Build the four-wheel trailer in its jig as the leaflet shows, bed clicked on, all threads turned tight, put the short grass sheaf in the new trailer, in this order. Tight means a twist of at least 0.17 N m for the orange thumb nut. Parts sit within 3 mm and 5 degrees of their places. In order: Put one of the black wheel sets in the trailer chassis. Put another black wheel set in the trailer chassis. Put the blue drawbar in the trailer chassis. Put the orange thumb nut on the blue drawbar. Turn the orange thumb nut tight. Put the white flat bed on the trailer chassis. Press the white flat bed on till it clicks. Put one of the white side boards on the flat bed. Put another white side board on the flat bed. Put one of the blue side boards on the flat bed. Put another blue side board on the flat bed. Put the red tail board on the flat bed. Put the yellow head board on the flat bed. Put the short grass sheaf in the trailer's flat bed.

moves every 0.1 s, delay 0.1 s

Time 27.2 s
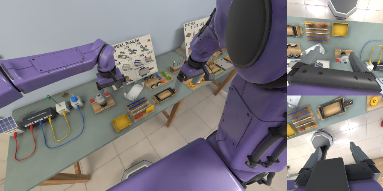C553 R555600341500600500590500543094e532504271 L468606335500600500410500457094e417539268

hold
B500500498
B500500492
B500500484
B500500475
R502500500 B500500466
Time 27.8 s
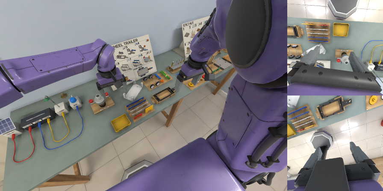C553 R555600341500600500590500543094e532504272 L468606335500600500410500457094e418539268

L502500500 B500500458
B500500451
B500500444
B500500437
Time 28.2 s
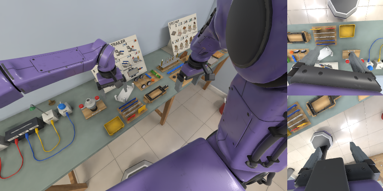C553 R555600341500600500590500543094e532504271 L468606335500600500410500457094e418539268

R501500499 B500500431
B500500426
L501499500 B500500421
B500500417
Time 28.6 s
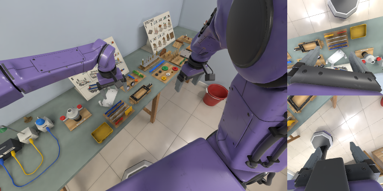C553 R555600341500600500590500543094e532504271 L468606335500600500410500457094e418539268

B500500414
L501500500 B500500412
B500500410
B500500409
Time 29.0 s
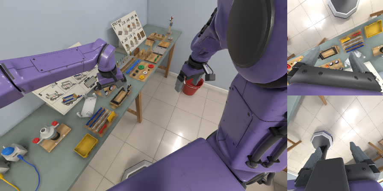C553 R555600341500600500590500543094e532504271 L468606335500600500410500457094e418539268

B500500409
B500500410
B500500411
B500500414
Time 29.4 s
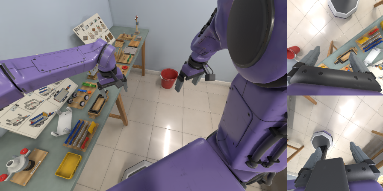C553 R555600341500600500590500543094e532504271 L468606335500600500410500457094e418539269

B500500417
B500500422
B500500426
B500500432
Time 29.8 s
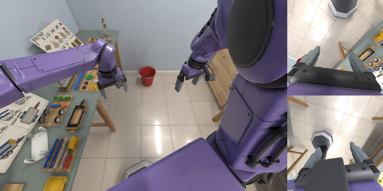C553 R555600341500600500590500543094e532504271 L468606335500600500410500457094e418539269

B500500438
L499500500 B500500445
B500500452
R499500500 L498500499 B500500460
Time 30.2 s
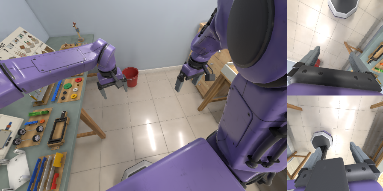C553 R555600341500600500590500543094e532504271 L468606335500600500410500457094e418539269

B500500468
B500500476
B500500484
R498499500 L499500500 B500500492
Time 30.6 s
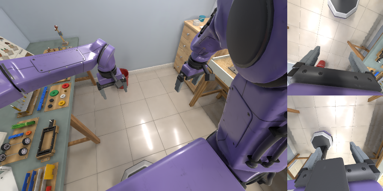C553 R555600341500600500590500543094e532504271 L468606335500600500410500457094e417539268

B505500498
B515500501
B528500501
B540500501
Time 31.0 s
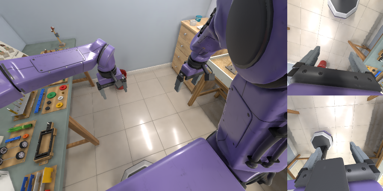C553 R554600341500600500590500543094e531504273 L467606335500600500410500457094e417539270

B550500500
B558500500
L499500501 B565500500
R500500500 B570500500
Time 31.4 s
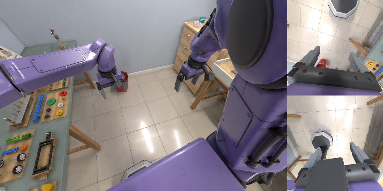C553 R554600341500600500590500543094e532504271 L468606335500600500410500457094e417539268

B572500500
B572500500
B569500501
B564500501
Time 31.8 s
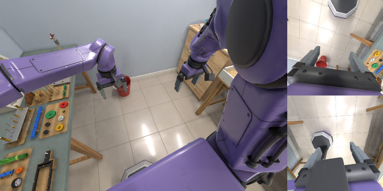C553 R555600341500600500590500543094e532504271 L468606335500600500410500457094e417539268

B557500500
B548500500
B538500500
B526500500
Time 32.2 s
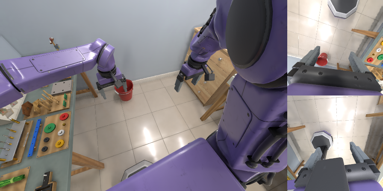C553 R555600341500600500590500543094e532504271 L468606334500600500410500457094e418539268

B513500500
B504500503
B500500509
B499500517
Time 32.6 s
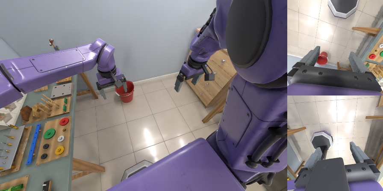C554 R555600341500600500590500543094e532504271 L468607334500600500410500457094e418539268

B499500527
B500500536
R498500501 L498501500 B500500544
B500500551
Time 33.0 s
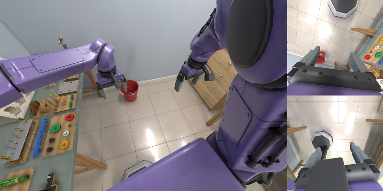C553 R554600341500600500590500543094e532504271 L467606335500600500410500457094e417539268

B500500558
R499499499 L499499499 B500500565
B500500570
B500500576
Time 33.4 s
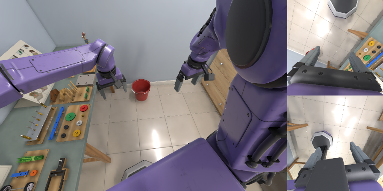C553 R554600341500600500590500543094e532504272 L467606335500600500410500457094e417539268

R499500500 B500500580
B500500585
B500500587
B500500589
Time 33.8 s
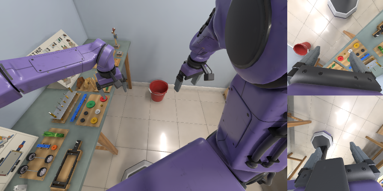C553 R554600341500600500590500543094e532504271 L467606334500600500410500457094e417539268

B500500590
L500500499 B500500591
B500500590
B500500589
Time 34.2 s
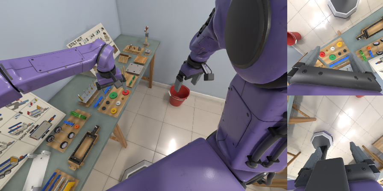C553 R554600341500600500590500543094e532504271 L467606334500600500410500457094e417539268

B500500586
B500500583
B500500579
B500500575
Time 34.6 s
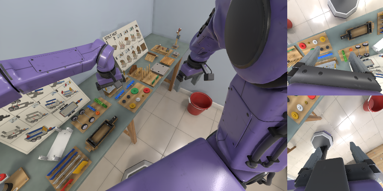C553 R554600341500600500590500543094e532504271 L467606334500600500410500457094e417539268

B500500569
B500500562
B500500555
R501500500 B500500548
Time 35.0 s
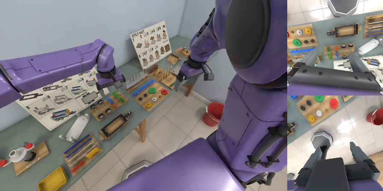C553 R554600341500600500590500543094e532504271 L467606334500600500410500457094e417539268

L501500500 B500500540
B500500531
R501500500 L501500501 B500500523
B500500514
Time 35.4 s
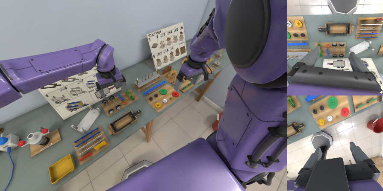C553 R554600341500600500590500543094e532504272 L467606334500600500410500457094e417539268

R502500499 L502499501
hold
hold
hold
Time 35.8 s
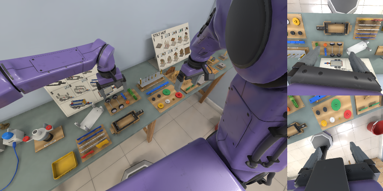C553 R554600341500600500590500543094e532504271 L468606335500600500410500457094e417539268

hold
L499501500500500500460
L494508503500499500460
L489518507500498500460
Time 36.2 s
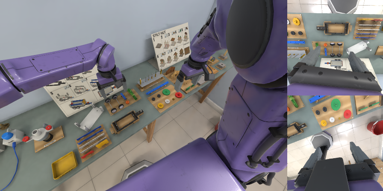C553 R555600341500600500590500543094e532504271 L468606335500600500410500457076e417539268

L480532513500496500468
L473544518500494500500
L468551521500493500500
L467553521500493500500
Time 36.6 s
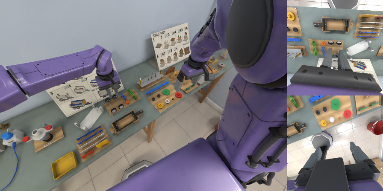C553 R554600341500600500590500543094e532504271 L462615338500600500411500454022e416544270

L468555520501493500500
L471556518501493500500
L478556514501494500500
L484552510500495500500
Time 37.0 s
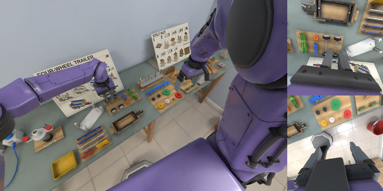C553 R555600341500600500590500543094e532504271 L452633345500600500415500447022e414556273

L491540506
L495527503
L498515501
L500507500501500501500
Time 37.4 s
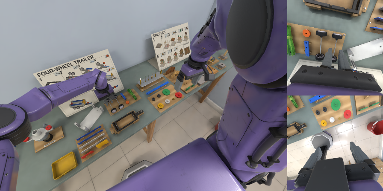C553 R555600341500600500590500543094e532504271 L447648348501600499418500443022e416565275

hold
hold
hold
L500500500
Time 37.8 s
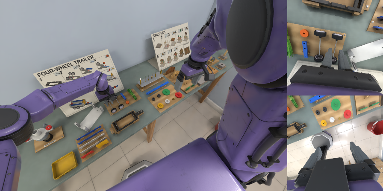C553 R555600341500600500590500543094e532504271 L447650348500600500418500443022e416566276

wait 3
L500509501500500499500
L500517501500499499500
L501520501
L500515501
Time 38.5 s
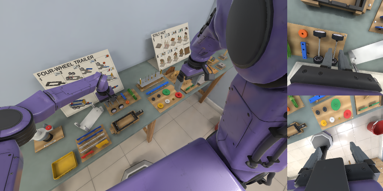C553 R554600341500600500590500543094e532504271 L447653348501600500418500443022e416568276

L500509500
L500505500
L500503500
L500502500
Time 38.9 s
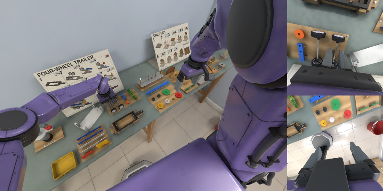C553 R554600341500600500590500543094e532504271 L447657348501600500418500442022e417570277

hold
hold
L500500500500500500478
hold
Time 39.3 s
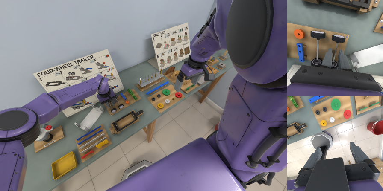C553 R555600341500600500590500543094e532504271 L447657348501600500418500442019e417571276

hold
hold
L500494500
L500484500
L504472493
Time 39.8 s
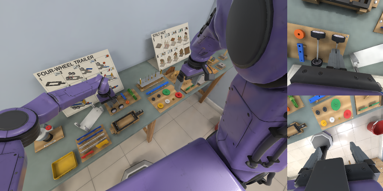C553 R555600341500600500590500543094e532504271 L447656348500600500418500442002e417571277

L511463482
L520465466
L529477452
L535490442
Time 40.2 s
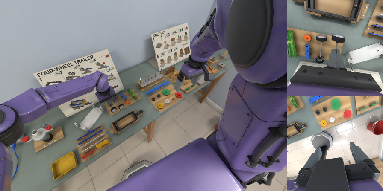C553 R555600341500600500590500543094e532504271 L451645342500600501418501442002e413562274

L538498438
L536507442
L531518450e500496499
L522526464e503505503
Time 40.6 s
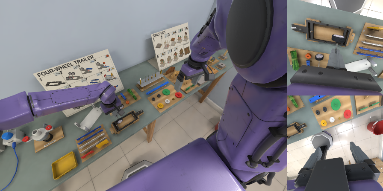C553 R555600341500600500590500543094e532504272 L463645323500600501418501442002e407556270

L512526480
L505520492
L501512498
hold
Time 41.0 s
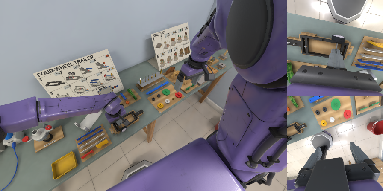C553 R554600341500600500590500543094e532504271 L468653315500600500418500442002e408558271

L500502500
hold
hold
hold
hold
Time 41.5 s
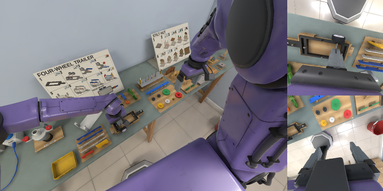C553 R555600341500600500590500543094e532504271 L468654315500600500418500442002e408559271

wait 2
L500501500500501501500
L500503500
L500505500
L500507500
L500507500
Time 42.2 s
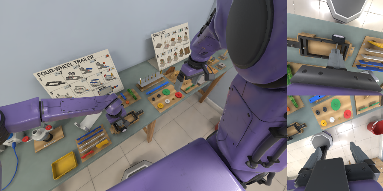C553 R555600341500600500590500543094e532504271 L468655316500600500418500443002e409559271

L500507499
L500505499
hold
L500501500
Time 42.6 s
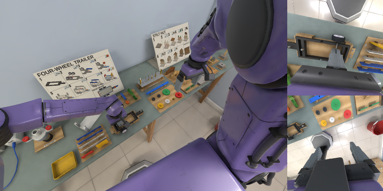C553 R555600341500600500590500543094e532504271 L468657315500600500418500443002e409560272

hold
hold
L500501500501500500510
hold
hold
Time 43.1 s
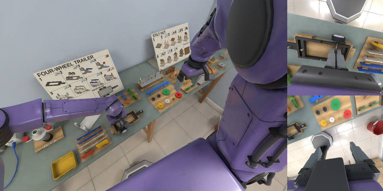C553 R555600341500600500590500543094e532504271 L468657315500600500418500443012e409561272

hold
L500493500
L500482500
L498470508
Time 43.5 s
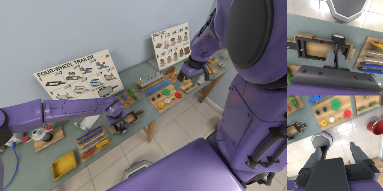C553 R555600341500600500590500543094e532504271 L468656315500600501418500443012e409560272

L495462521
L491465539
L488477554
L485491564499500500510
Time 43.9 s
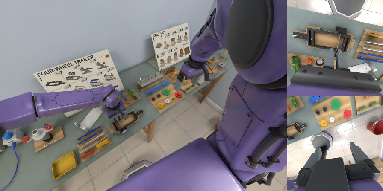C553 R555600341500600500590500543094e532504272 L466645324500600501418500443012e409555271

L484499569
L484503567
L485508561
L489513547
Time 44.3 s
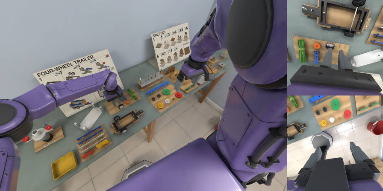C553 R555600341500600500590500543094e532504271 L460644346500600499418499443022e419561276

L493517529
L497516514
L498511505
L499506502
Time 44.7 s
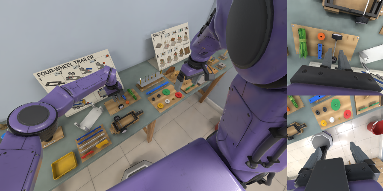C553 R554600341500600500590500543094e532504271 L458649355500600499418500443022e429570280

hold
hold
hold
hold
hold
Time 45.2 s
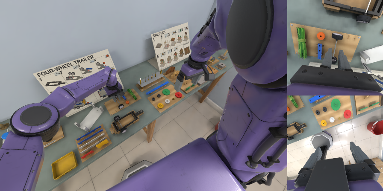C553 R555600341500600500590500543094e532504271 L458650356500600500418500443022e430571281

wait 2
L501509500
L501517500500499500500
L501520500
L500515500
L500509500
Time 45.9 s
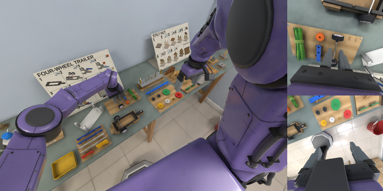C553 R554600341500600500590500543094e532504271 L458654356500600500418500442022e431574281

L500505500
hold
hold
L500501500
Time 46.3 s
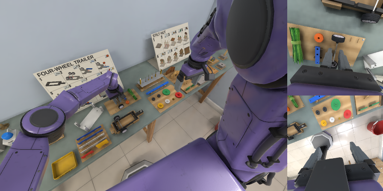C553 R555600341500600500590500543094e532504271 L458657356500600500418500442022e432575281

L500500500500500499478
hold
hold
hold
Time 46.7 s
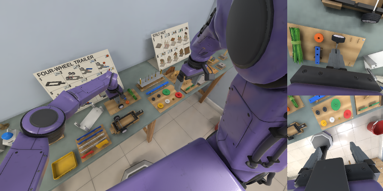C553 R555600341500600500590500543094e532504271 L458657356501600500418500442002e431575281

L500494499
L500484499
L504472493
L510463481
L518466465
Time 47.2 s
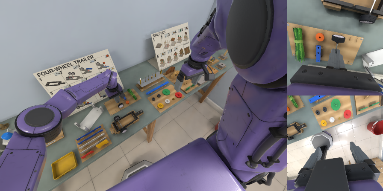C553 R555600341500600500590500543094e532504271 L458653355501600500418501442002e430572280

L525478450
L531490440
L533498435
L532506439499501500500
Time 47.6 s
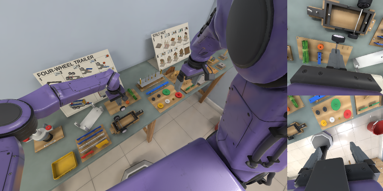C553 R555600341500600500590500543094e532504271 L466644342500600501418501442002e420561277

L527518447
L520526462
L511527479
L504520492
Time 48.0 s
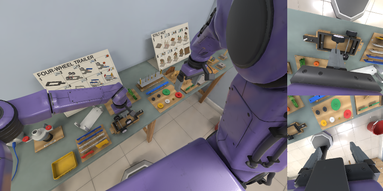C553 R554600341500600500590500543094e532504272 L475648324500600501418500443002e416558275

L501512498
hold
hold
hold
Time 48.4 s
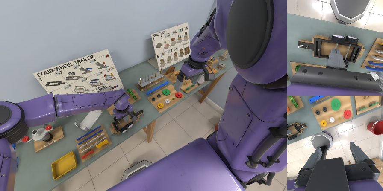C553 R555600341500600500590500543094e532504271 L476654321500600500418500443002e416561275

L500500500
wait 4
L500501500
L500503500500500501500
L500505500
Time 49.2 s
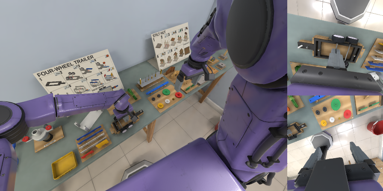C553 R555600341500600500590500543094e532504271 L476654321500600500418500443002e416561276

L500506500
L500505500
L500505500
L500505500
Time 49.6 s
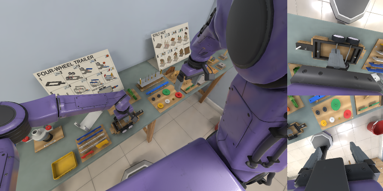C553 R554600341500600500590500543094e532504271 L476656321500600500418500443002e417562276

L499506500
hold
L500503500
L500500500
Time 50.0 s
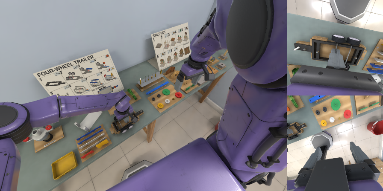C553 R554600341500600500590500543094e532504271 L476657322500600500418500443002e417563276

hold
hold
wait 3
R490504503500499500460 L500500500500499500510
R479509507500499500460 L500498500
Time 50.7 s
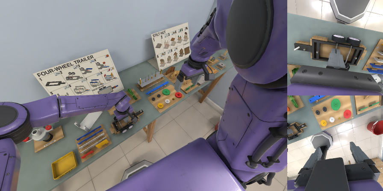C553 R555600341500600500590500543094e532504271 L476657322500600500418500443002e417563276

R462516513500498500460e493504512 L500489500
R450521517500497500468e500503518 L499476500500498500500
R441525519500496500500e503504524 L499458500500490500500
R438526521500496501500e503506528 L499444499500479500500
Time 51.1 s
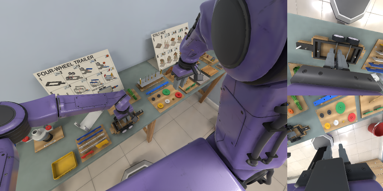C553 R545605344501600500589500545022e530505275 L476654321500600500419500442012e417561276

R437526521500496501500e495511530 L496435498500465500500
R436526521501496501500e493514532 L488436497500454500500
R436526521501495501500e491517534 L470449494500448500500
R436526521501496501500e489520534 L452465490500445500540
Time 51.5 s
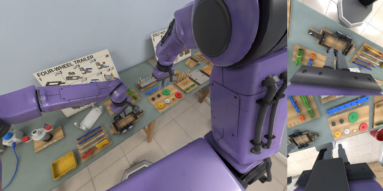C553 R524613351501600499587500549022e529508285 L475634321500600501442500419012e413551271

R436526521501496501500e486524535 L438480487499444500540
R436527521500496500500e483528534 L432489486499444499540
R436527521500496501500e483532534 L431493486499444499540
R437527522501496501500e481537532 L431495486500445500536
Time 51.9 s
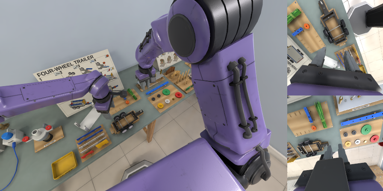C553 R503622358501600499585500553022e525516296 L457625318500600500502500400058e400546261

R437526522501496501500e481541531 L431495486500445501500
R438527521501496501500e480546529 L432495485499445501500
R440531520501496501500e479552528 L436495486499448500500
R445538518501496501500e481558527 L442496487499454500500
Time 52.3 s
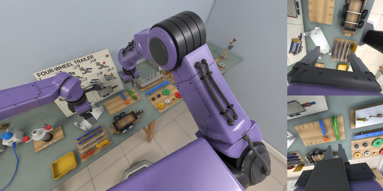C553 R481631366501600499582500557022e518529307 L434622313500600501562501421094e388546246

R457544515e483558523 L456497491500465500500
R470546511 L470498494499476501500
R485538506 L484499497499487501500
R494526503
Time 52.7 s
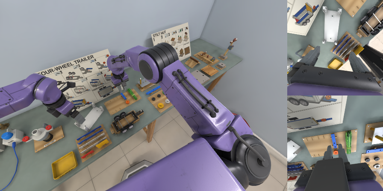C553 R466645371500600499580500560022e513548315 L418621310501600501590500457094e382547236

R499514502
L500500499
hold
R500501500
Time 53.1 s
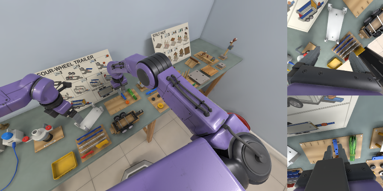C553 R464652372500600500580500560022e511555316 L416621309500600500592500461094e382547235

hold
hold
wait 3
R500508500500500499500
R501515501
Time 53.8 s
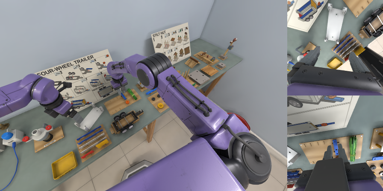C553 R464652372500600500580500560022e511555316 L416621309500600500592500461094e382547235

R501517501
R500513501
R500508500
hold
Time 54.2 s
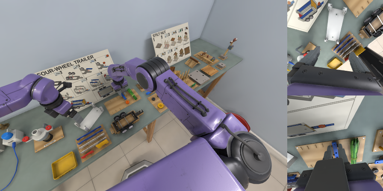C553 R464657372501600500580500560022e510559317 L416621309500600500592500461094e382547235

R500502500
R500501500500500500478
hold
hold
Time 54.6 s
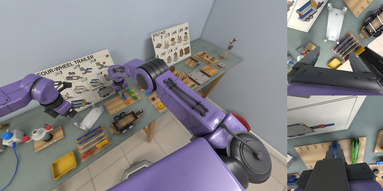C553 R464658372501600500580499560013e510560317 L416621309500600500592500461094e382547235

hold
R500499500
R500491500
R500481500500502500500
R502468498500511500500
R507461494500522500500e507464494
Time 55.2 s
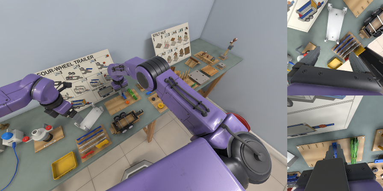C553 R464654372501600500581500559013e510558316 L416621309500600500592500461094e382547235

R517465486500532500500e510455490
R527475478500538500500e514452488
R535487472499540500500e514455486
R538494469499540500500e512459483
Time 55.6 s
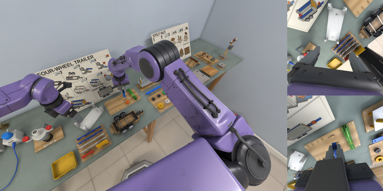C553 R470644367500600501596500527013e513544313 L416621309500600500592500461094e382547235

R540498468499540500500e509464481
R541500468500540500500e510468481
R540500467500540500500e511471483 L500500500
R540500467499540500500
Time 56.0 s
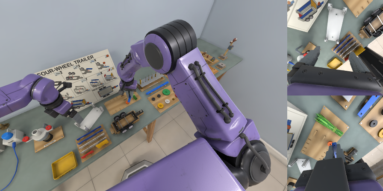C553 R483643357500600501598500480013e517531307 L416621309500600500592500461094e382547235

R539500467499540500500
R539502468499540499500
R536508471500539499500
R532514475500536499500
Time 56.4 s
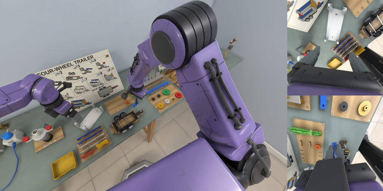C553 R496643346500600500578500438013e519523301 L416621309500600500592500461094e382547235

R522518483500526500500
R512516491500514500500
R504512497500505500500
hold
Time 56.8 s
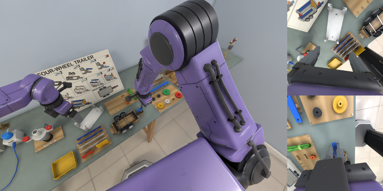C553 R503649340500600500558500418013e519522299 L416621309500600500592500461094e382547235

R500503500
hold
hold
hold
hold
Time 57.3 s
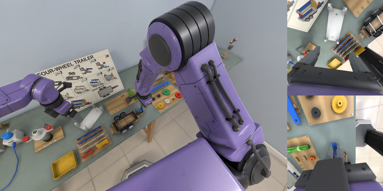C553 R503650340500600500557500418013e518523300 L416621309500600500592500461094e382547235

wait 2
R500501499
R500503499
R500505499
R500506500
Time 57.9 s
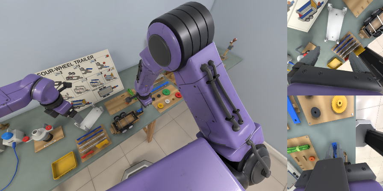C553 R503651340500600500557500418013e518523300 L416621309500600500592500461094e382547235

R500506500
R500506500
R500506500
R500506500
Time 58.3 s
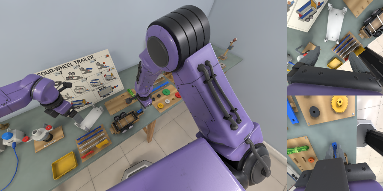C553 R503653340500600500557500418013e518524301 L416621309500600500592500461094e382547235

R500506500
R500506500
R500507500
R501507500
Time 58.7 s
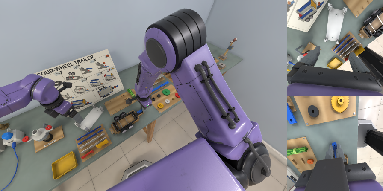C553 R503655340500600500557500418013e517526302 L416621309500600500592500461094e382547235

R501505500
hold
hold
R500501500500500500510
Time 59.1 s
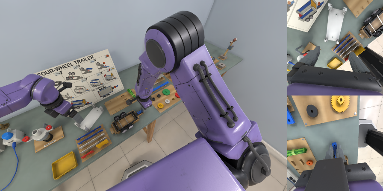C553 R503656340500600500557500418013e517527304 L416621309500600500592500461094e382547235

R500501500500500500509
R500501500
hold
R500498499
R500490499
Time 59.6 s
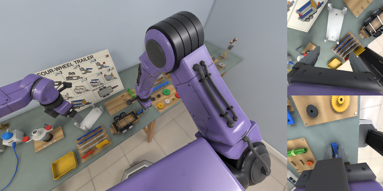C553 R503656340500600500557500418022e517527304 L416621309500600500592500461094e382547235

R500480500500497500500
R498474501500483500500
R496474502500466500500
R492477505500451500500
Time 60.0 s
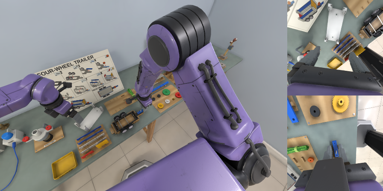C553 R503651340500600500561500421022e519523301 L416621309500600500592500461094e382547235

R487482508500444499500
R482487511500441499500
R479493512500441499500
R478497512499441500500
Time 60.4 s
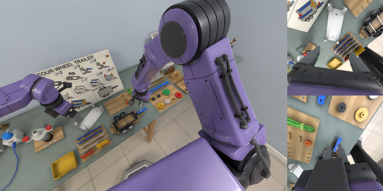C553 R499645342500600500595500470022e524520302 L416621309500600500592500461094e382547235

R477499513499442500500
R477500513500442500500
R477500513500442500513
R477500513500441501500
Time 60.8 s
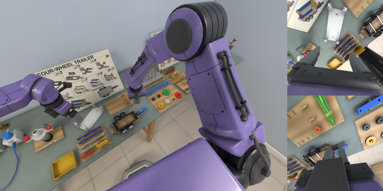C553 R491644346501600500593500537022e527524308 L416621309500600500592500461094e382547235

R477500512500441501500
R477500513500441501500
R477501513501441500500
R478504513501442500500e508526521
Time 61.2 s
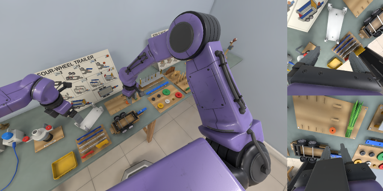C553 R484644351500600500547500588035e531529315 L416621309500600500592500461094e382547235

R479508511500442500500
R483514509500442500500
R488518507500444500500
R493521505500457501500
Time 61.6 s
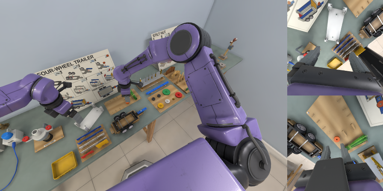C553 R476646355501600500481501598035e533538322 L416621309500600500592500461094e382547235

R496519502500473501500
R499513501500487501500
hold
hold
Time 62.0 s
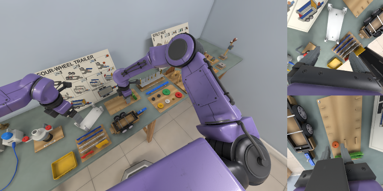C553 R474652356500600499444501583035e534546326 L416621309500600500592500461094e382547235

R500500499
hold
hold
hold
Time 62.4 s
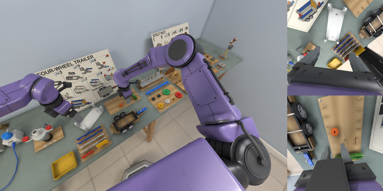C553 R475653356500600500442500582035e534546326 L416621309500600500592500461094e382547235

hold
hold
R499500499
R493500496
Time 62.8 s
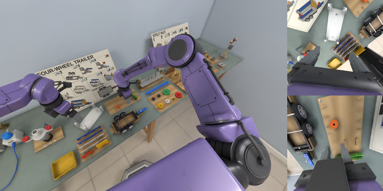C553 R475653356500600500443500582035e534546326 L416621309500600500592500461094e382547235

R486500492
R478499488
R473499486
R471499485
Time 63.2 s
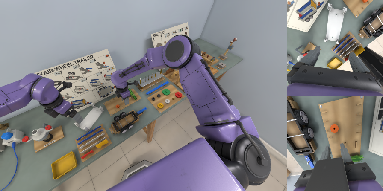C553 R471653354500600500443500582035e531546325 L416621309500600500592500461094e382547235

R472500485
R477499487
R482499490
R489499494
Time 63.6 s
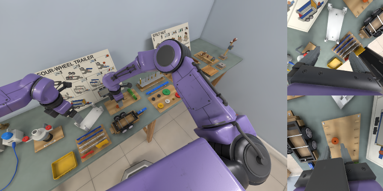C553 R462652349500600500443500582035e524548323 L416621309500600500592500461094e382547235

R494500497
hold
hold
hold
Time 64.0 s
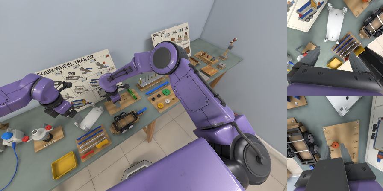C553 R459652347500600500443500582035e522548322 L416621309500600500592500461094e382547235

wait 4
R501508501501500500500
R501516501
R501518501
R500514500
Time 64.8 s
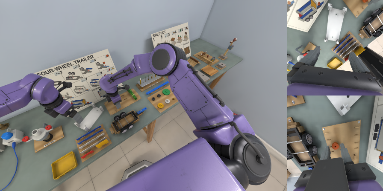C553 R459655348500600500443500582035e521550322 L416621309500600500592500461094e382547235

R500508500
R501505500
hold
R500501500500500500465
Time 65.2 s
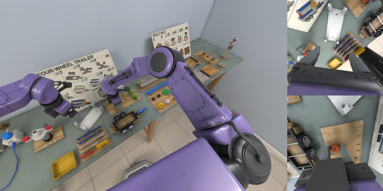C553 R459658348500600500443500582035e520552322 L416621309500600500592500461094e382547235

hold
hold
hold
R500498500
R500491500
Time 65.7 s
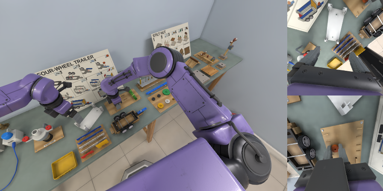C553 R459659348500600500443500582023e520552322 L416621309500600500592500461094e382547235

R501481500500499500500e507489501
R503466499500490500500e515480501
R509456498500479499500e523474502
R525459493500469500500e535471505
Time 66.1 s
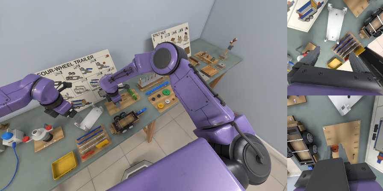C553 R459652347500600501438499579023e522549322 L416621309500600500592500461094e382547235

R542471489499465499500
R555486485499462500500
R561495484499461499500
R563499483499461499500
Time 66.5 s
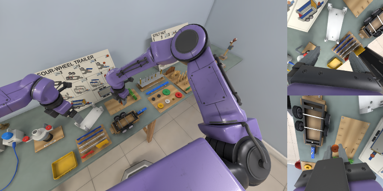C553 R473642344500600501412499548023e536539324 L416621309500600500592500461094e382547235

R562501483499462499500
R555506484499464500500e555501504
R547513486499468500500e545508504
R531517491500478500500e528510504
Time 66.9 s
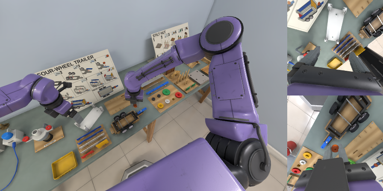C553 R492643339500600500400500506023e556536326 L416621309500600500592500461094e382547235

R517516495500488499500e511509504
R506511498
R501506499
hold
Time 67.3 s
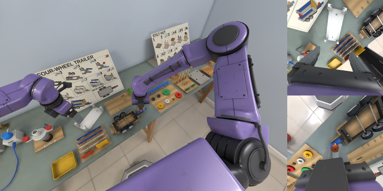C553 R499648337500600500400500491023e563539327 L416621309500600500592500461094e382547235

R500501500
hold
hold
R500500500
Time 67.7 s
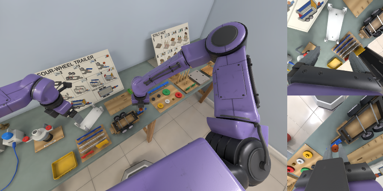C553 R498648337500600500400500491023e562540327 L416621309500600500592500461094e382547235

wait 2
R501501500
R501503500
R500505501
R500506501
R500506500
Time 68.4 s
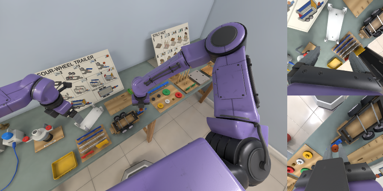C553 R499649337500600500400500491023e562540327 L416621309500600500592500461094e382547235

R500506500
R500506499500500501500
R500506500
R500507500
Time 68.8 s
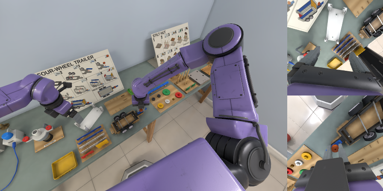C553 R499651337500600500400500491023e561541328 L416621309500600500592500461094e382547235

R500507500
R500506500
hold
R500500501
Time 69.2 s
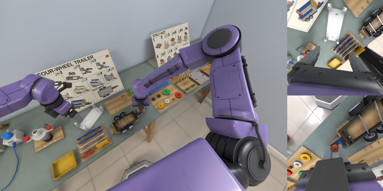C553 R498653338499600500400499491023e561542329 L416621309500600500592500461094e382547236

R500500500
hold
hold
hold
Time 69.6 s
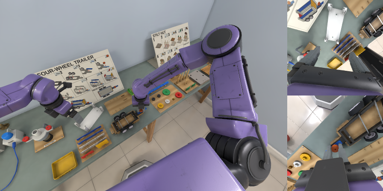C553 R499653337499600500400499491023e561542328 L416622309500600500592500461094e382547235

hold
R501500499500522500500
R501500499500544500500
R500500500500562500500
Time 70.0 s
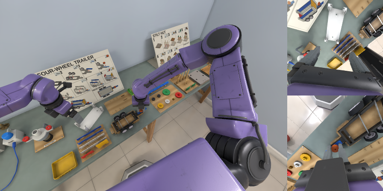C553 R498653337499600500400499495023e560541328 L416621309500600500592500461094e382547235

R500500500499566500500e477482490
R500500500499567500500
R500500500499567500500e475483488
R500500500500567499500
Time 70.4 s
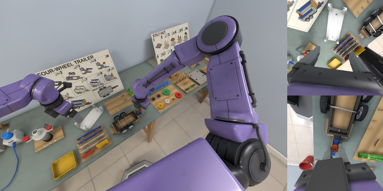C553 R499653337499600500423500564023e553535325 L416621309500600500592500461094e382547235

R500500500500567499500
R500500500500567499500e472486484
R500501500500568500500
R500501500500567500500
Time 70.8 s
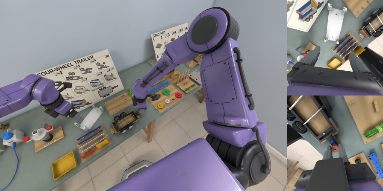C553 R499653337500600500491500600023e543529319 L416622309500600500592500461094e382547235

R500500500500567500500
R500500500500567500500
R500500501500567500500
R500500500500567500500
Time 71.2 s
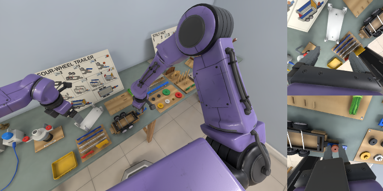C553 R499653337500600500564500577023e534525314 L416621309500600500592500461094e382547235

R500500501500567500500
R500500500500567500500
R500500500500567501500
R500500500500567501500e483500488
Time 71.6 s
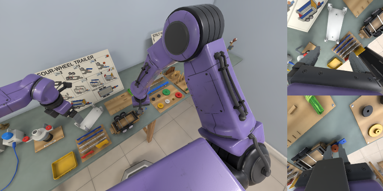C553 R499653337500600500600500509023e526524308 L416621309500600500592500461094e382547235

R500500500500567501500
R500500500500567500500
R500500500500564501500
R500500500500545500500
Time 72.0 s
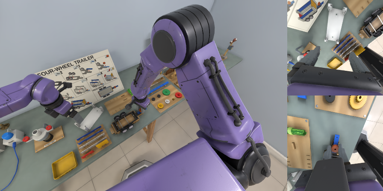C553 R499653337500600500576500435023e520524303 L416622309500600500592500461094e382547235

R500500500500524501500
hold
hold
R500500500500500500500
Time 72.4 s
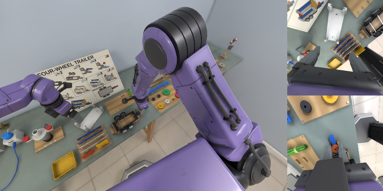C553 R499653337500600500545500411023e516525300 L416622309500600500592500461094e382547235

hold
hold
R500501500500500500510
R500501500500500500509
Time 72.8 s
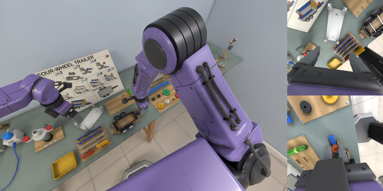C553 R499653337500600500545500411023e516525300 L416622309500600500592500461094e382547235

R500500500500497500500
R500500500500478500500
R500500500500457500500
R501500500500440500500
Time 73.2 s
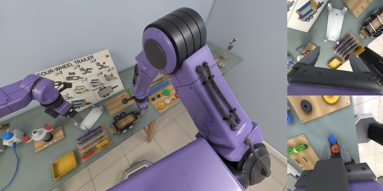C553 R499653337500600500550500413032e516525300 L416622309500600500592500461094e382547235

R500500500500434500500
R501500500500432500500
R500500500500432500500
R500500500500432500500
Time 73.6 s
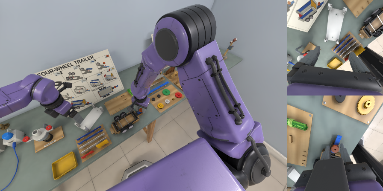C553 R499653337500600500595500468032e522524305 L416622309500600500592500461094e382547235

R500500500500432500500e524503517
R500500500500432500500
R500500500500432500500
R500500500500432500500
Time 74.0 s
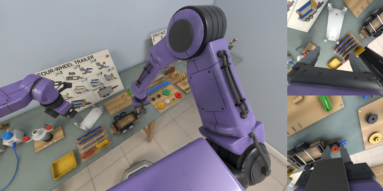C553 R499653337500600500589500546032e530525311 L416622309500600500592500461094e382547235

R500500500501433500500
R500500500501433500500e528510518
R500500500501433500500
R500500500500432500500
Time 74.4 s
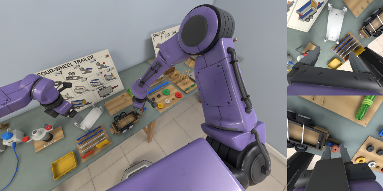C553 R499653337500600500529500596032e539527317 L416621309500600500592500461094e382547235

R500500500500432500500
R500500500500432500500
R500500500500432500500
R500500500500432500500
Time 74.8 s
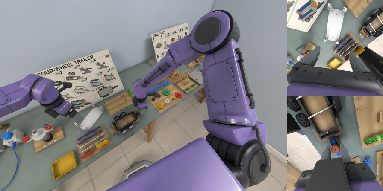C553 R499653337500600500452500588032e549532323 L416621309500600500592500461094e382547235

R500500500501433500500e526521513
R501501500501433500500
R501501500500433500500
R500500500500432500500
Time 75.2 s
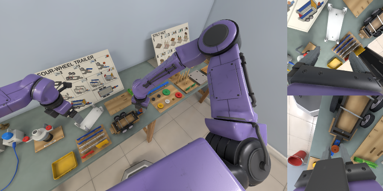C553 R499653337500600500404500527032e557539327 L416622309500600500592500461094e382547235

R500500500500432500500e519520507
R500500500500432500500
R500500500500436500500
R500500500500454500500
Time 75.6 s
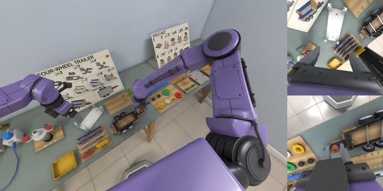C553 R499653337500600500413500450032e564546330 L416622309500600500592500461094e382547235

hold
R500500500500492500500
R500500499
hold
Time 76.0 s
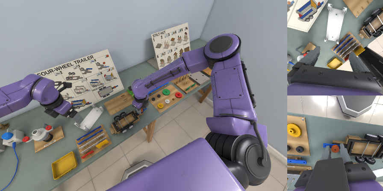C553 R499653337500600500440500420032e566548330 L416622309500600500592500461094e382547235

hold
R500500500
R500500500500500500468
hold
hold
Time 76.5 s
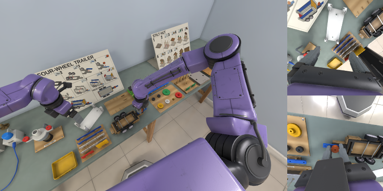C553 R499653337500600500440500420023e566548330 L416622309500600500592500461094e382547235

hold
R500500500500512501500
R500500500500533500500e496493498
R500500500500552500500
R500500500500563500500
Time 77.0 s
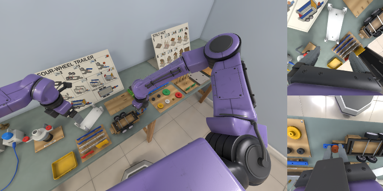C553 R499653337500600500431500428023e565547330 L416622309500600500592500461094e382547235

R500500500500566500500e485482494
R500500500500567500500
R500500500500567500500
R500500500500567500500e480481491
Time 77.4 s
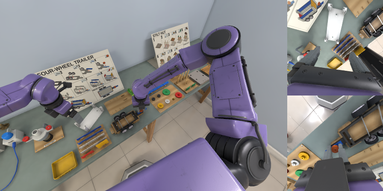C553 R499653337500600500400500494023e560542328 L416621309500600500592500461094e382547235

R500500500500567500500
R500500500500567500500
R500500500500567500500
R500500500500567500500e474483486
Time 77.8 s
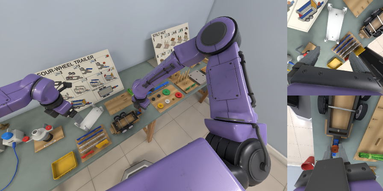C553 R499653337500600500425500566023e553535325 L416621309500600500592500461094e382547235

R500500500500566500500
R500500500500566500500
R500500501500566500500
R500500501500567500500
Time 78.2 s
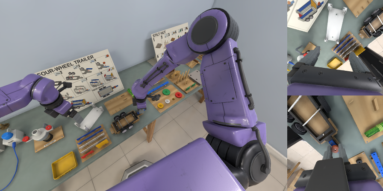C553 R499653337500600500494500600023e544529320 L416621309500600500592500461094e382547235

R500500501500567500500
R500500500500567500500
R500500500500567500500e477494485
R500500500500566500500
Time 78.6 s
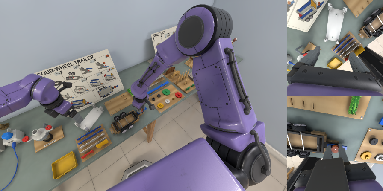C553 R499653337500600500566500575023e534526314 L416621309500600500592500461094e382547235

R500500500500566500500
R500500500500566500500
R500500500500567500500
R500500500500567500500
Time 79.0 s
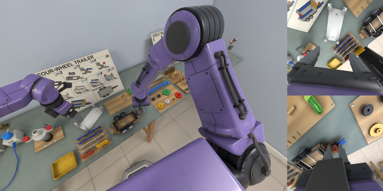C553 R499653337500600500600500507023e527525309 L416622309500600500592500461094e382547235

R500500500500567500500
R500500500500566500500
R500500500500566500500e484501487
R500500500500566500500e489501491
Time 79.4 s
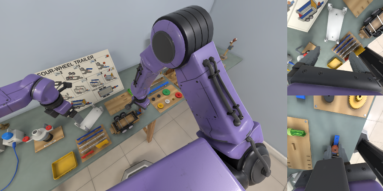C553 R499653337500600500575500434023e519525303 L416622309500600500592500461094e382547235

R500500500500567500500e496500496
R500500500500567500500e499500499
R500500500500555500500
R500500500500534500500
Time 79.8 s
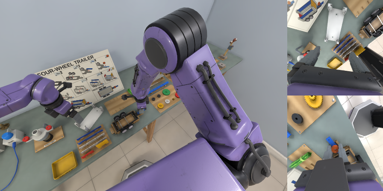C553 R499653337500600500507500400023e517525301 L416622309500600500592500461094e382547235

hold
hold
hold
R501500500500500500510
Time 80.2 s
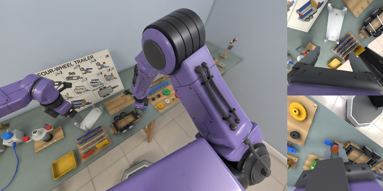C553 R499654337500600500478500403023e516525300 L416622309500600500592500461094e382547235

R501500500500500500509
R501500500500497500500e505499504
R500500500500478500500
R500500500500456500500
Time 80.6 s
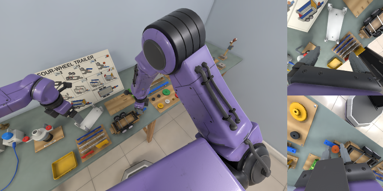C553 R499654337500600500478500402032e516525301 L416622309500600500592500461094e382547235

R500500500500439500500
R500500500500433500500
R500500499500432500500
R500500499500432500500
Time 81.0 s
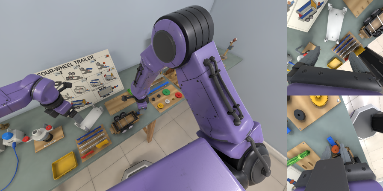C553 R499654337500600500536500407032e521524305 L416622309500600500592500461094e382547235

R500500500500433500500
R500500500500433500500e525503518
R500500500500433500500
R500499500500432500500
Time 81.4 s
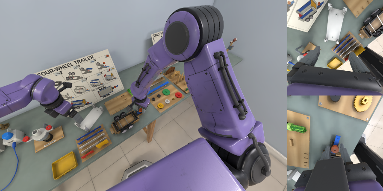C553 R499654337500600500592500460032e528525310 L416622309500600500592500461094e382547235

R500500500500432500500
R500500500500432500500
R500500500500432500500
R500500500500432500500e530513518
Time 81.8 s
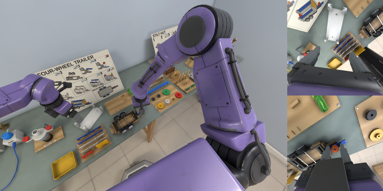C553 R499654337500600500592500538032e537527316 L416621309500600500592500461094e382547235

R501500500500433500500
R500500500500433500500
R500500500500433500500e528518516
R500500500501432500500
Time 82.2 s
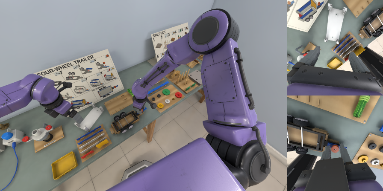C553 R499653337500600500538500593032e547531322 L416621309500600500592500461094e382547235

R500500500501432500500e527520514
R500500500501432500500
R500500500500432500500
R500500500500432500500e521521509
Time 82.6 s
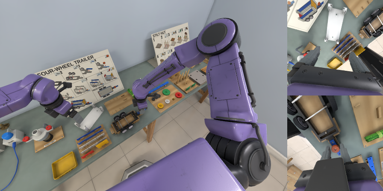C553 R499654337500600500460500592032e556538327 L416622309500600500592500461094e382547235

R500500500500432500500
R500500500500432500500
R500500500500432500500e517519506
R500500500500432500500
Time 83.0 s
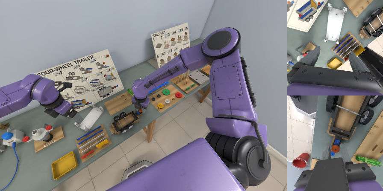C553 R499653337500600500406500535032e563544329 L416622309500600500592500461094e382547235

R500500500500432500500
R500500500500432500500e513516503
R500500500500432500500
R500500500500436501500
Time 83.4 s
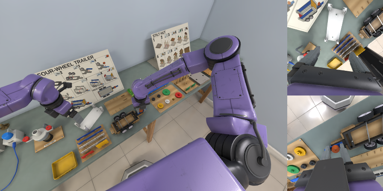C553 R499654337500600500409500458032e567550331 L416622309500600500592500461094e382547235

R500500500500454501500
hold
hold
hold
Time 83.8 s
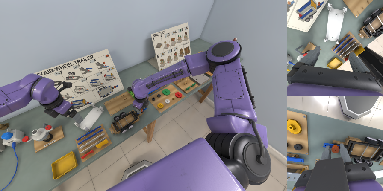C553 R499653337500600500448500414032e570554331 L416621309500600500592500461094e382547235

R500500500500500500500
hold
hold
R500499500500500500468
hold
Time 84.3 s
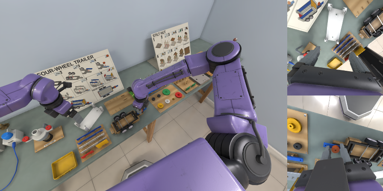C553 R499653337500600500450500414029e570554331 L416621309500600500592500461094e382547235

hold
hold
R500500500500504500500e501503501
R500500500500522500500e499498500
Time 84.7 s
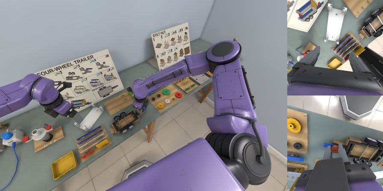C553 R499653337500600500450500414024e570554331 L416621309500600500592500461094e382547235

R500500500500544500500
R500500500500560500500e491487498
R500499500500566500500
R500500500500567500500
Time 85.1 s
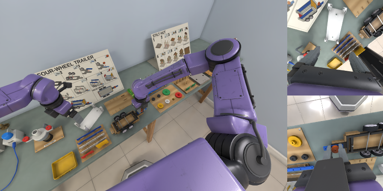C553 R499654337500600500415500448024e568552331 L416622309500600500592500461094e382547235

R500500500500568500500e487484496
R500500500500568500500
R500499500500568500500
R500499500500568500500e484482494
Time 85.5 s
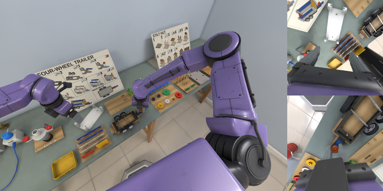C553 R499653337500600500403500524024e564546330 L416621309500600500592500461094e382547235

R500499500500568500500
R500500500500568500500
R501500500500568500500e480481491
R500499500500567500500
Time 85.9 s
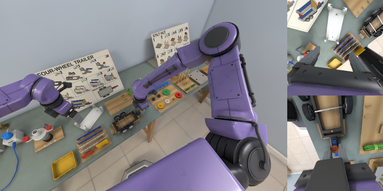C553 R499654337500600500449500586024e558540327 L416621309500600500592500461094e382547235

R501499500499567500500
R500500500499567500500
R500500500500568501500e474482486
R500499500500568500500
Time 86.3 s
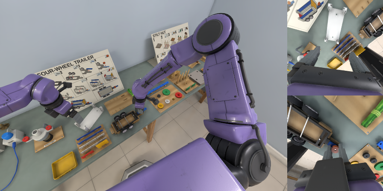C553 R499654337500600500525500597024e550534324 L416621309500600500592500461094e382547235

R500500500500568500500
R500500500500568500500
R500500500500568500500
R500499500500567500500e476491483
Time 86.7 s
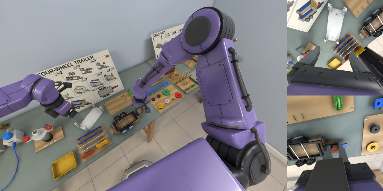C553 R499654337500600500587500550024e540528318 L416622309500600500592500461094e382547235

R500500500500567500500
R500500500500567500500
R500499500500568500500
R500499500500568500500
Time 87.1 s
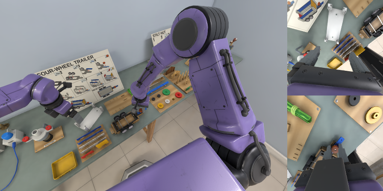C553 R499654337500600500596500473024e532525312 L416621309500600500592500461094e382547235

R500499500501567500500
R500500500501567500500e481498486
R500500500500567500500
R500500499500567500500
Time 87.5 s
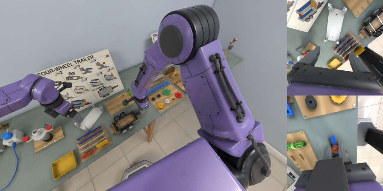C553 R499654337500600500549500413024e524524307 L416621309500600500592500461094e382547235

R500500500500564500500
R500500500500546500500
hold
hold
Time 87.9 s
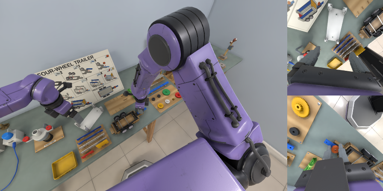C553 R499654337500600500484500401024e518525303 L416622309500600500592500461094e382547235

hold
hold
R500500500501500500510
R500500500501500500508
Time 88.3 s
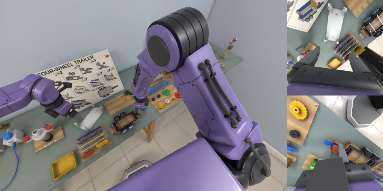C553 R499654337500600500481500402026e518525302 L416622309500600500592500461094e382547235

R500500499500496500500
R500499499500478500500
R500500500500456500500
R500500500500440500500
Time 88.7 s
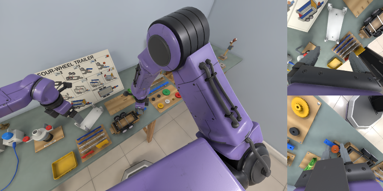C553 R499654337500600500493500400032e518525302 L416622309500600500592500461094e382547235

R501500500500433500500
R500500500500432500500
R500500500500432500500e522502516
R500500500500432500500
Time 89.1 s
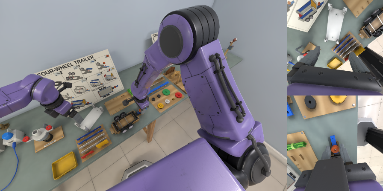C553 R499654337499600500564500423032e524524307 L416622309500600500592500461094e382547235

R500500500500432500500
R500500500501432500500e524504517
R500500500501432500500
R500500500500432500500
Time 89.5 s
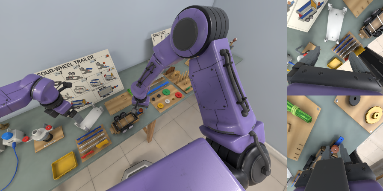C553 R499654337499600500600501493032e532525312 L416621309500600500592500461094e382547235

R500500500500432500500
R501500500500432500500e529512517
R500500500501432500500
R500500500501432500500e530516517
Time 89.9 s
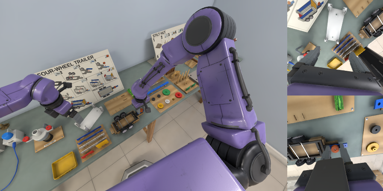C553 R499654337499600500574501567032e541528318 L416622309500600500592500461094e382547235

R500500500501432500500
R501500500500432499500
R500500500500432499500
R500500500500432500500e526521513
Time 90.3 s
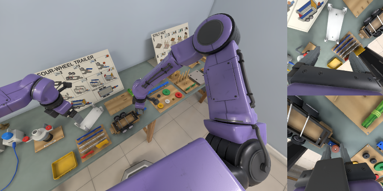C553 R499654337500600500504500600032e551534324 L416621309500600500592500461094e382547235

R500500500500432500500
R500500500500432500500
R500500500501432500500e521520508
R500500500500432500500
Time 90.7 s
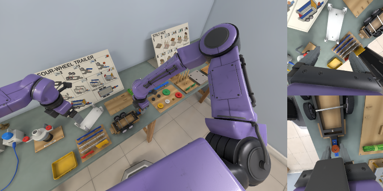C553 R499654337500600500431500572032e558541328 L416622309500600500592500461094e382547235

R500500500500432500500
R500500500500432500500e516517505
R500500500500432500500
R501500500500432500500e515518504
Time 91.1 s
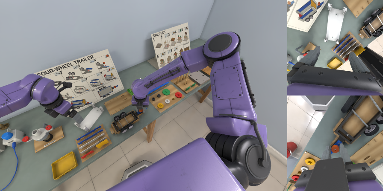C553 R499653337500600500400500501032e564547330 L416621309500600500592500461094e382547235

R500500500500432500500
R500500500500432501500
R500500500500435501500e511515502
R500500499500453500500
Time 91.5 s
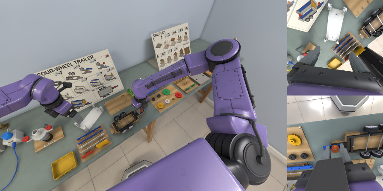C553 R499654337500600500429500429032e568552331 L416621309500600500592500461094e382547235

hold
hold
R500500500
hold
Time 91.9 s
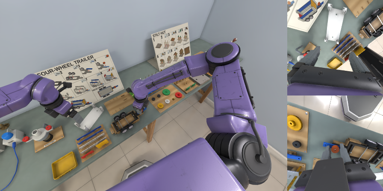C553 R499654337500600500454500411032e570555332 L416621309500600500592500461094e382547235

R500500500500500500468
hold
hold
hold
R500500500500504500500
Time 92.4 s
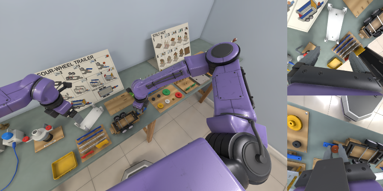C553 R499654337500600500455500411023e570555332 L416621309500600500592500461094e382547235

R500500500500522500500
R500500500500544500500e496492499
R500500500500560500500
R500500500500567500500
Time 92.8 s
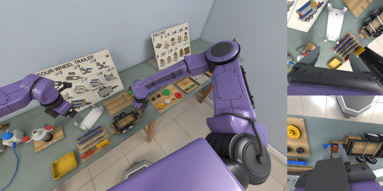C553 R499654337500600500430500428023e569554332 L416621309500600500592500461094e382547235

R500500500500568500500e490484497
R500500500500569500500
R500500500500568500500
R500500500500568500500e487483495
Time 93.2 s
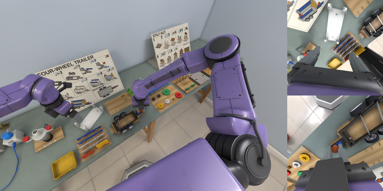C553 R499654337500600500400500499023e566549331 L416622309500600500592500461094e382547235

R500500500500568500500
R500500500500569500500
R500500500500569500500e482481493
R500500500500568500500
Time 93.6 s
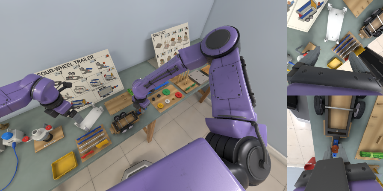C553 R499654337500600500430500571023e560542329 L416621309500600500592500461094e382547235

R500500500500568500500
R500500500500568500500e477480488
R501500500500568500500
R500500500500568500500
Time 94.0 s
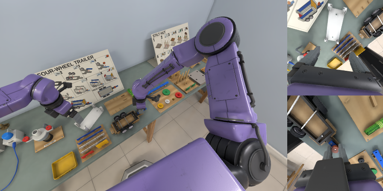C553 R499654337500600500502500600023e553536325 L416622309500600500592500461094e382547235

R500500500500568500500e473483485
R500500500500569500500
R500500500500568500500
R500500500500568500500
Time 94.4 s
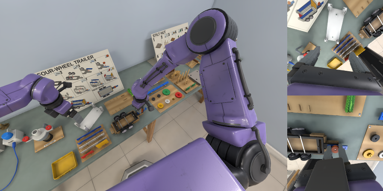C553 R499654337500600500573500568023e544530320 L416621309500600500592500461094e382547235

R500500500500568500500e474490484
R500500500500568500500
R500500500500568500500
R500500500500568500500
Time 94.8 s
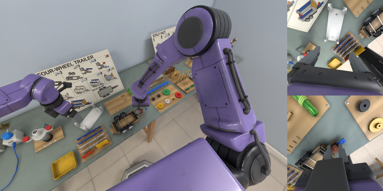C553 R499654337500600500600500495023e535526315 L416621309500600500592500461094e382547235

R500500500500568500500
R500500500500568500500
R500500500500568500500
R500500500500568500500e481499485
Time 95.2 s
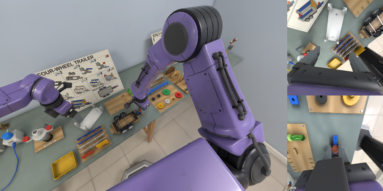C553 R499654337500600500566500425023e527525309 L416621309500600500592500461094e382547235

R500500500500568500500
R500500500500564500500
R500500500500545500500
R500500500500524500500
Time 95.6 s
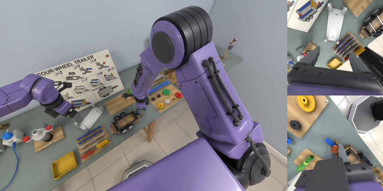C553 R499654337500600500495500400023e520525304 L416621309500600500592500461094e382547235

hold
hold
hold
R500500500500500500510
R500500500500500500509
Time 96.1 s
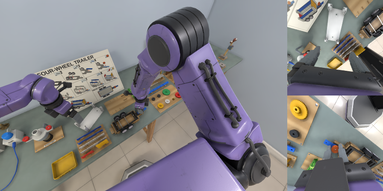C553 R499654337500600500482500402023e518525302 L416621309500600500592500461094e382547235

hold
hold
R500499500500496500500
R500499500500477500500
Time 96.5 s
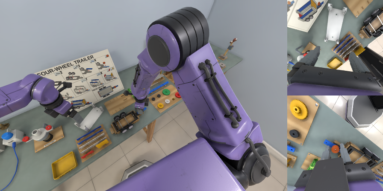C553 R499654337500600500482500402032e518525302 L416621309500600500592500461094e382547235

R500500500500456500500
R500500500500439500500
R500500500500432500500e522500517
R500500499500431500500
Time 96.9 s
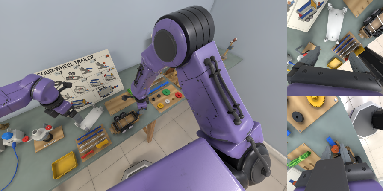C553 R499654337500600500531500405032e521525305 L416621309500600500592500461094e382547235

R500500499500431500500
R500500499500431500500
R500500500500431500500
R500500500500431500500e526506519
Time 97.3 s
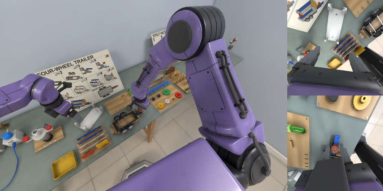C553 R499654337500600500590500457032e529525310 L416621309500600500592500461094e382547235

R500500500500431500500
R501500500500431500500
R500500501500431500500
R500500500500432500500e529513518
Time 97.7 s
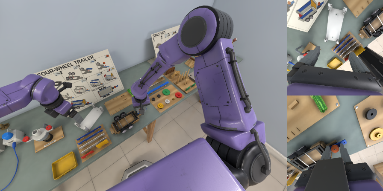C553 R499654337500600500593500536032e537527316 L416622309500600500592500461094e382547235

R500500500501432500500
R500500500501432500500
R500500500500431500500e529518516
R500500500500431500500
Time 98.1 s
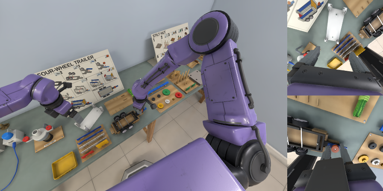C553 R499654337500600500538500592032e547532322 L416622309500600500592500461094e382547235

R500500500500431500500e529522514
R500500500500431500500
R500500500500431500500
R500500500500431500500e521520509
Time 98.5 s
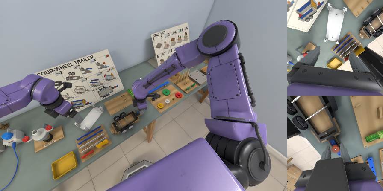C553 R499654337500600500459500591032e556538327 L416622309500600500592500461094e382547235

R500500500500435500500
R500500500501454500500
R500500500501475500500
R500500500
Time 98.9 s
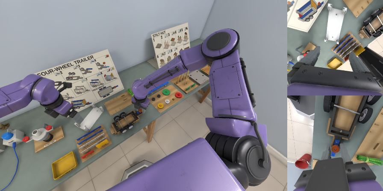C553 R499654337500600500411500545032e562545329 L416622309500600500592500461094e382547235

hold
hold
R500500500500501500468
hold
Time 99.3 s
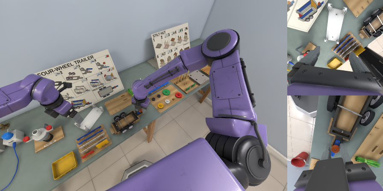C553 R499654337500600501409500542031e562545330 L416622309500600500592500461094e382547235

hold
hold
R500500500500503500500
R500500500500522501500e498498499
R500500500500543501500
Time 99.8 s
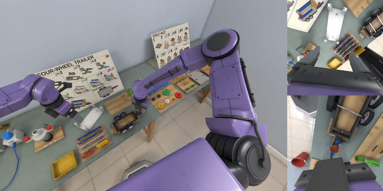C553 R499654337500600500410500543024e562545329 L416622309500600500592500461094e382547235

R500500500500560501500
R500500500499566500500
R500500500499567500500e479481491
R500500500499567500500
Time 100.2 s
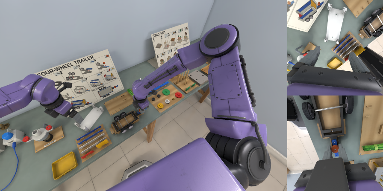C553 R499654337500600500448499585024e558540328 L416622309500600500592500461094e382547235

R500500500500567500500e478482489
R500500500500567500500
R500500500500567500500
R500500500500567500500
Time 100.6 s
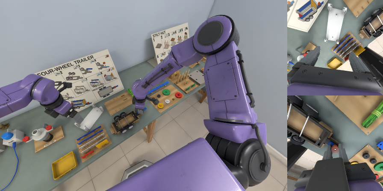C553 R499654337500600500523500597024e550534324 L416622309500600500592500461094e382547235

R500500500500567500500e473485484
R500500500500568500500
R500500500500568500500
R500500500500567500500
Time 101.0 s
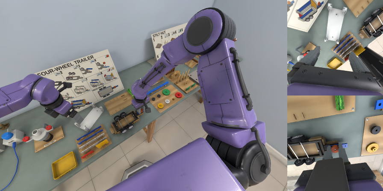C553 R499654337500600500585500552024e541529319 L416622309500600500592500461094e382547235

R500500500500567500500
R500500500500567500500e478494485
R500500501500567500500
R500500501500567500500
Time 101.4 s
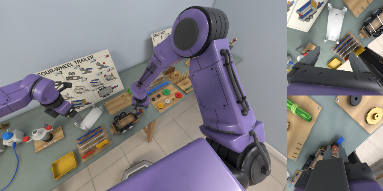C553 R499654337500600500597500476024e532526313 L416622309500600500592500461094e382547235

R500500501500567500500
R500500500500565500500
R500500500500484500500
hold
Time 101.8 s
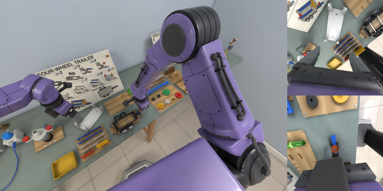C553 R499654337500600500552500415024e525525308 L416622309500600500592500461094e382547235

hold
hold
hold
R500500499500501500500
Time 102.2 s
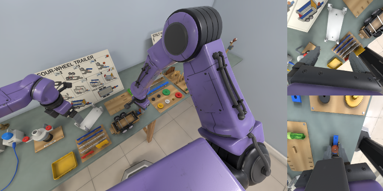C553 R499654337500600500577500436023e527525309 L416622309500600500592500461094e382547235

R500500499500510500500
R500500500500518500500
R500500500500518500500
hold
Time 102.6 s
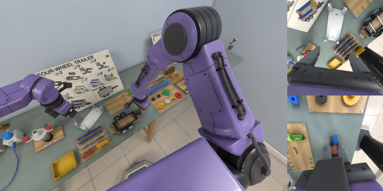C553 R499654337500600500572500430023e526525309 L416622309500600500592500461094e382547235

hold
hold
R500500500500508500500e501500501
R500500500500514500500
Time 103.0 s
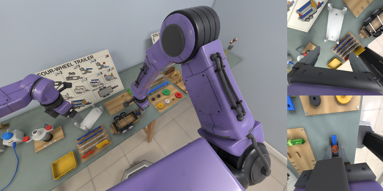C553 R499654337500600500565500424023e525525308 L416622309500600500592500461094e382547235

R500500500500514500500
hold
hold
hold
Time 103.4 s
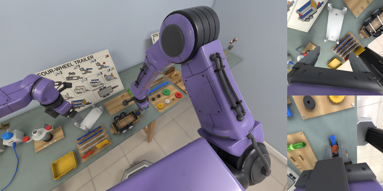C553 R499654337500600500555500416023e525525308 L416622309500600500592500461094e382547235

R500500500500501500510 L495508501
R500498500 L491517502
R500489500 L488534503
R500476500500499500500 L488545503
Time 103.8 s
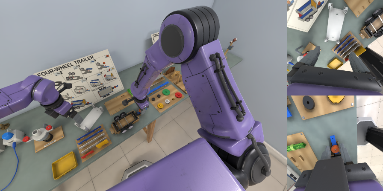C553 R499654337500600500554500416033e525525308 L415624309500600500592500461094e381548236

R500457500500495500500 L492551501
R501443502500489500500 L496547500
R504437511500482500500 L499536499
R509441522499476500511 L500525499
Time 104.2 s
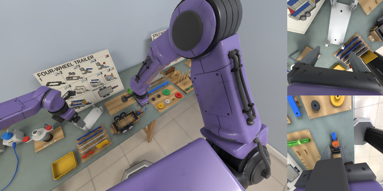C553 R499642337500600500558500418033e530517302 L412639310500600499592500461094e381554238

R515457540499473500500 L501513500
R521474554499471500500e539508525 L501507501
R525488564500471500500e535519534
R527494567500471500500e532525536
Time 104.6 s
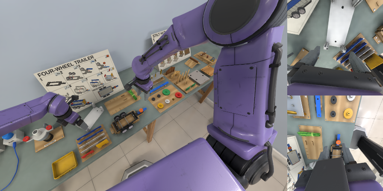C553 R503626348499600500579500439044e543513303 L412646310500600500592500461094e381557240

R527496567501472500500e528528535
R527495566501472500500
R526495566501472500500
R526495566501472500500
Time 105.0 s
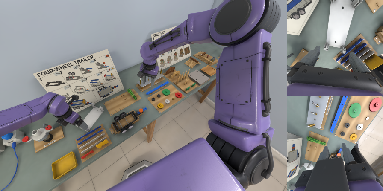C553 R511624370499600499595500468044e554522315 L412646310500600500592500461094e381557240

R525496562501474500500
R523497556501477500500
R517497542501482500500
R511498529501487500500
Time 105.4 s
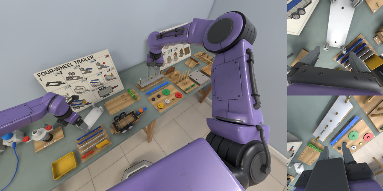C553 R520622391499600499600501498044e558534324 L412646310500600500592500461094e381557240

R504498515
hold
hold
R500500500
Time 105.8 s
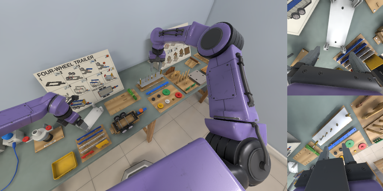C553 R523622399499600499600501510044e557539327 L412646310500600500592500461094e381557240

hold
L500501500
L500507501
L500513502
L500518502
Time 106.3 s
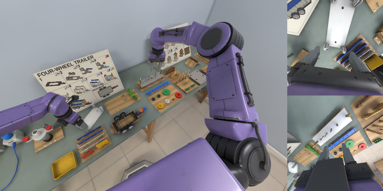C553 R523622399499600500600501510044e557539327 L412646310500600500592500461094e381558240

L499518501
L500515500
L500510500
L500505500
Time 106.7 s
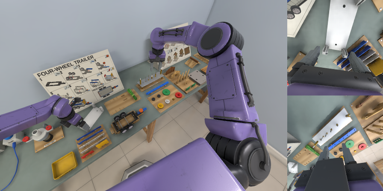C553 R523622399499600500600501510044e557539327 L412652311500600499592500461094e381560242

L500503500
hold
hold
hold
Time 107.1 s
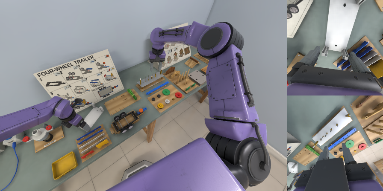C553 R523622399499600500600501510044e557539327 L412654311500600500592500461094e381561243

L500500500500501500460
L500500500500501500460
L500500500500500500460
L500500500500500500490
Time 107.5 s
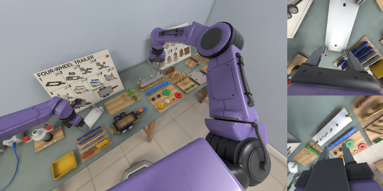C553 R523622399499600500600501510044e557539327 L412654311500600500592500460077e381561243

L500495499500500500490
L500486500500500500490
L500471500500502500500
L500455500501505500500
L501443500500508500500
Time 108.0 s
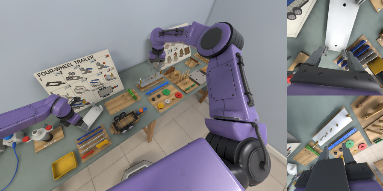C553 R523622399499600500600501510044e557539327 L412648311500600500591500459077e381559241

L501436500500511500500
L512440500499512500500
L528452500500513500500
L546469500499512500500
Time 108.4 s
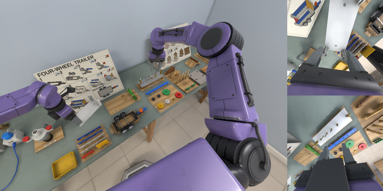C553 R523622399499600500600501510044e557539327 L414628311500600500586500449077e381550237

L559484500499513500500
L564494499499512500500
L567499499500513499500
L567500499501512499500
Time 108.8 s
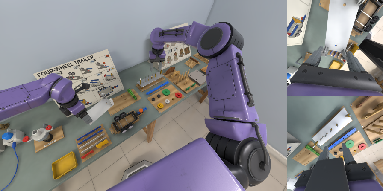C553 R523622399499600500600501510044e557539327 L432623311499600499577500437077e386545243

L567501499501513499500
L560510499500512500500
L549527499500513499500
L532542500500512499500
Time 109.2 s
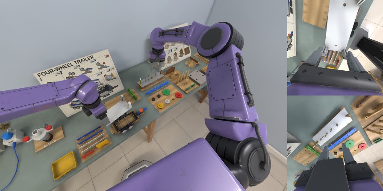C553 R523622399499600500600501510044e557539327 L454624310499600499567500426077e395544254

L516550500500511499500
L505544500501508499500
L500532500
L500519500501502500500
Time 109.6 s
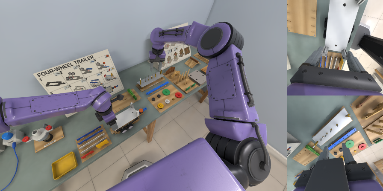C553 R523622399499600500600501510044e557539327 L460639310500600499558500418077e400551262

L500509500
L500504499
hold
hold
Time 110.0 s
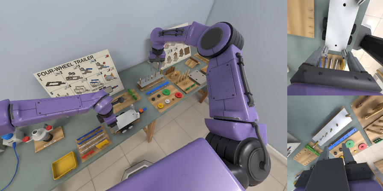C553 R523622399499600500600501510044e557539327 L460643310499600500557500418077e400553264

L499500500
hold
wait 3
L500501500500500499500
L501503500
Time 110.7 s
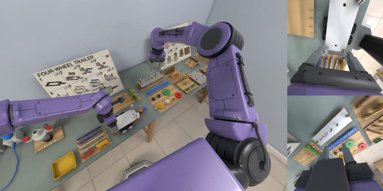C553 R523622399499600500600501510044e557539327 L460643310499600500557500418077e400554263

L501505500
L501506500
L500507500
L500507500
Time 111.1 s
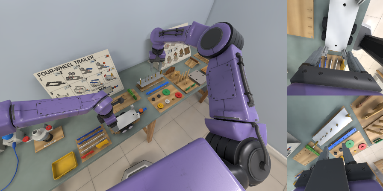C553 R523622399499600500600501510044e557539327 L460644310500600500557500418077e400554264

L500507500
L500506500
L500505500
hold
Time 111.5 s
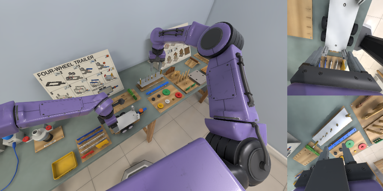C553 R523622399499600500600501510044e557539327 L460647310500600500557500418077e400556264

hold
L500502499500499500517
hold
hold
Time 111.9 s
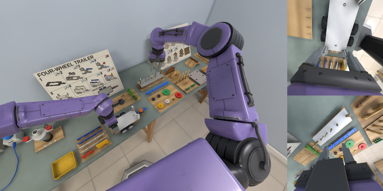C553 R523622399499600500600501510044e557539327 L460647311500600500557500418089e400556265

hold
L501499501
L506500505
L513500509
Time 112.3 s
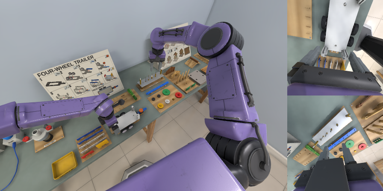C553 R523622399499600500600501510044e557539327 L460648311500600500558500418094e400556265

L521501514
L526501517
L527501518
L526501518500501500460
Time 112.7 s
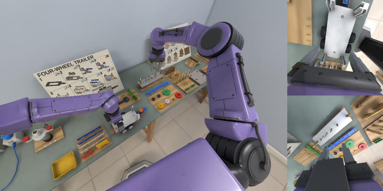C553 R523622399499600500600501510044e557539327 L467648315500600500558500418094e405558269

L522501515501501499460
L518501511501500499460
L510500506501500499482
L505500503
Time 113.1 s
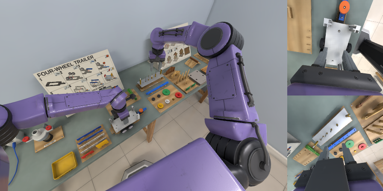C553 R523622399499600500600501510044e557539327 L474648320501600500557500418040e412560273

L501500501500500500500
L500500500500500500490
hold
L499501500
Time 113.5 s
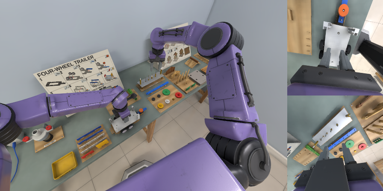C553 R523622399499600500600501510044e557539327 L475648320501600500557500418030e413560274

L499505500
L499510500
L500513500
L500513500
hold
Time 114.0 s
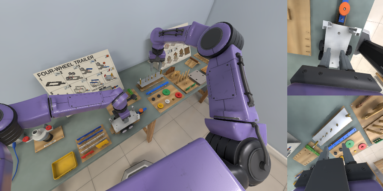C553 R523622399499600500600501510044e557539327 L475651321501600500557500418030e413562274

L500504499
hold
hold
L500500500
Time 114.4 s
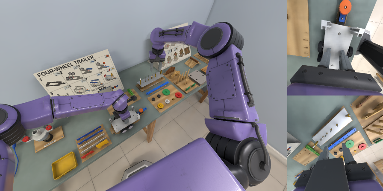C553 R523622399499600500600501510044e557539327 L475653320501600500557500418030e414563274

hold
L500502500
L500504500
L500506500
L500506500
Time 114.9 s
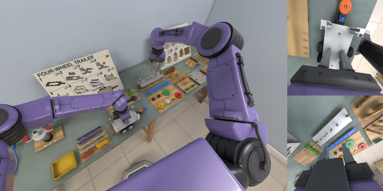C553 R523622399499600500600501510044e557539327 L475654321501600500557500418030e414563275

L500508500
L500510500
L500512500
L500513500
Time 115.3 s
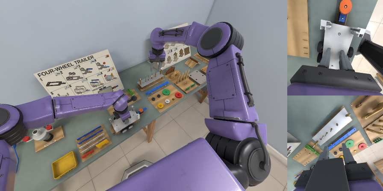C553 R523622399499600500600501510044e557539328 L475654321500600500557500418030e414563275

L500515500
L500517500
L500501502
L500501501
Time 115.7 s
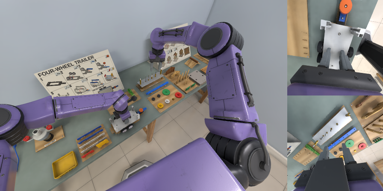C553 R523622399499600500600501510044e557539328 L475654322500600500557500418030e414564276

hold
hold
hold
L500501500500500500500
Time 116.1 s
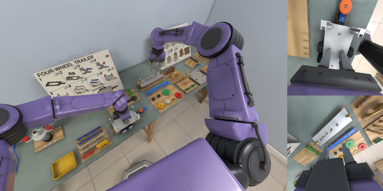C553 R523622399499600500600501510044e557539327 L475654321500600500557500418030e414563275

L500499500
L500490499
L500477499
L497459497
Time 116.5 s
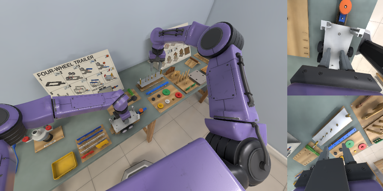C553 R523622399499600500600501510044e557539327 L475653320500600500557500418030e414563275

L492448494
L476455484
L461470473500500500485
L447487465
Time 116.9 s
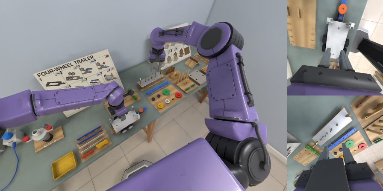C553 R523622399499600500600501510044e557539327 L471638318500600501557500418030e409554271

L442495461
L440499460
L442501460
L444507461
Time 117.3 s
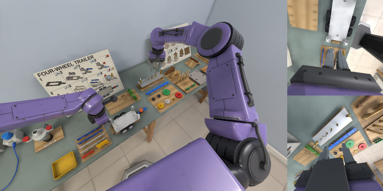C553 R523622399499600500600501510044e558539327 L452635305501600501557500418015e394550256

L449516464498500501500
L463531474
L478541485
L492540494
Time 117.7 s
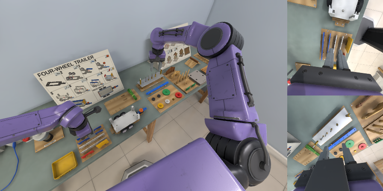C553 R523622399499600500600501510044e558539328 L436641295501600500557500418015e383551241

L498529498
L500516500
hold
L500503499
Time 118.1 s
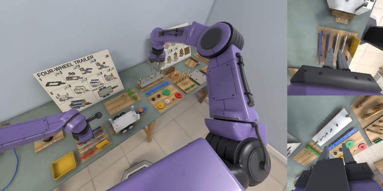C553 R523622399499600500600501510044e557539327 L435651293500600499557499418015e382556242

hold
hold
hold
hold
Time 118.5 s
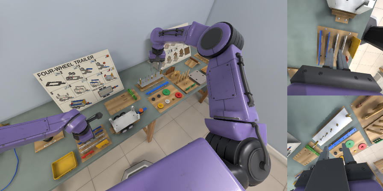C553 R523622399499600500600501510044e557539327 L435651293500600499557499418015e382556242

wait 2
L500508501501500500500
L500515501501499500500
L500517501
L500512500
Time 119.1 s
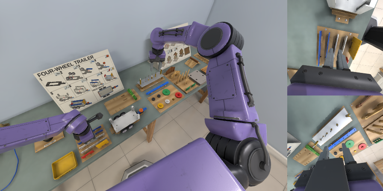C553 R523622399499600500600501510044e557539327 L435653294500600500557500418015e382557243

L500507500
L500504500
hold
L500501500
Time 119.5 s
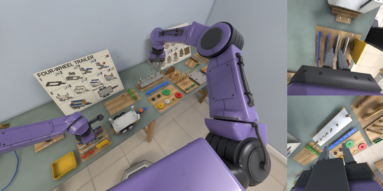C553 R523622399499600500600501510044e557539327 L435657294500600500558500419015e382559244

hold
L500501500500500500485
hold
hold
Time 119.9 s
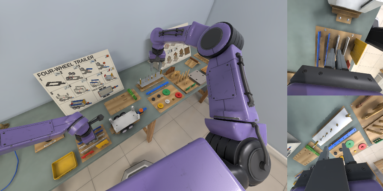C553 R523622399499600500600501510044e557539327 L435657294500600500558500419002e382559244

L500500500
L500495500
L500486500
L500470500
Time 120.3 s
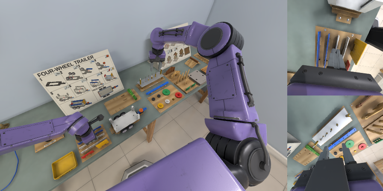C553 R523622399499600500600501510044e557539327 L435657294500600500558500419002e382559244

L500452500
L506444505
L515445514
L528459526499501500500
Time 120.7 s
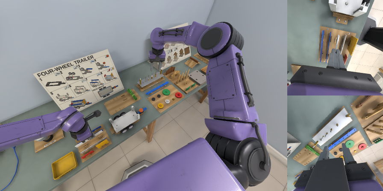C553 R523622399499600500600501510044e557539327 L435644294500600501558501419002e382553240

L540476538
L548491545
L551498548
L552500548
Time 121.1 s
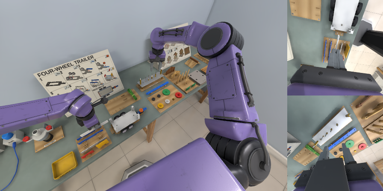C553 R523622399499600500600501510044e557539327 L446633305500600499557500418002e390548251

L552501548
L549503546
L545507542501501500500
L535511533
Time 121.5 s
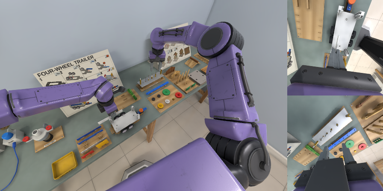C553 R523622399499600500600501510044e557539327 L464633321500600499557499418002e406551267

L522514521
L509513510
L502510503
hold
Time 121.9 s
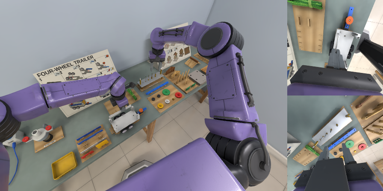C553 R523622399499600500600501510044e557539327 L473637329499600499557500418002e416555274

hold
hold
hold
hold
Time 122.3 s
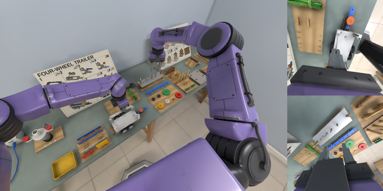C553 R523622399499600500600501510044e557539327 L473639330500600500557500418002e417556275

hold
hold
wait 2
L500502501
L500504501500500499500
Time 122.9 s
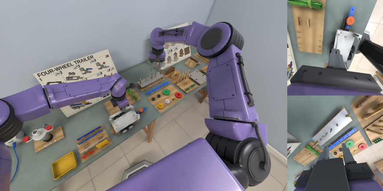C553 R523622399499600500600501510044e557539327 L473639330500600500557500418002e416556274

L500506501
L500507500
L500507500
L500507500
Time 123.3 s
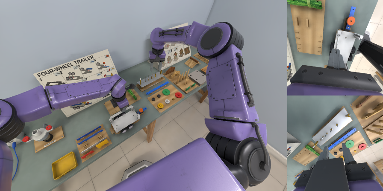C553 R523622399499600500600501510044e557539327 L473641330500600500557499418002e416557275

L500506500
L500506500
L500506500501500500500
L500507500
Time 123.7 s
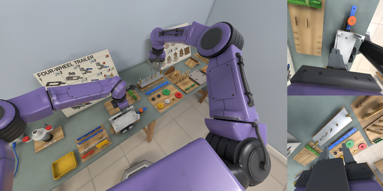C553 R523622399499600500600501510044e557539327 L473643330500600500557500418002e417558275

L500507500
L500507500
L500506500
L500506500
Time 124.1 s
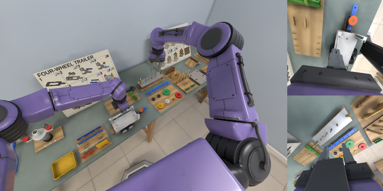C553 R523622399499600500600501510044e557539327 L473645330500600500557500418002e417560275

L500507500
L500507500
L499507499
L499507499
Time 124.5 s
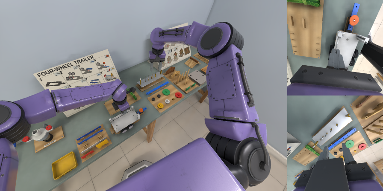C553 R523622399499600500600501510044e557539327 L473647330500600500557500418002e417561276

L500507500
L500506500
L500506500
L500506500
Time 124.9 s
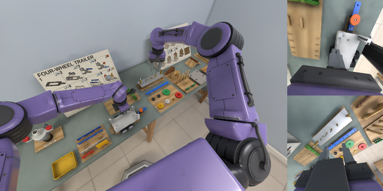C553 R523622399499600500600501510044e557539327 L473650330500600500557500418002e417562276

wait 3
L500500500500500500500
hold
hold
R500500500
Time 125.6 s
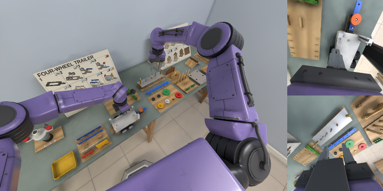C553 R523622399499600500600501510044e557539327 L473651330500600500557500418002e418563276

L500500500500500500512
hold
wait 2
L500496500
L500486500
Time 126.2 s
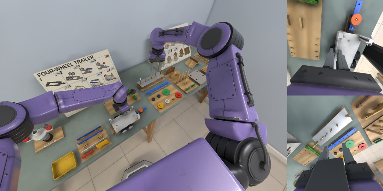C553 R523622399499600500600501510044e557539327 L473651330500600500557500418014e418563276

L498472497
L491459489
L482456478
L470468463
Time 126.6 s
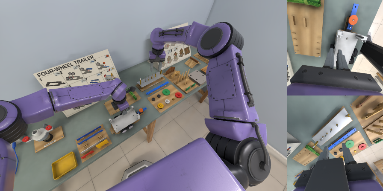C553 R523622399499600500600501510044e557539327 L472643329500600500557500418014e416558274

L461484452
L455496445499499500500
L453500443
L453500443
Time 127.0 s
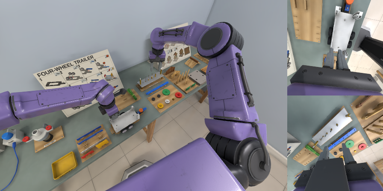C553 R523622399499600500600501510044e557539327 L461635316500600501557501418014e401551264

L454503443
L456508444
L462518451
L474533467
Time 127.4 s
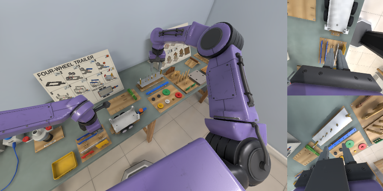C553 R523622399499600500600501510044e557539327 L446636297500600501558501418014e386549246

L486542482
L495539493
L499526498
L500513500
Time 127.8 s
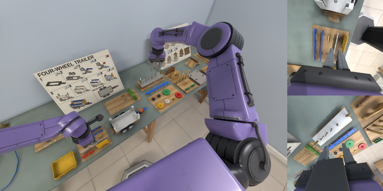C553 R523622399499600500600501510044e558539327 L439648288500600500558500418014e382554241

L500506499
hold
hold
hold
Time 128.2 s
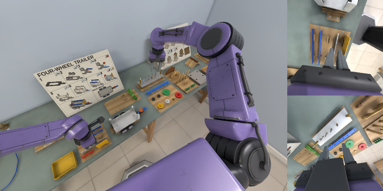C553 R523622399499600500600501510044e557539327 L439651288500600500557500418014e382556242

hold
hold
hold
hold
L500508501
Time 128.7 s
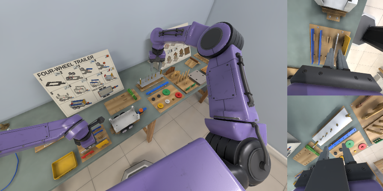C553 R523622399499600500600501510044e557539327 L439651288500600500558500418014e382556242

L501515502
L501517501
L500513501
L500507500
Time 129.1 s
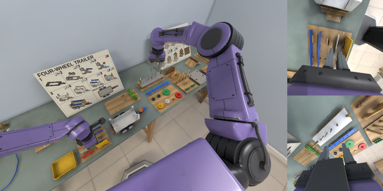C553 R523622399499600500600501510044e557539327 L439655288500600500558500418014e382557243

L500505499
hold
hold
hold
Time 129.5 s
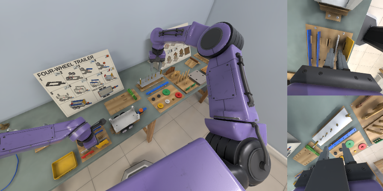C553 R523622399499600500600501510044e557539327 L439657288500600500558500418014e382559244

L500500500500500500486
hold
hold
hold
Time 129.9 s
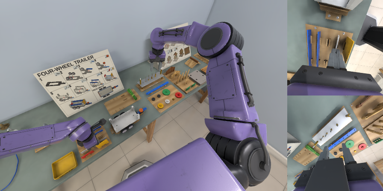C553 R523622399499600500600501510044e557539327 L439657288500600500558500418002e382559244

L500498500
L500490500
L500479500
L500461500
L502448501
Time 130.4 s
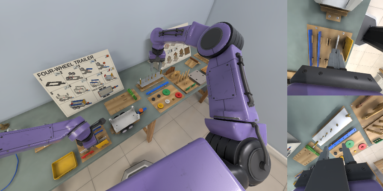C553 R523622399499600500600501510044e557539327 L439655288500600500557500418002e382557243

L512444508
L524450515499501500500
L540467525
L551483532
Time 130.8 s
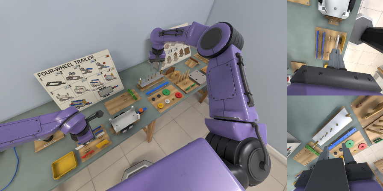C553 R523622399499600500600501510044e557539328 L442637291500600501557500418002e384549241

L558496535
L560500537
L561501536
L560501536
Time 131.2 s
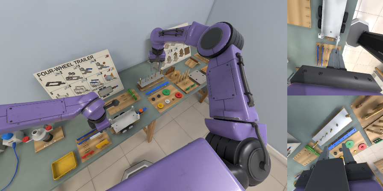C553 R523622399499600500600501510044e557539327 L459633301499600499557499418002e396547257

L555504533
L548509530
L533513521
L518514512
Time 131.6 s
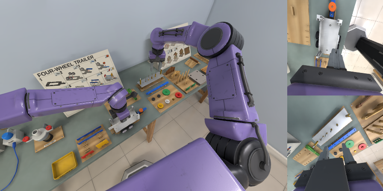C553 R523622399499600500600501510044e557539327 L478634313500600499557499418002e412550271

L506511504
L501507501
hold
hold
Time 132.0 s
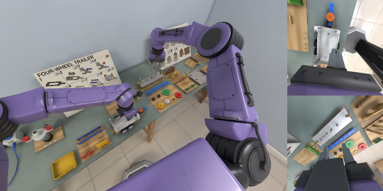C553 R523622399499600500600501510044e557539327 L483638316500600500557500418002e417554274

hold
hold
hold
hold
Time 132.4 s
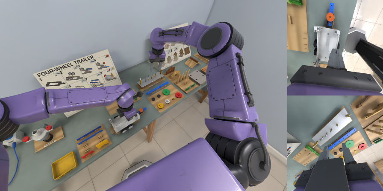C553 R523622399499600500600501510044e557539327 L483639316500600500557500418002e417554274

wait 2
L500501500
L499503500
L499506500
L499507500
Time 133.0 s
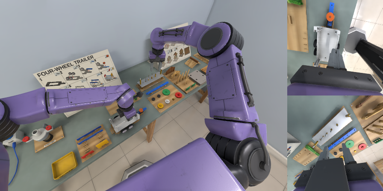C553 R523622399499600500600501510044e557539327 L483639316500600500557500418002e417554274

L500507500
L500506500
L500508500
L499507500
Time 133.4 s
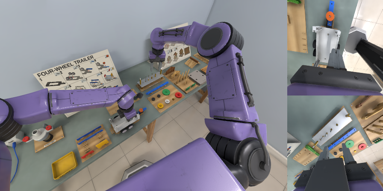C553 R523622399499600500600501510044e557539327 L483641316500600500557500418002e417555275

L500507499
L500507499
L500507500
L500506500
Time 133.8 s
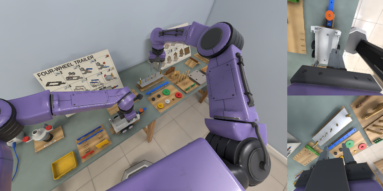C553 R523622399499600500600501510044e557539327 L483644316500600500557500418002e417557275

L500506500
L500506500
L500507500
L500507500
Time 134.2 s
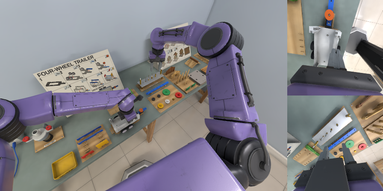C553 R523622399499600500600501510044e557539327 L483646316500600500557500418002e417558275

L500507500
L500506500
L500506500
L500506499501500500500
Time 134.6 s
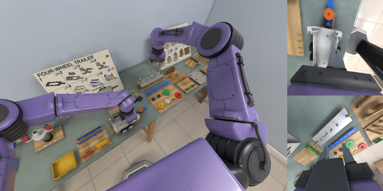C553 R523622399499600500600501510044e557539327 L483648316500600500557500418002e418559276

L500507500
L500507500
L499506500
hold
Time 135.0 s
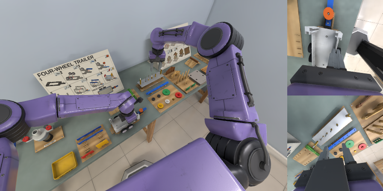C553 R523622399499600500600501510044e557539327 L483651316500600500557500418002e418560276

hold
L500500500
hold
hold
hold
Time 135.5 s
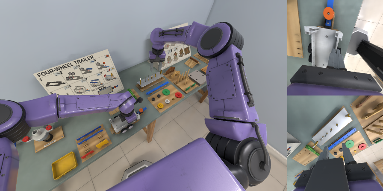C553 R523622399499600500600501510044e557539327 L483651316500600500557500418002e418560276

L500500500500500500512
hold
hold
hold
hold
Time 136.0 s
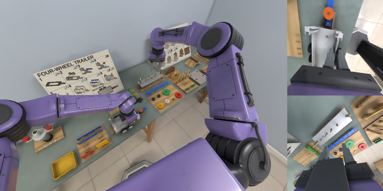C553 R523622399499600500600501510044e557539327 L483651316500600500557500418014e418560276

L500492499
L499483499
L495467499
L488456498
L472460494
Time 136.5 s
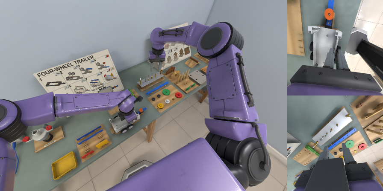C553 R523622399499600500600501510044e557539327 L483646316500600500557500418014e417558275

L455474490
L441489488
L435496487
L434499487
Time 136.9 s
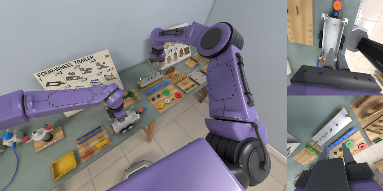C553 R523622399499600500600501510044e557539327 L470635313500600501557501418014e406551267

L434500486
L434501486
L434501486
L438509487499499501500
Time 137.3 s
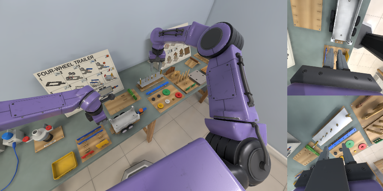C553 R523622399499600500600501510044e557539327 L448635309500600501557500418014e392549254

L444520489
L461533492
L478542495
L492538498
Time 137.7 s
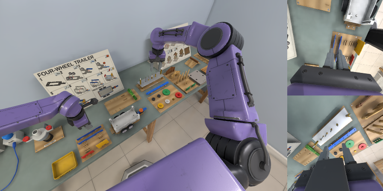C553 R523622399499600500600501510044e558539327 L430640305500600500558500418014e384552243

L498528499
L500515500500500500500
L500507499
L500503500
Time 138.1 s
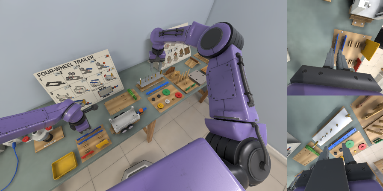C553 R523622399499600500600501510044e557539327 L427651304500600500558500418014e383557245

hold
hold
hold
hold
hold
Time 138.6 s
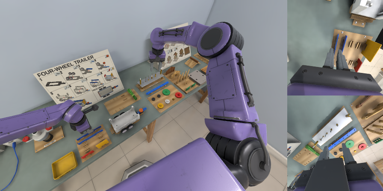C553 R523622399499600500600501510044e557539327 L427652305500600500558500418014e383557245

hold
L500508500
L500515500
L500517500
L500513500
L500508500
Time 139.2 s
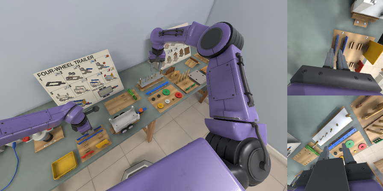C553 R523622399499600500600501510044e557539327 L427655305500600500558500418014e384559246

L500505499501500500500
hold
hold
hold
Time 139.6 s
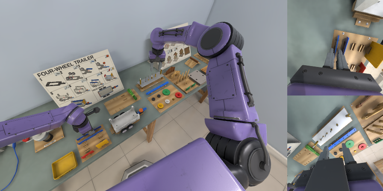C553 R523622399499600500600501510044e557539327 L427658305500600500558500418014e384560247

hold
L500500500500500500486
hold
hold
hold
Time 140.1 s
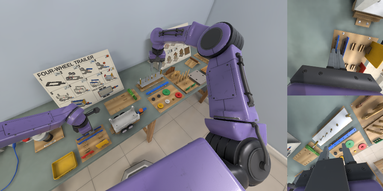C553 R523622399499600500600501510044e557539327 L427658305500600500558500418002e384560247

L501495500
L501485500
L501470500
L500453500
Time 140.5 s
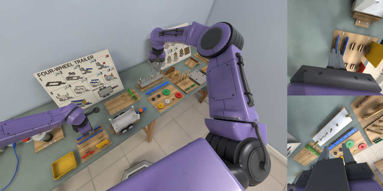C553 R523622399499600500600501510044e557539327 L428656305500600500558500418002e384559246

L506444503
L518445510
L534458518
L548476526499501500500
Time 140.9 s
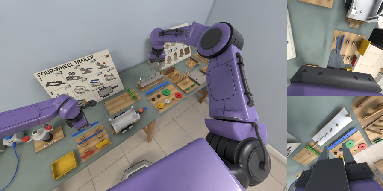C553 R523622399499600500600501510044e557539328 L429640306500600501558501418002e384551243

L557491531
L561499533
L562500534
L562500533
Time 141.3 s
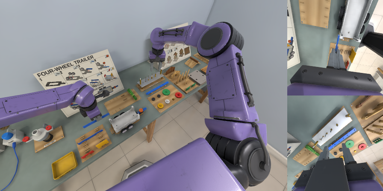C553 R523622399499600500600501510044e557539327 L446634315499600499557500418002e394549256

L559502532
L555507529
L542512523
L526515514
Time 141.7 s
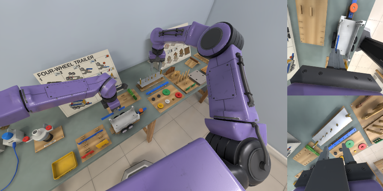C553 R523622399499600500600501510044e557539327 L466634326499600499557500418002e410552270

L511513507
L503509502
hold
L500502500
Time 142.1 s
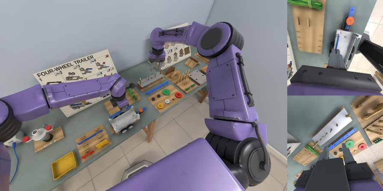C553 R523622399499600500600501510044e557539327 L473639329500600500557500418002e416556274

hold
hold
hold
hold
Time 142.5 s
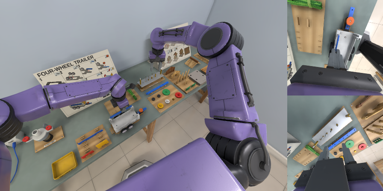C553 R523622399499600500600501510044e557539327 L473639330500600500557500418002e416556274

hold
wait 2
L500502500
L499504501
L499506501
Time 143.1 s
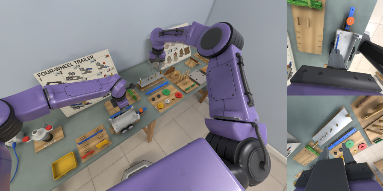C553 R523622399499600500600501510044e557539327 L473639330500600500557500418002e416556274

L500507501
L500507500
L500507500
L500506500
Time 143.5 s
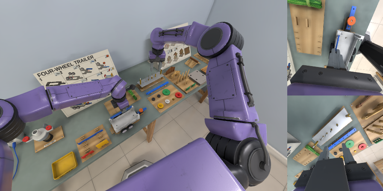C553 R523622399499600500600501510044e557539327 L473642330500600500557500418002e417557275

L500506500
L500507499
L500507499
L500507499
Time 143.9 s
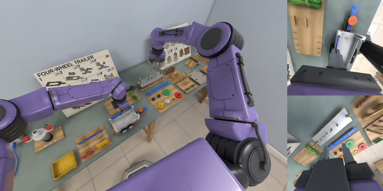C553 R523622399499600500600501510044e557539327 L473644330500600500557500418002e417559275

L500506500
hold
hold
hold
L499501500500500500512
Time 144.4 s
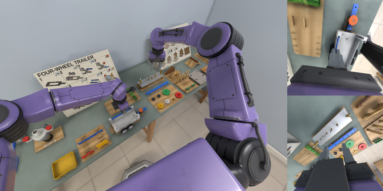C553 R523622399499600500600501510044e557539327 L473646330500600500557500418002e417560276

hold
hold
hold
L500494499
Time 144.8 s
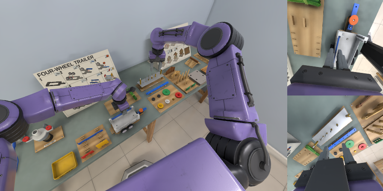C553 R523622399499600500600501510044e557539327 L473646330500600500557500418014e417560275

L500484499
L493475494
L480470485
L466474475
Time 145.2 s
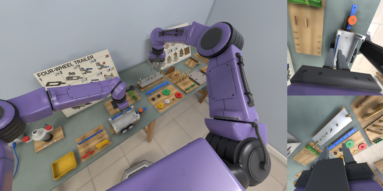C553 R523622399499600500600501510044e557539327 L473642329500600500557500418014e416558275

L454483466
L448493462499500500500
L446498460
L446500460
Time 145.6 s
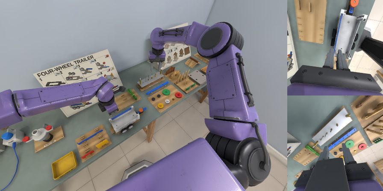C553 R523622399499600500600501510044e557539327 L459635320500600501557501418014e403551265

L446500459
L447505460
L450515462
L461527471
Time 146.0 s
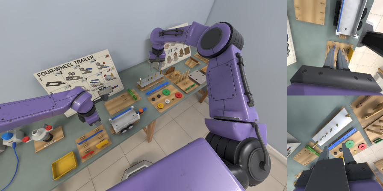C553 R523622399499600500600501510044e557539327 L441635307500600501557500418014e388549249

L476539482
L490541492
L498533498
L500521500
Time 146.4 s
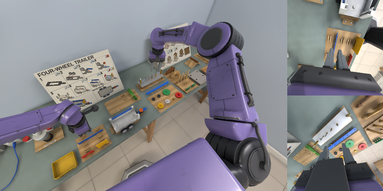C553 R523622399499600500600501510044e558539327 L431646299500600500557500418014e383554242

L500510500
hold
hold
hold
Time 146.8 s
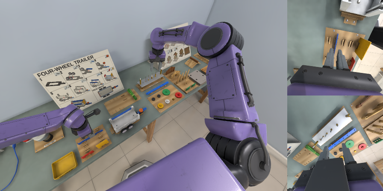C553 R523622399499600500600501510044e557539327 L431652299500600500557500418014e383556244

hold
L500500500
hold
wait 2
L500508501
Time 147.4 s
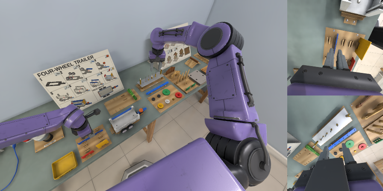C553 R523622399499600500600501510044e557539327 L431652299500600500557500418014e383556244

L500515501500499500500
L500518501
L500514500
L500508500
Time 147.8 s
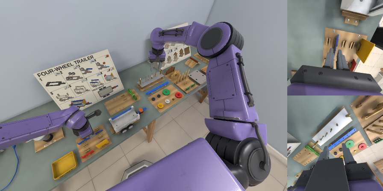C553 R523622399499600500600501510044e557539327 L431656299500600499558500418014e383558245

L500504500
L500502500
hold
hold
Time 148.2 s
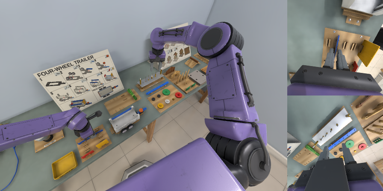C553 R523622399499600500600501510044e557539327 L431658299500600500558500418014e383559246

L500500500501500500486
hold
hold
L500500500500500500500
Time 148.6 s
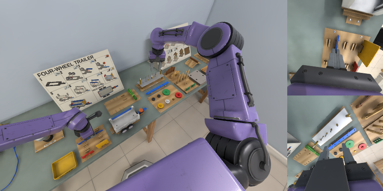C553 R523622399499600500600501510044e557539327 L431658299500600500558500418002e383560246

L500495500
L500485500
L500469500
L500451500
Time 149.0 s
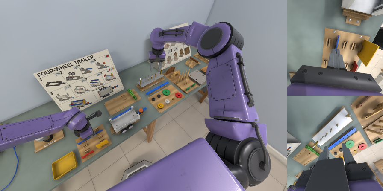C553 R523622399499600500600501510044e557539327 L431656299500600500558500418002e383559245

L508443502
L522446506
L540460512
L555478518
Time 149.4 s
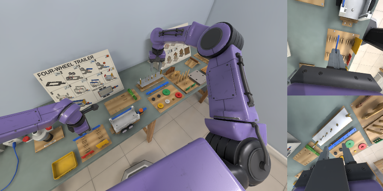C553 R523622399499600500600501510044e557539328 L433640300500600501558501418002e383551242

L564492521499501500500
L568499521
L569500521
L570500521
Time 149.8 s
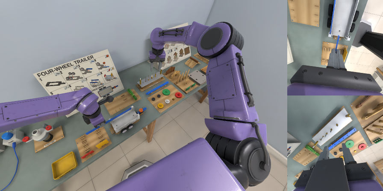C553 R523622399499600500600501510044e557539327 L453634306499600499557500418002e394548255

L567502520
L561507519
L548511515
L530514510
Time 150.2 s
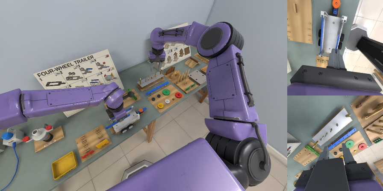C553 R523622399499600500600501510044e557539327 L475635313499600499557500418002e410550270

L514513504
L503509501
L500505500
hold
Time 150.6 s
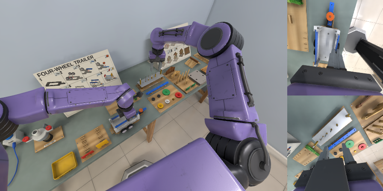C553 R523622399499600500600501510044e557539327 L483639315500600500557500418002e417554274

hold
hold
hold
hold
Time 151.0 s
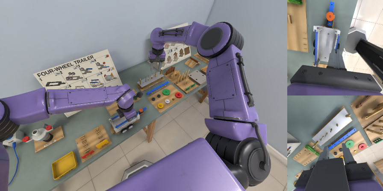C553 R523622399499600500600501510044e557539327 L483639315500600500557500418002e417554274

hold
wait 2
L500502501
L499504501
L499506500
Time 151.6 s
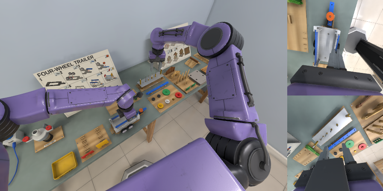C553 R523622399499600500600501510044e557539327 L483639316500600500557500418002e417554274

L500507500
L500507500
L500507500
L500506500
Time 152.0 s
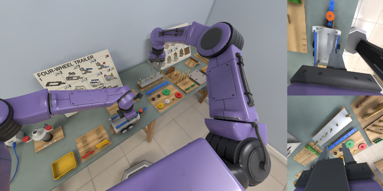C553 R523622399499600500600501510044e557539327 L483642316500600500557500418002e417555275

L500507499
L500507499
L500507499
L500507500
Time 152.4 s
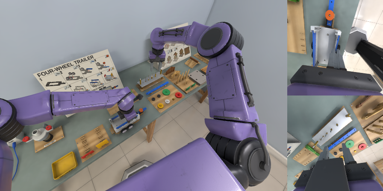C553 R523622399499600500600501510044e557539327 L483644316500600500557500418002e417556275

L500506500
L500504500
L500502500
hold
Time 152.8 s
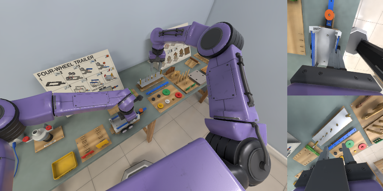C553 R523622399499600500600501510044e557539327 L483646316500600500557500418002e417558275

hold
L499501500500500500512
hold
hold
hold
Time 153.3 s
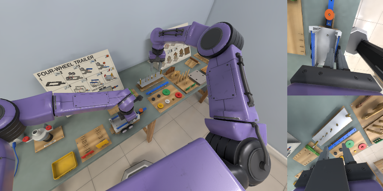C553 R523622399499600500600501510044e557539327 L483646316500600500557500418014e417558275

L500494499
L500484499
L493475494
L480470485
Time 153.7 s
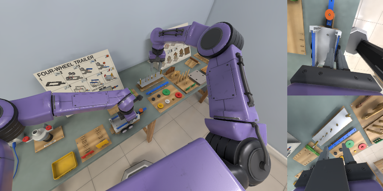C553 R523622399499600500600501510044e557539327 L483645316500600500557500418014e417557275

L466474473
L455483464
L449493459
L447499457
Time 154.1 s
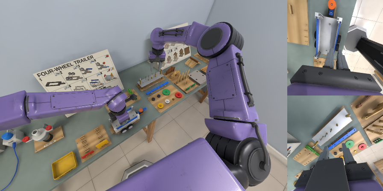C553 R523622399499600500600501510044e557539327 L474636309500600501557500418014e407550267

L447500457
L447500457
L446500457
L446501456
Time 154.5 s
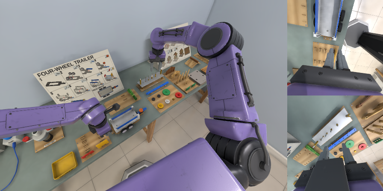C553 R523622399499600500600501510044e557539327 L456635295500600501557501418014e391548252

L447503457
L449509458
L459520465
L473533477499499501500
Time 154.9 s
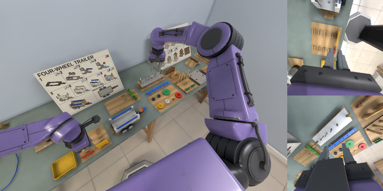C553 R523622399499600500600501510044e557539327 L438636280500600501557500418014e379549230

L487537488
L495532496
L499520499
L500510500
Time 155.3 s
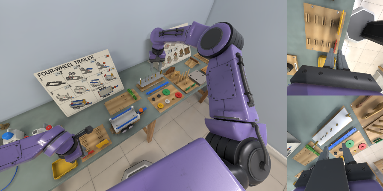C553 R523622399499600500600501510044e557539327 L431647274500600500558500418014e376554224

L500504499500500500500
hold
hold
hold
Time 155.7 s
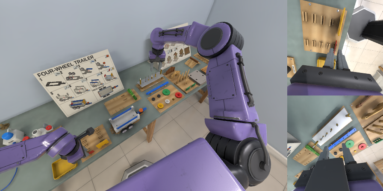C553 R523622399499600500600501510044e557539327 L431649274500600500558500418014e376555225

hold
hold
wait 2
L500508501
L500516501
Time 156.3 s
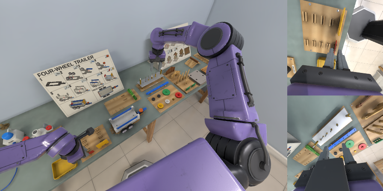C553 R523622399499600500600501510044e557539327 L431649274500600500558500418014e376555225

L500519501500501499500
L500514500
L499508500
L499504500
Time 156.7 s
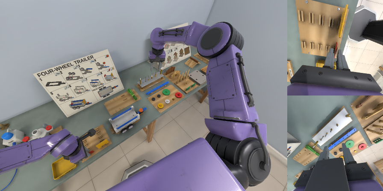C553 R523622399499600500600501510044e557539327 L431655274500600500557499418014e376557227

L500502500
L500501500500500500486
hold
hold
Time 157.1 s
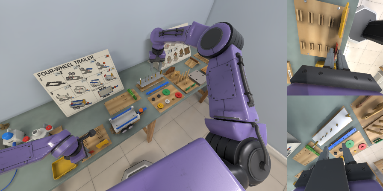C553 R523622399499600500600501510044e557539327 L431656275501600500557500418012e376557228

hold
L500499500
L500492500
L500482500500501500500
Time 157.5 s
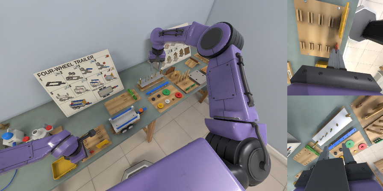C553 R523622399499600500600501510044e557539327 L431656275501600500557499418002e376557228

L500467500500510500500
L501456500500521500500
L503450502500532501500
L506451507500537501500
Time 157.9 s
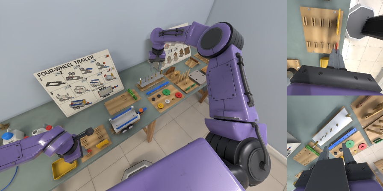C553 R523622399499600500600501510044e557539327 L431645275501600500545500411002e376553224

L514462518500539500500
L523475529499540500500
L530489537499540500500
L533496541500540500500
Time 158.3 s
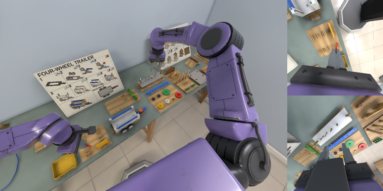C553 R523622399499600500600501510044e557539328 L436632281500600500501500400002e380545226

L534499542500540499500
L534500542501540499500
L534500541501540499500
L534501541501539499500
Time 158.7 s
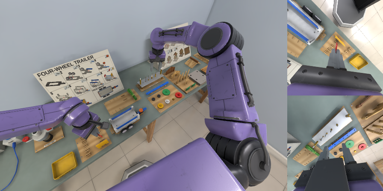C553 R523622399499600500600501510044e557539327 L447632295500600499456499410002e388541244

L532505539500538500500
L528510535500535500500
L520514525501525500500
L511514514501514499500
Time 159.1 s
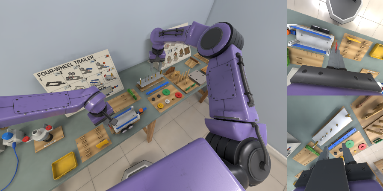C553 R523622399499600500600501510044e557539327 L458634307499600499422499437002e399543257

L503511505
L500506501
hold
hold
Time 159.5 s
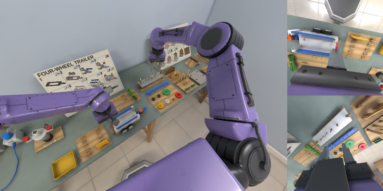C553 R523622399499600500600501510044e557539327 L460637310500600500418500443002e402546262

hold
hold
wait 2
L500500500
hold
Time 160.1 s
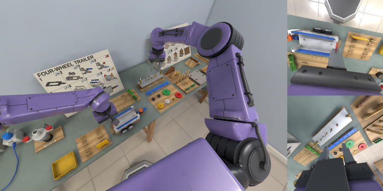C553 R523622399499600500600501510044e557539327 L459637310500600500418500443002e401546261

hold
L500502500
L500504500
L500506500
L500506500
L500506500
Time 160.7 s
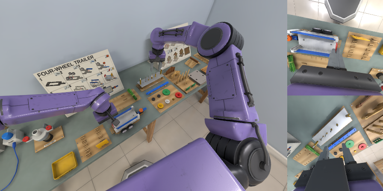C553 R523622399499600500600501510044e557539327 L460638310500600500418500443002e402546262

L500506500
L500507499501500500500
L500507499
L500507499
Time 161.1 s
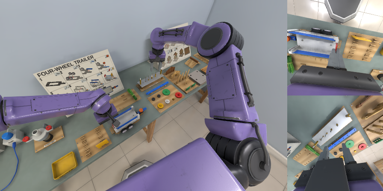C553 R523622399499600500600501510044e557539327 L459641310500600500418500443002e402547262

L500506500
L500507500
L500507500
L500507500
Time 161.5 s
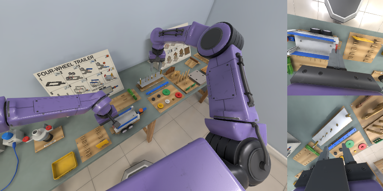C553 R523622399499600500600501510044e557539327 L459643310500600500418500443002e402548263

L500506500
L500506500
L500506500
L500507500
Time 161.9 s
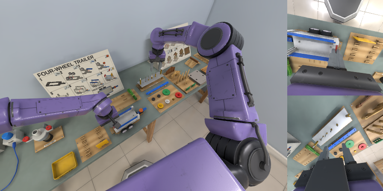C553 R523622399499600500600501510044e557539327 L460645310500600500418500443002e402550264

L500507500
L500507500
L500507500
L500506499
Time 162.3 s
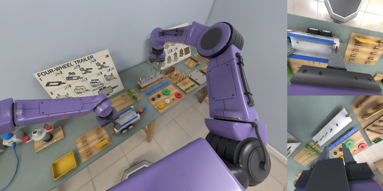C553 R523622399499600500600501510044e557539327 L460648310500600500418500443002e402551264

L500506499
L500505500
hold
L500503500
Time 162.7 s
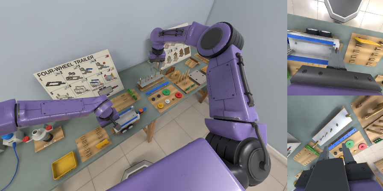C553 R523622399499600500600501510044e557539327 L459649310500600500418500443002e402552265

hold
hold
L500500500500500500500
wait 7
L500500500500500500512
hold
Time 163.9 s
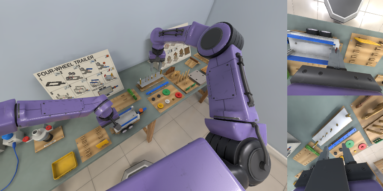C553 R523622399499600500600501510044e557539327 L460649310500600500418500443002e402552265

hold
hold
L500498500
L500489500
L500480500500497501500
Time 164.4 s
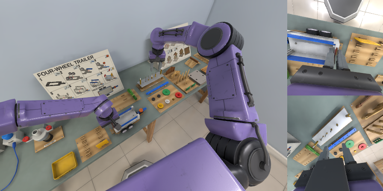C553 R523622399499600500600501510044e557539327 L460649310500600500418500443014e402552265

L499472498500486501500
L498470495500473500500
L494473489500463500500
L491479482500459500500
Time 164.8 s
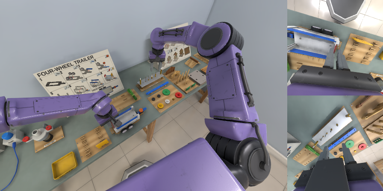C553 R523622399499600500600501510044e557539327 L459641309500600500426500433014e401548262

L488487475500457500500
L487493472500457500500
L486498470500457500500
L486500470499457500500
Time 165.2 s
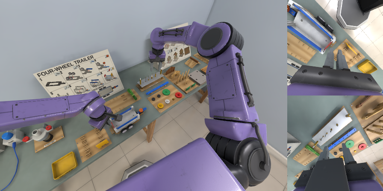C553 R523622399499600500600501510044e557539327 L456636302500600501466500406014e396544256

L486501470499457500500
L486503471499457500500
L487510474500457500500
L490516478500459500500
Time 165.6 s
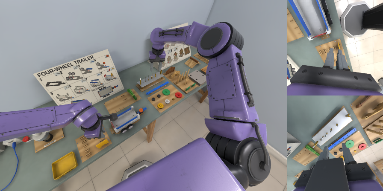C553 R523622399499600500600501510044e557539327 L451636292500600500516500401014e390545248

L494520486500468500500
L497518492499479500500
L499513497499489500500
L500507499
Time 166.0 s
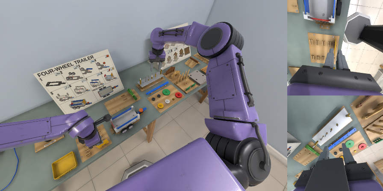C553 R523622399499600500600501510044e557539327 L449642287500600500553500415014e386548245

L500503500
hold
hold
hold
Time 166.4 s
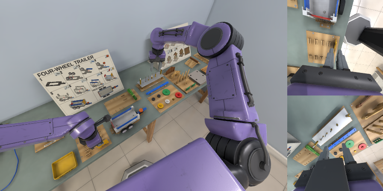C553 R523622399499600500600501510044e557539327 L448643286500600499557499418014e386549246

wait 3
L500509500501501500500
L500517500
L500520500
L499515501501500500500
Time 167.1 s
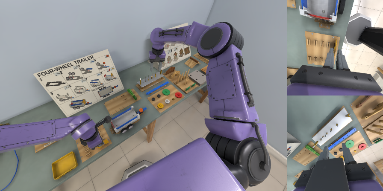C553 R523622399499600500600501510044e557539327 L448647286500600500556500417014e386550247

L500509500
L500505500
hold
L500501500500500500486
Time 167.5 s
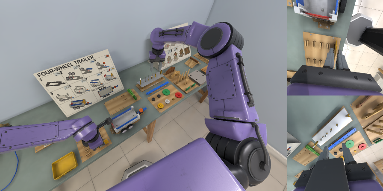C553 R523622399499600500600501510044e557539327 L448650287500600501556500417014e387552248

hold
hold
hold
L500499500
L500491500
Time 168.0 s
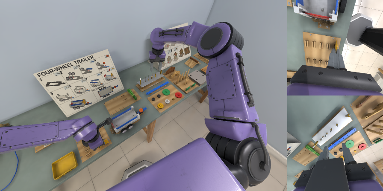C553 R523622399499600500600501510044e557539327 L448650287500600501556500417002e387552248

L500479500500502500500
L500462500500511501500
L501448501500522501500
L509444509500532501500
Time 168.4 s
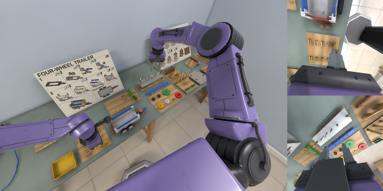C553 R523622399499600500600501510044e557539327 L448642287500600501551501414002e386549246

L518449518499538500500
L531466532499540500500
L540483542499540500500
L546495548499540500500
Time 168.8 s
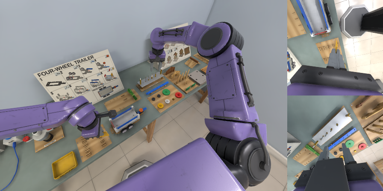C553 R523622399499600500600501510044e557539328 L455627294499600500510500401002e391540246

L548500550500540499500
L548500550500540499500
L547501550501540499500
L547500550501540499500
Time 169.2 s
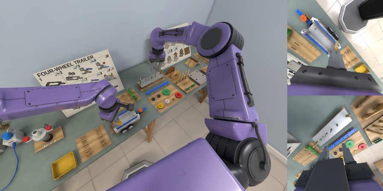C553 R523622399499600500600501510044e557539327 L470626310500600499465499407002e405541262

L547502550501539499500
L544505546501537499500
L537510539501532500500
L524513526501522500500
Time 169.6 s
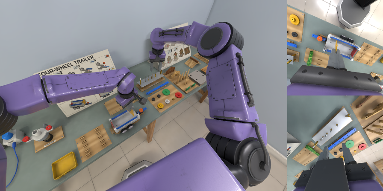C553 R523622399499600500600501510044e557539327 L486627326500600499427499431002e422546274

L512514514501512500500
L504511506
hold
L500503501
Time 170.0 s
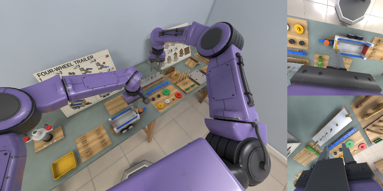C553 R523622399499600500600501510044e557539327 L491631331500600499418500443002e431551278

hold
hold
hold
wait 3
L500501500
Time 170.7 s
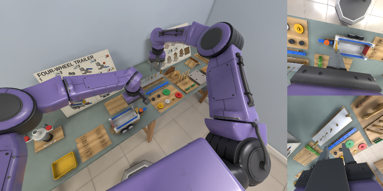C553 R523622399499600500600501510044e557539327 L491632331500600500418500443002e431552278

L500503499
L499505499
L499507499
L499507500
L500507500
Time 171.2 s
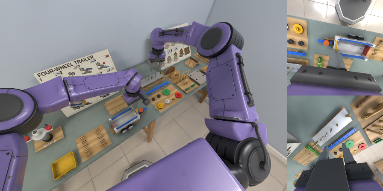C553 R523622399499600500600501510044e557539327 L490633331500600500418500443002e431552278

L500507500
L500507500
L500507500
L500507500
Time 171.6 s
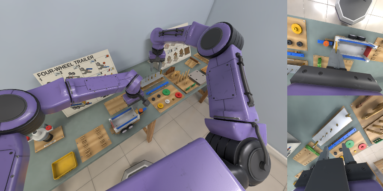C553 R523622399499600500600501510044e557539327 L490636331500600500418500443002e431554279

L500507499
L500508499
L500507499
L500507500
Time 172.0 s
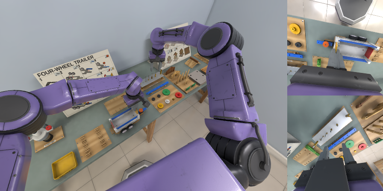C553 R523622399499600500600501510044e557539327 L490638331500600500418500443002e431555279

L500507500
L500507500
L500507500
L500507500
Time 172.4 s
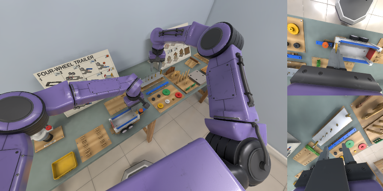C553 R523622399499600500600501510044e557539327 L491641331500600500418500443002e431556279

L500507499
L500507499
L500506499
hold
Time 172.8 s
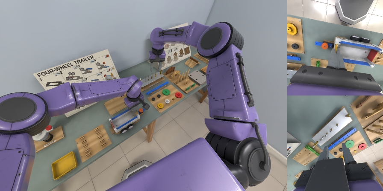C553 R523622399499600500600501510044e557539327 L491643331500600500418500443002e432558280

hold
hold
R490502494500497500500 L499501500500500500512
R479504488500494500500 L499499500
R463507478500490500500 L499489500
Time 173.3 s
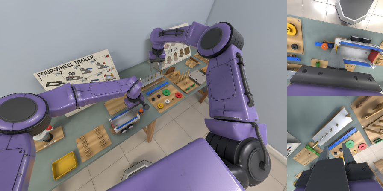C553 R522622399499600500599501510044e557539327 L491644331500600500418500443002e432558280

R453509471500487500500 L498476499
R445511466500485500500 L491459496
R443511464500484500500 L481451491500500500540
R442513464500483500500e474500497 L463457484500500500540e464467479
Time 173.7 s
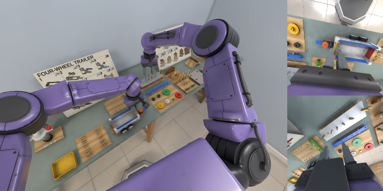C553 R508625390499600500597501524044e551537326 L490638331500600500418500443014e430555278

R443517465500483500500 L448472477500500500540e453472473
R448527468500483500500 L437486472500500500540
R456538474500484501500 L433493470
R470548482500486501500 L432496469
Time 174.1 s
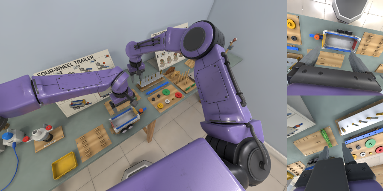C553 R489630379500600500591500542044e542538325 L475626325500600501418501443094e416545271

R483550490500489501500 L433496470
R494542496 L434496470
R499530499 L434496470
R500516500 L433496469
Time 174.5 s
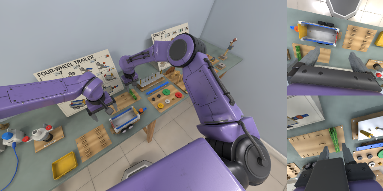C553 R481646373500600499584501555044e535546327 L453624315500600501418501443094e398542256

R500507499 L432496468
L432496468
L433496469
L437497472
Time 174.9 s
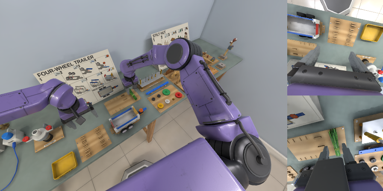C553 R481650374499600500584501555044e534549327 L430623304501600501418501443094e385542238

L444497475
L457498480
L471499486
L485500493
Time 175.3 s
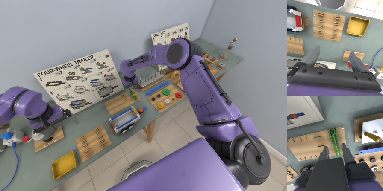C553 R481650374499600500584501555044e534549327 L411622296501600501418501443094e379544221

hold
L498500500499500501500
hold
hold
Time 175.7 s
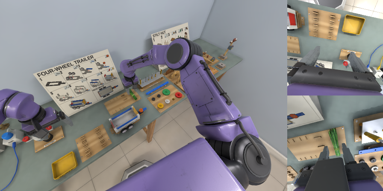C553 R481650373499600500584501555044e534549327 L407622294500600500418500443094e378545218

R501507500500499499500
R502514501500498499500
R502521501
R501521501
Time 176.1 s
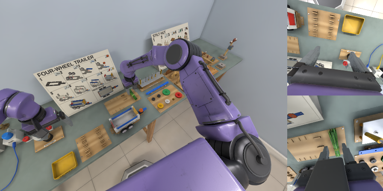C553 R482652374500600500583500556044e533550328 L407622294500600500418500443094e378545218

R501517500
R500511500
R500506500
R500503500
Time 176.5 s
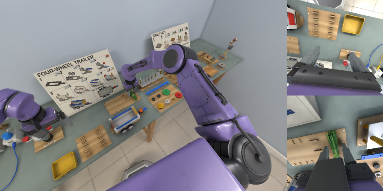C553 R482658374500600500583500556044e532554328 L407622294500600500418500443094e378545218

R500502500
R500501500501499500460
R500501500500499500460
R500500500500500500474
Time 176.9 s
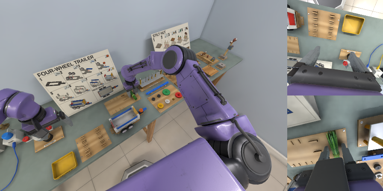C553 R482659374500600500583500556026e532554328 L407622294500600500418500443094e378545218

hold
R500498500
R500490500
R500479500500498500500
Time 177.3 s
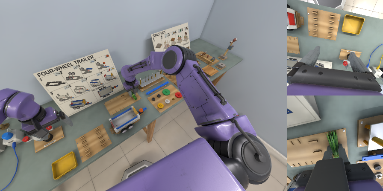C553 R482659374500600500583500556023e532555328 L407622294500600500418500443094e378545218

R501463500500488500500e513479498
R501450499500477500500e519474498
R500442496500467500500e524470496
R499442488500462500500e523469494
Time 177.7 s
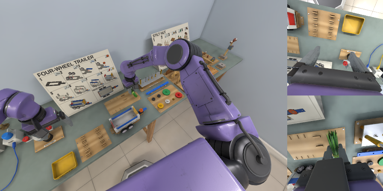C553 R482649374500600500576500565023e535548328 L407622294500600500418500443094e378545218

R497456472500460500500e521471492
R495473455500460500500e519474491
R492488442499460500500e515479491
R491495436499459500500e511483492
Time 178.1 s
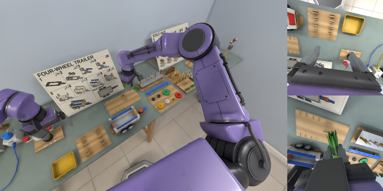C553 R481633367499600501540499591023e543538325 L407622294500600500418500443094e378545218

R492499435499459499500e508487494
R492500435500459500500
R492500435500459500500
R492501436499460500500
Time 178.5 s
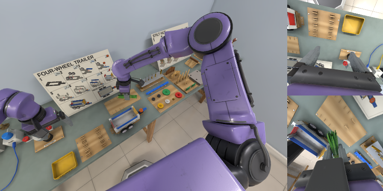C553 R478632345500600501494499600023e546533323 L407622294500600500418500443094e378545218

R492504441499463500500
R494509449499467500500e493503501
R496513466500477500500e493506503
R498515481500487500500
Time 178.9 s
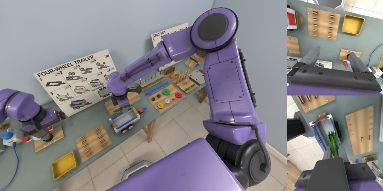C553 R476633325499600500451500587023e545531321 L407622294500600500418500443094e378545219

R499511493
hold
hold
hold
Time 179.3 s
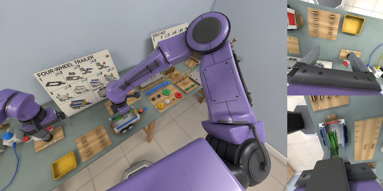C553 R475638320500600500442500581023e543533322 L407622294500600500418500443094e378545218

R499508500
R498517500
R498527500500501499500
R499530500 L500500500
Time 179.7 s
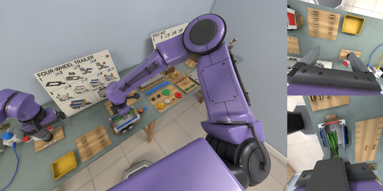C553 R475641320500600500442500581023e542534323 L407622294500600500418500443094e378545218

R500528500
R500523500
R500514500
R500507500
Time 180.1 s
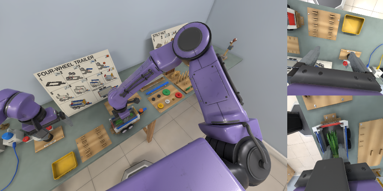C553 R475650320500600500442500582023e537538324 L407622294500600500418500443094e378545218

hold
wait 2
R500501500
R500503500
R500505500
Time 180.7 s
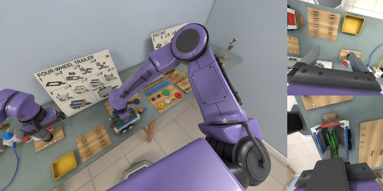C553 R475651320500600500443500582023e536539324 L407622294500600500418500443094e378545218

R500507500
R500506500
R500500500
hold
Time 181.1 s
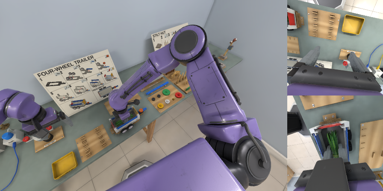C553 R474653320500600500442500582023e536540324 L407622294500600500418500443094e378545218

R501499500
hold
hold
hold
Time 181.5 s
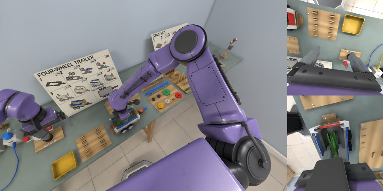C553 R475652320500600500443500582023e536540324 L407622294500600500418500443094e378545218

R500500500500500500510
R500500500500500500508
hold
R500494500
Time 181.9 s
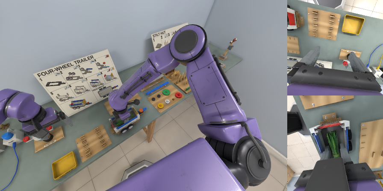C553 R474652320500600500443500582031e535540324 L407622294500600500418500443094e378545218

R501484500
R500467500
R500450500
R505439502e531472490
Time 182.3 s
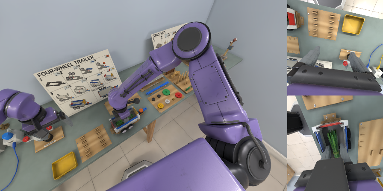C553 R475648320500600500443500582031e537537323 L407622294500600500418500443094e378545218

R513435506e540473490
R528444513
R544459521499500500540
R555475526499500500540
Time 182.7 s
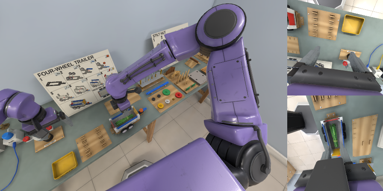C553 R478627322500600501443499582031e550528320 L407622294500600500418500443094e378545219

R558485528499500499540e562502495
R550490524500500499522e552506495
R538494518e538506496
R523497511
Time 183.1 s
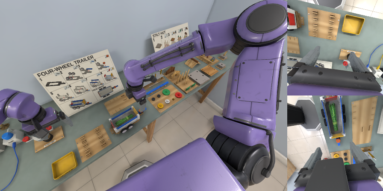C553 R496620330499600500443500582094e570527318 L407622294500600500418500443094e378545218

R511499505
hold
hold
hold
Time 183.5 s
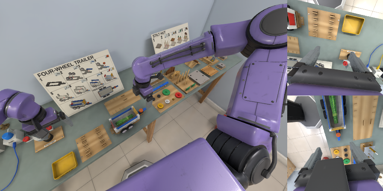C553 R502620333500600500442500582094e576528317 L407622294500600500418500443094e378545218

hold
hold
hold
hold
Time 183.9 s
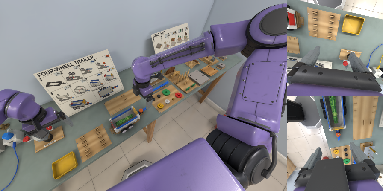C553 R502619333500600500443500582094e575528317 L407622294500600500418500443094e378545218

hold
hold
hold
hold
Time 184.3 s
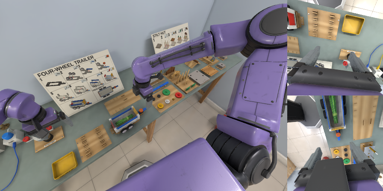C553 R502620333500600500443500582094e576528317 L407622294500600500418500443094e378545218

done
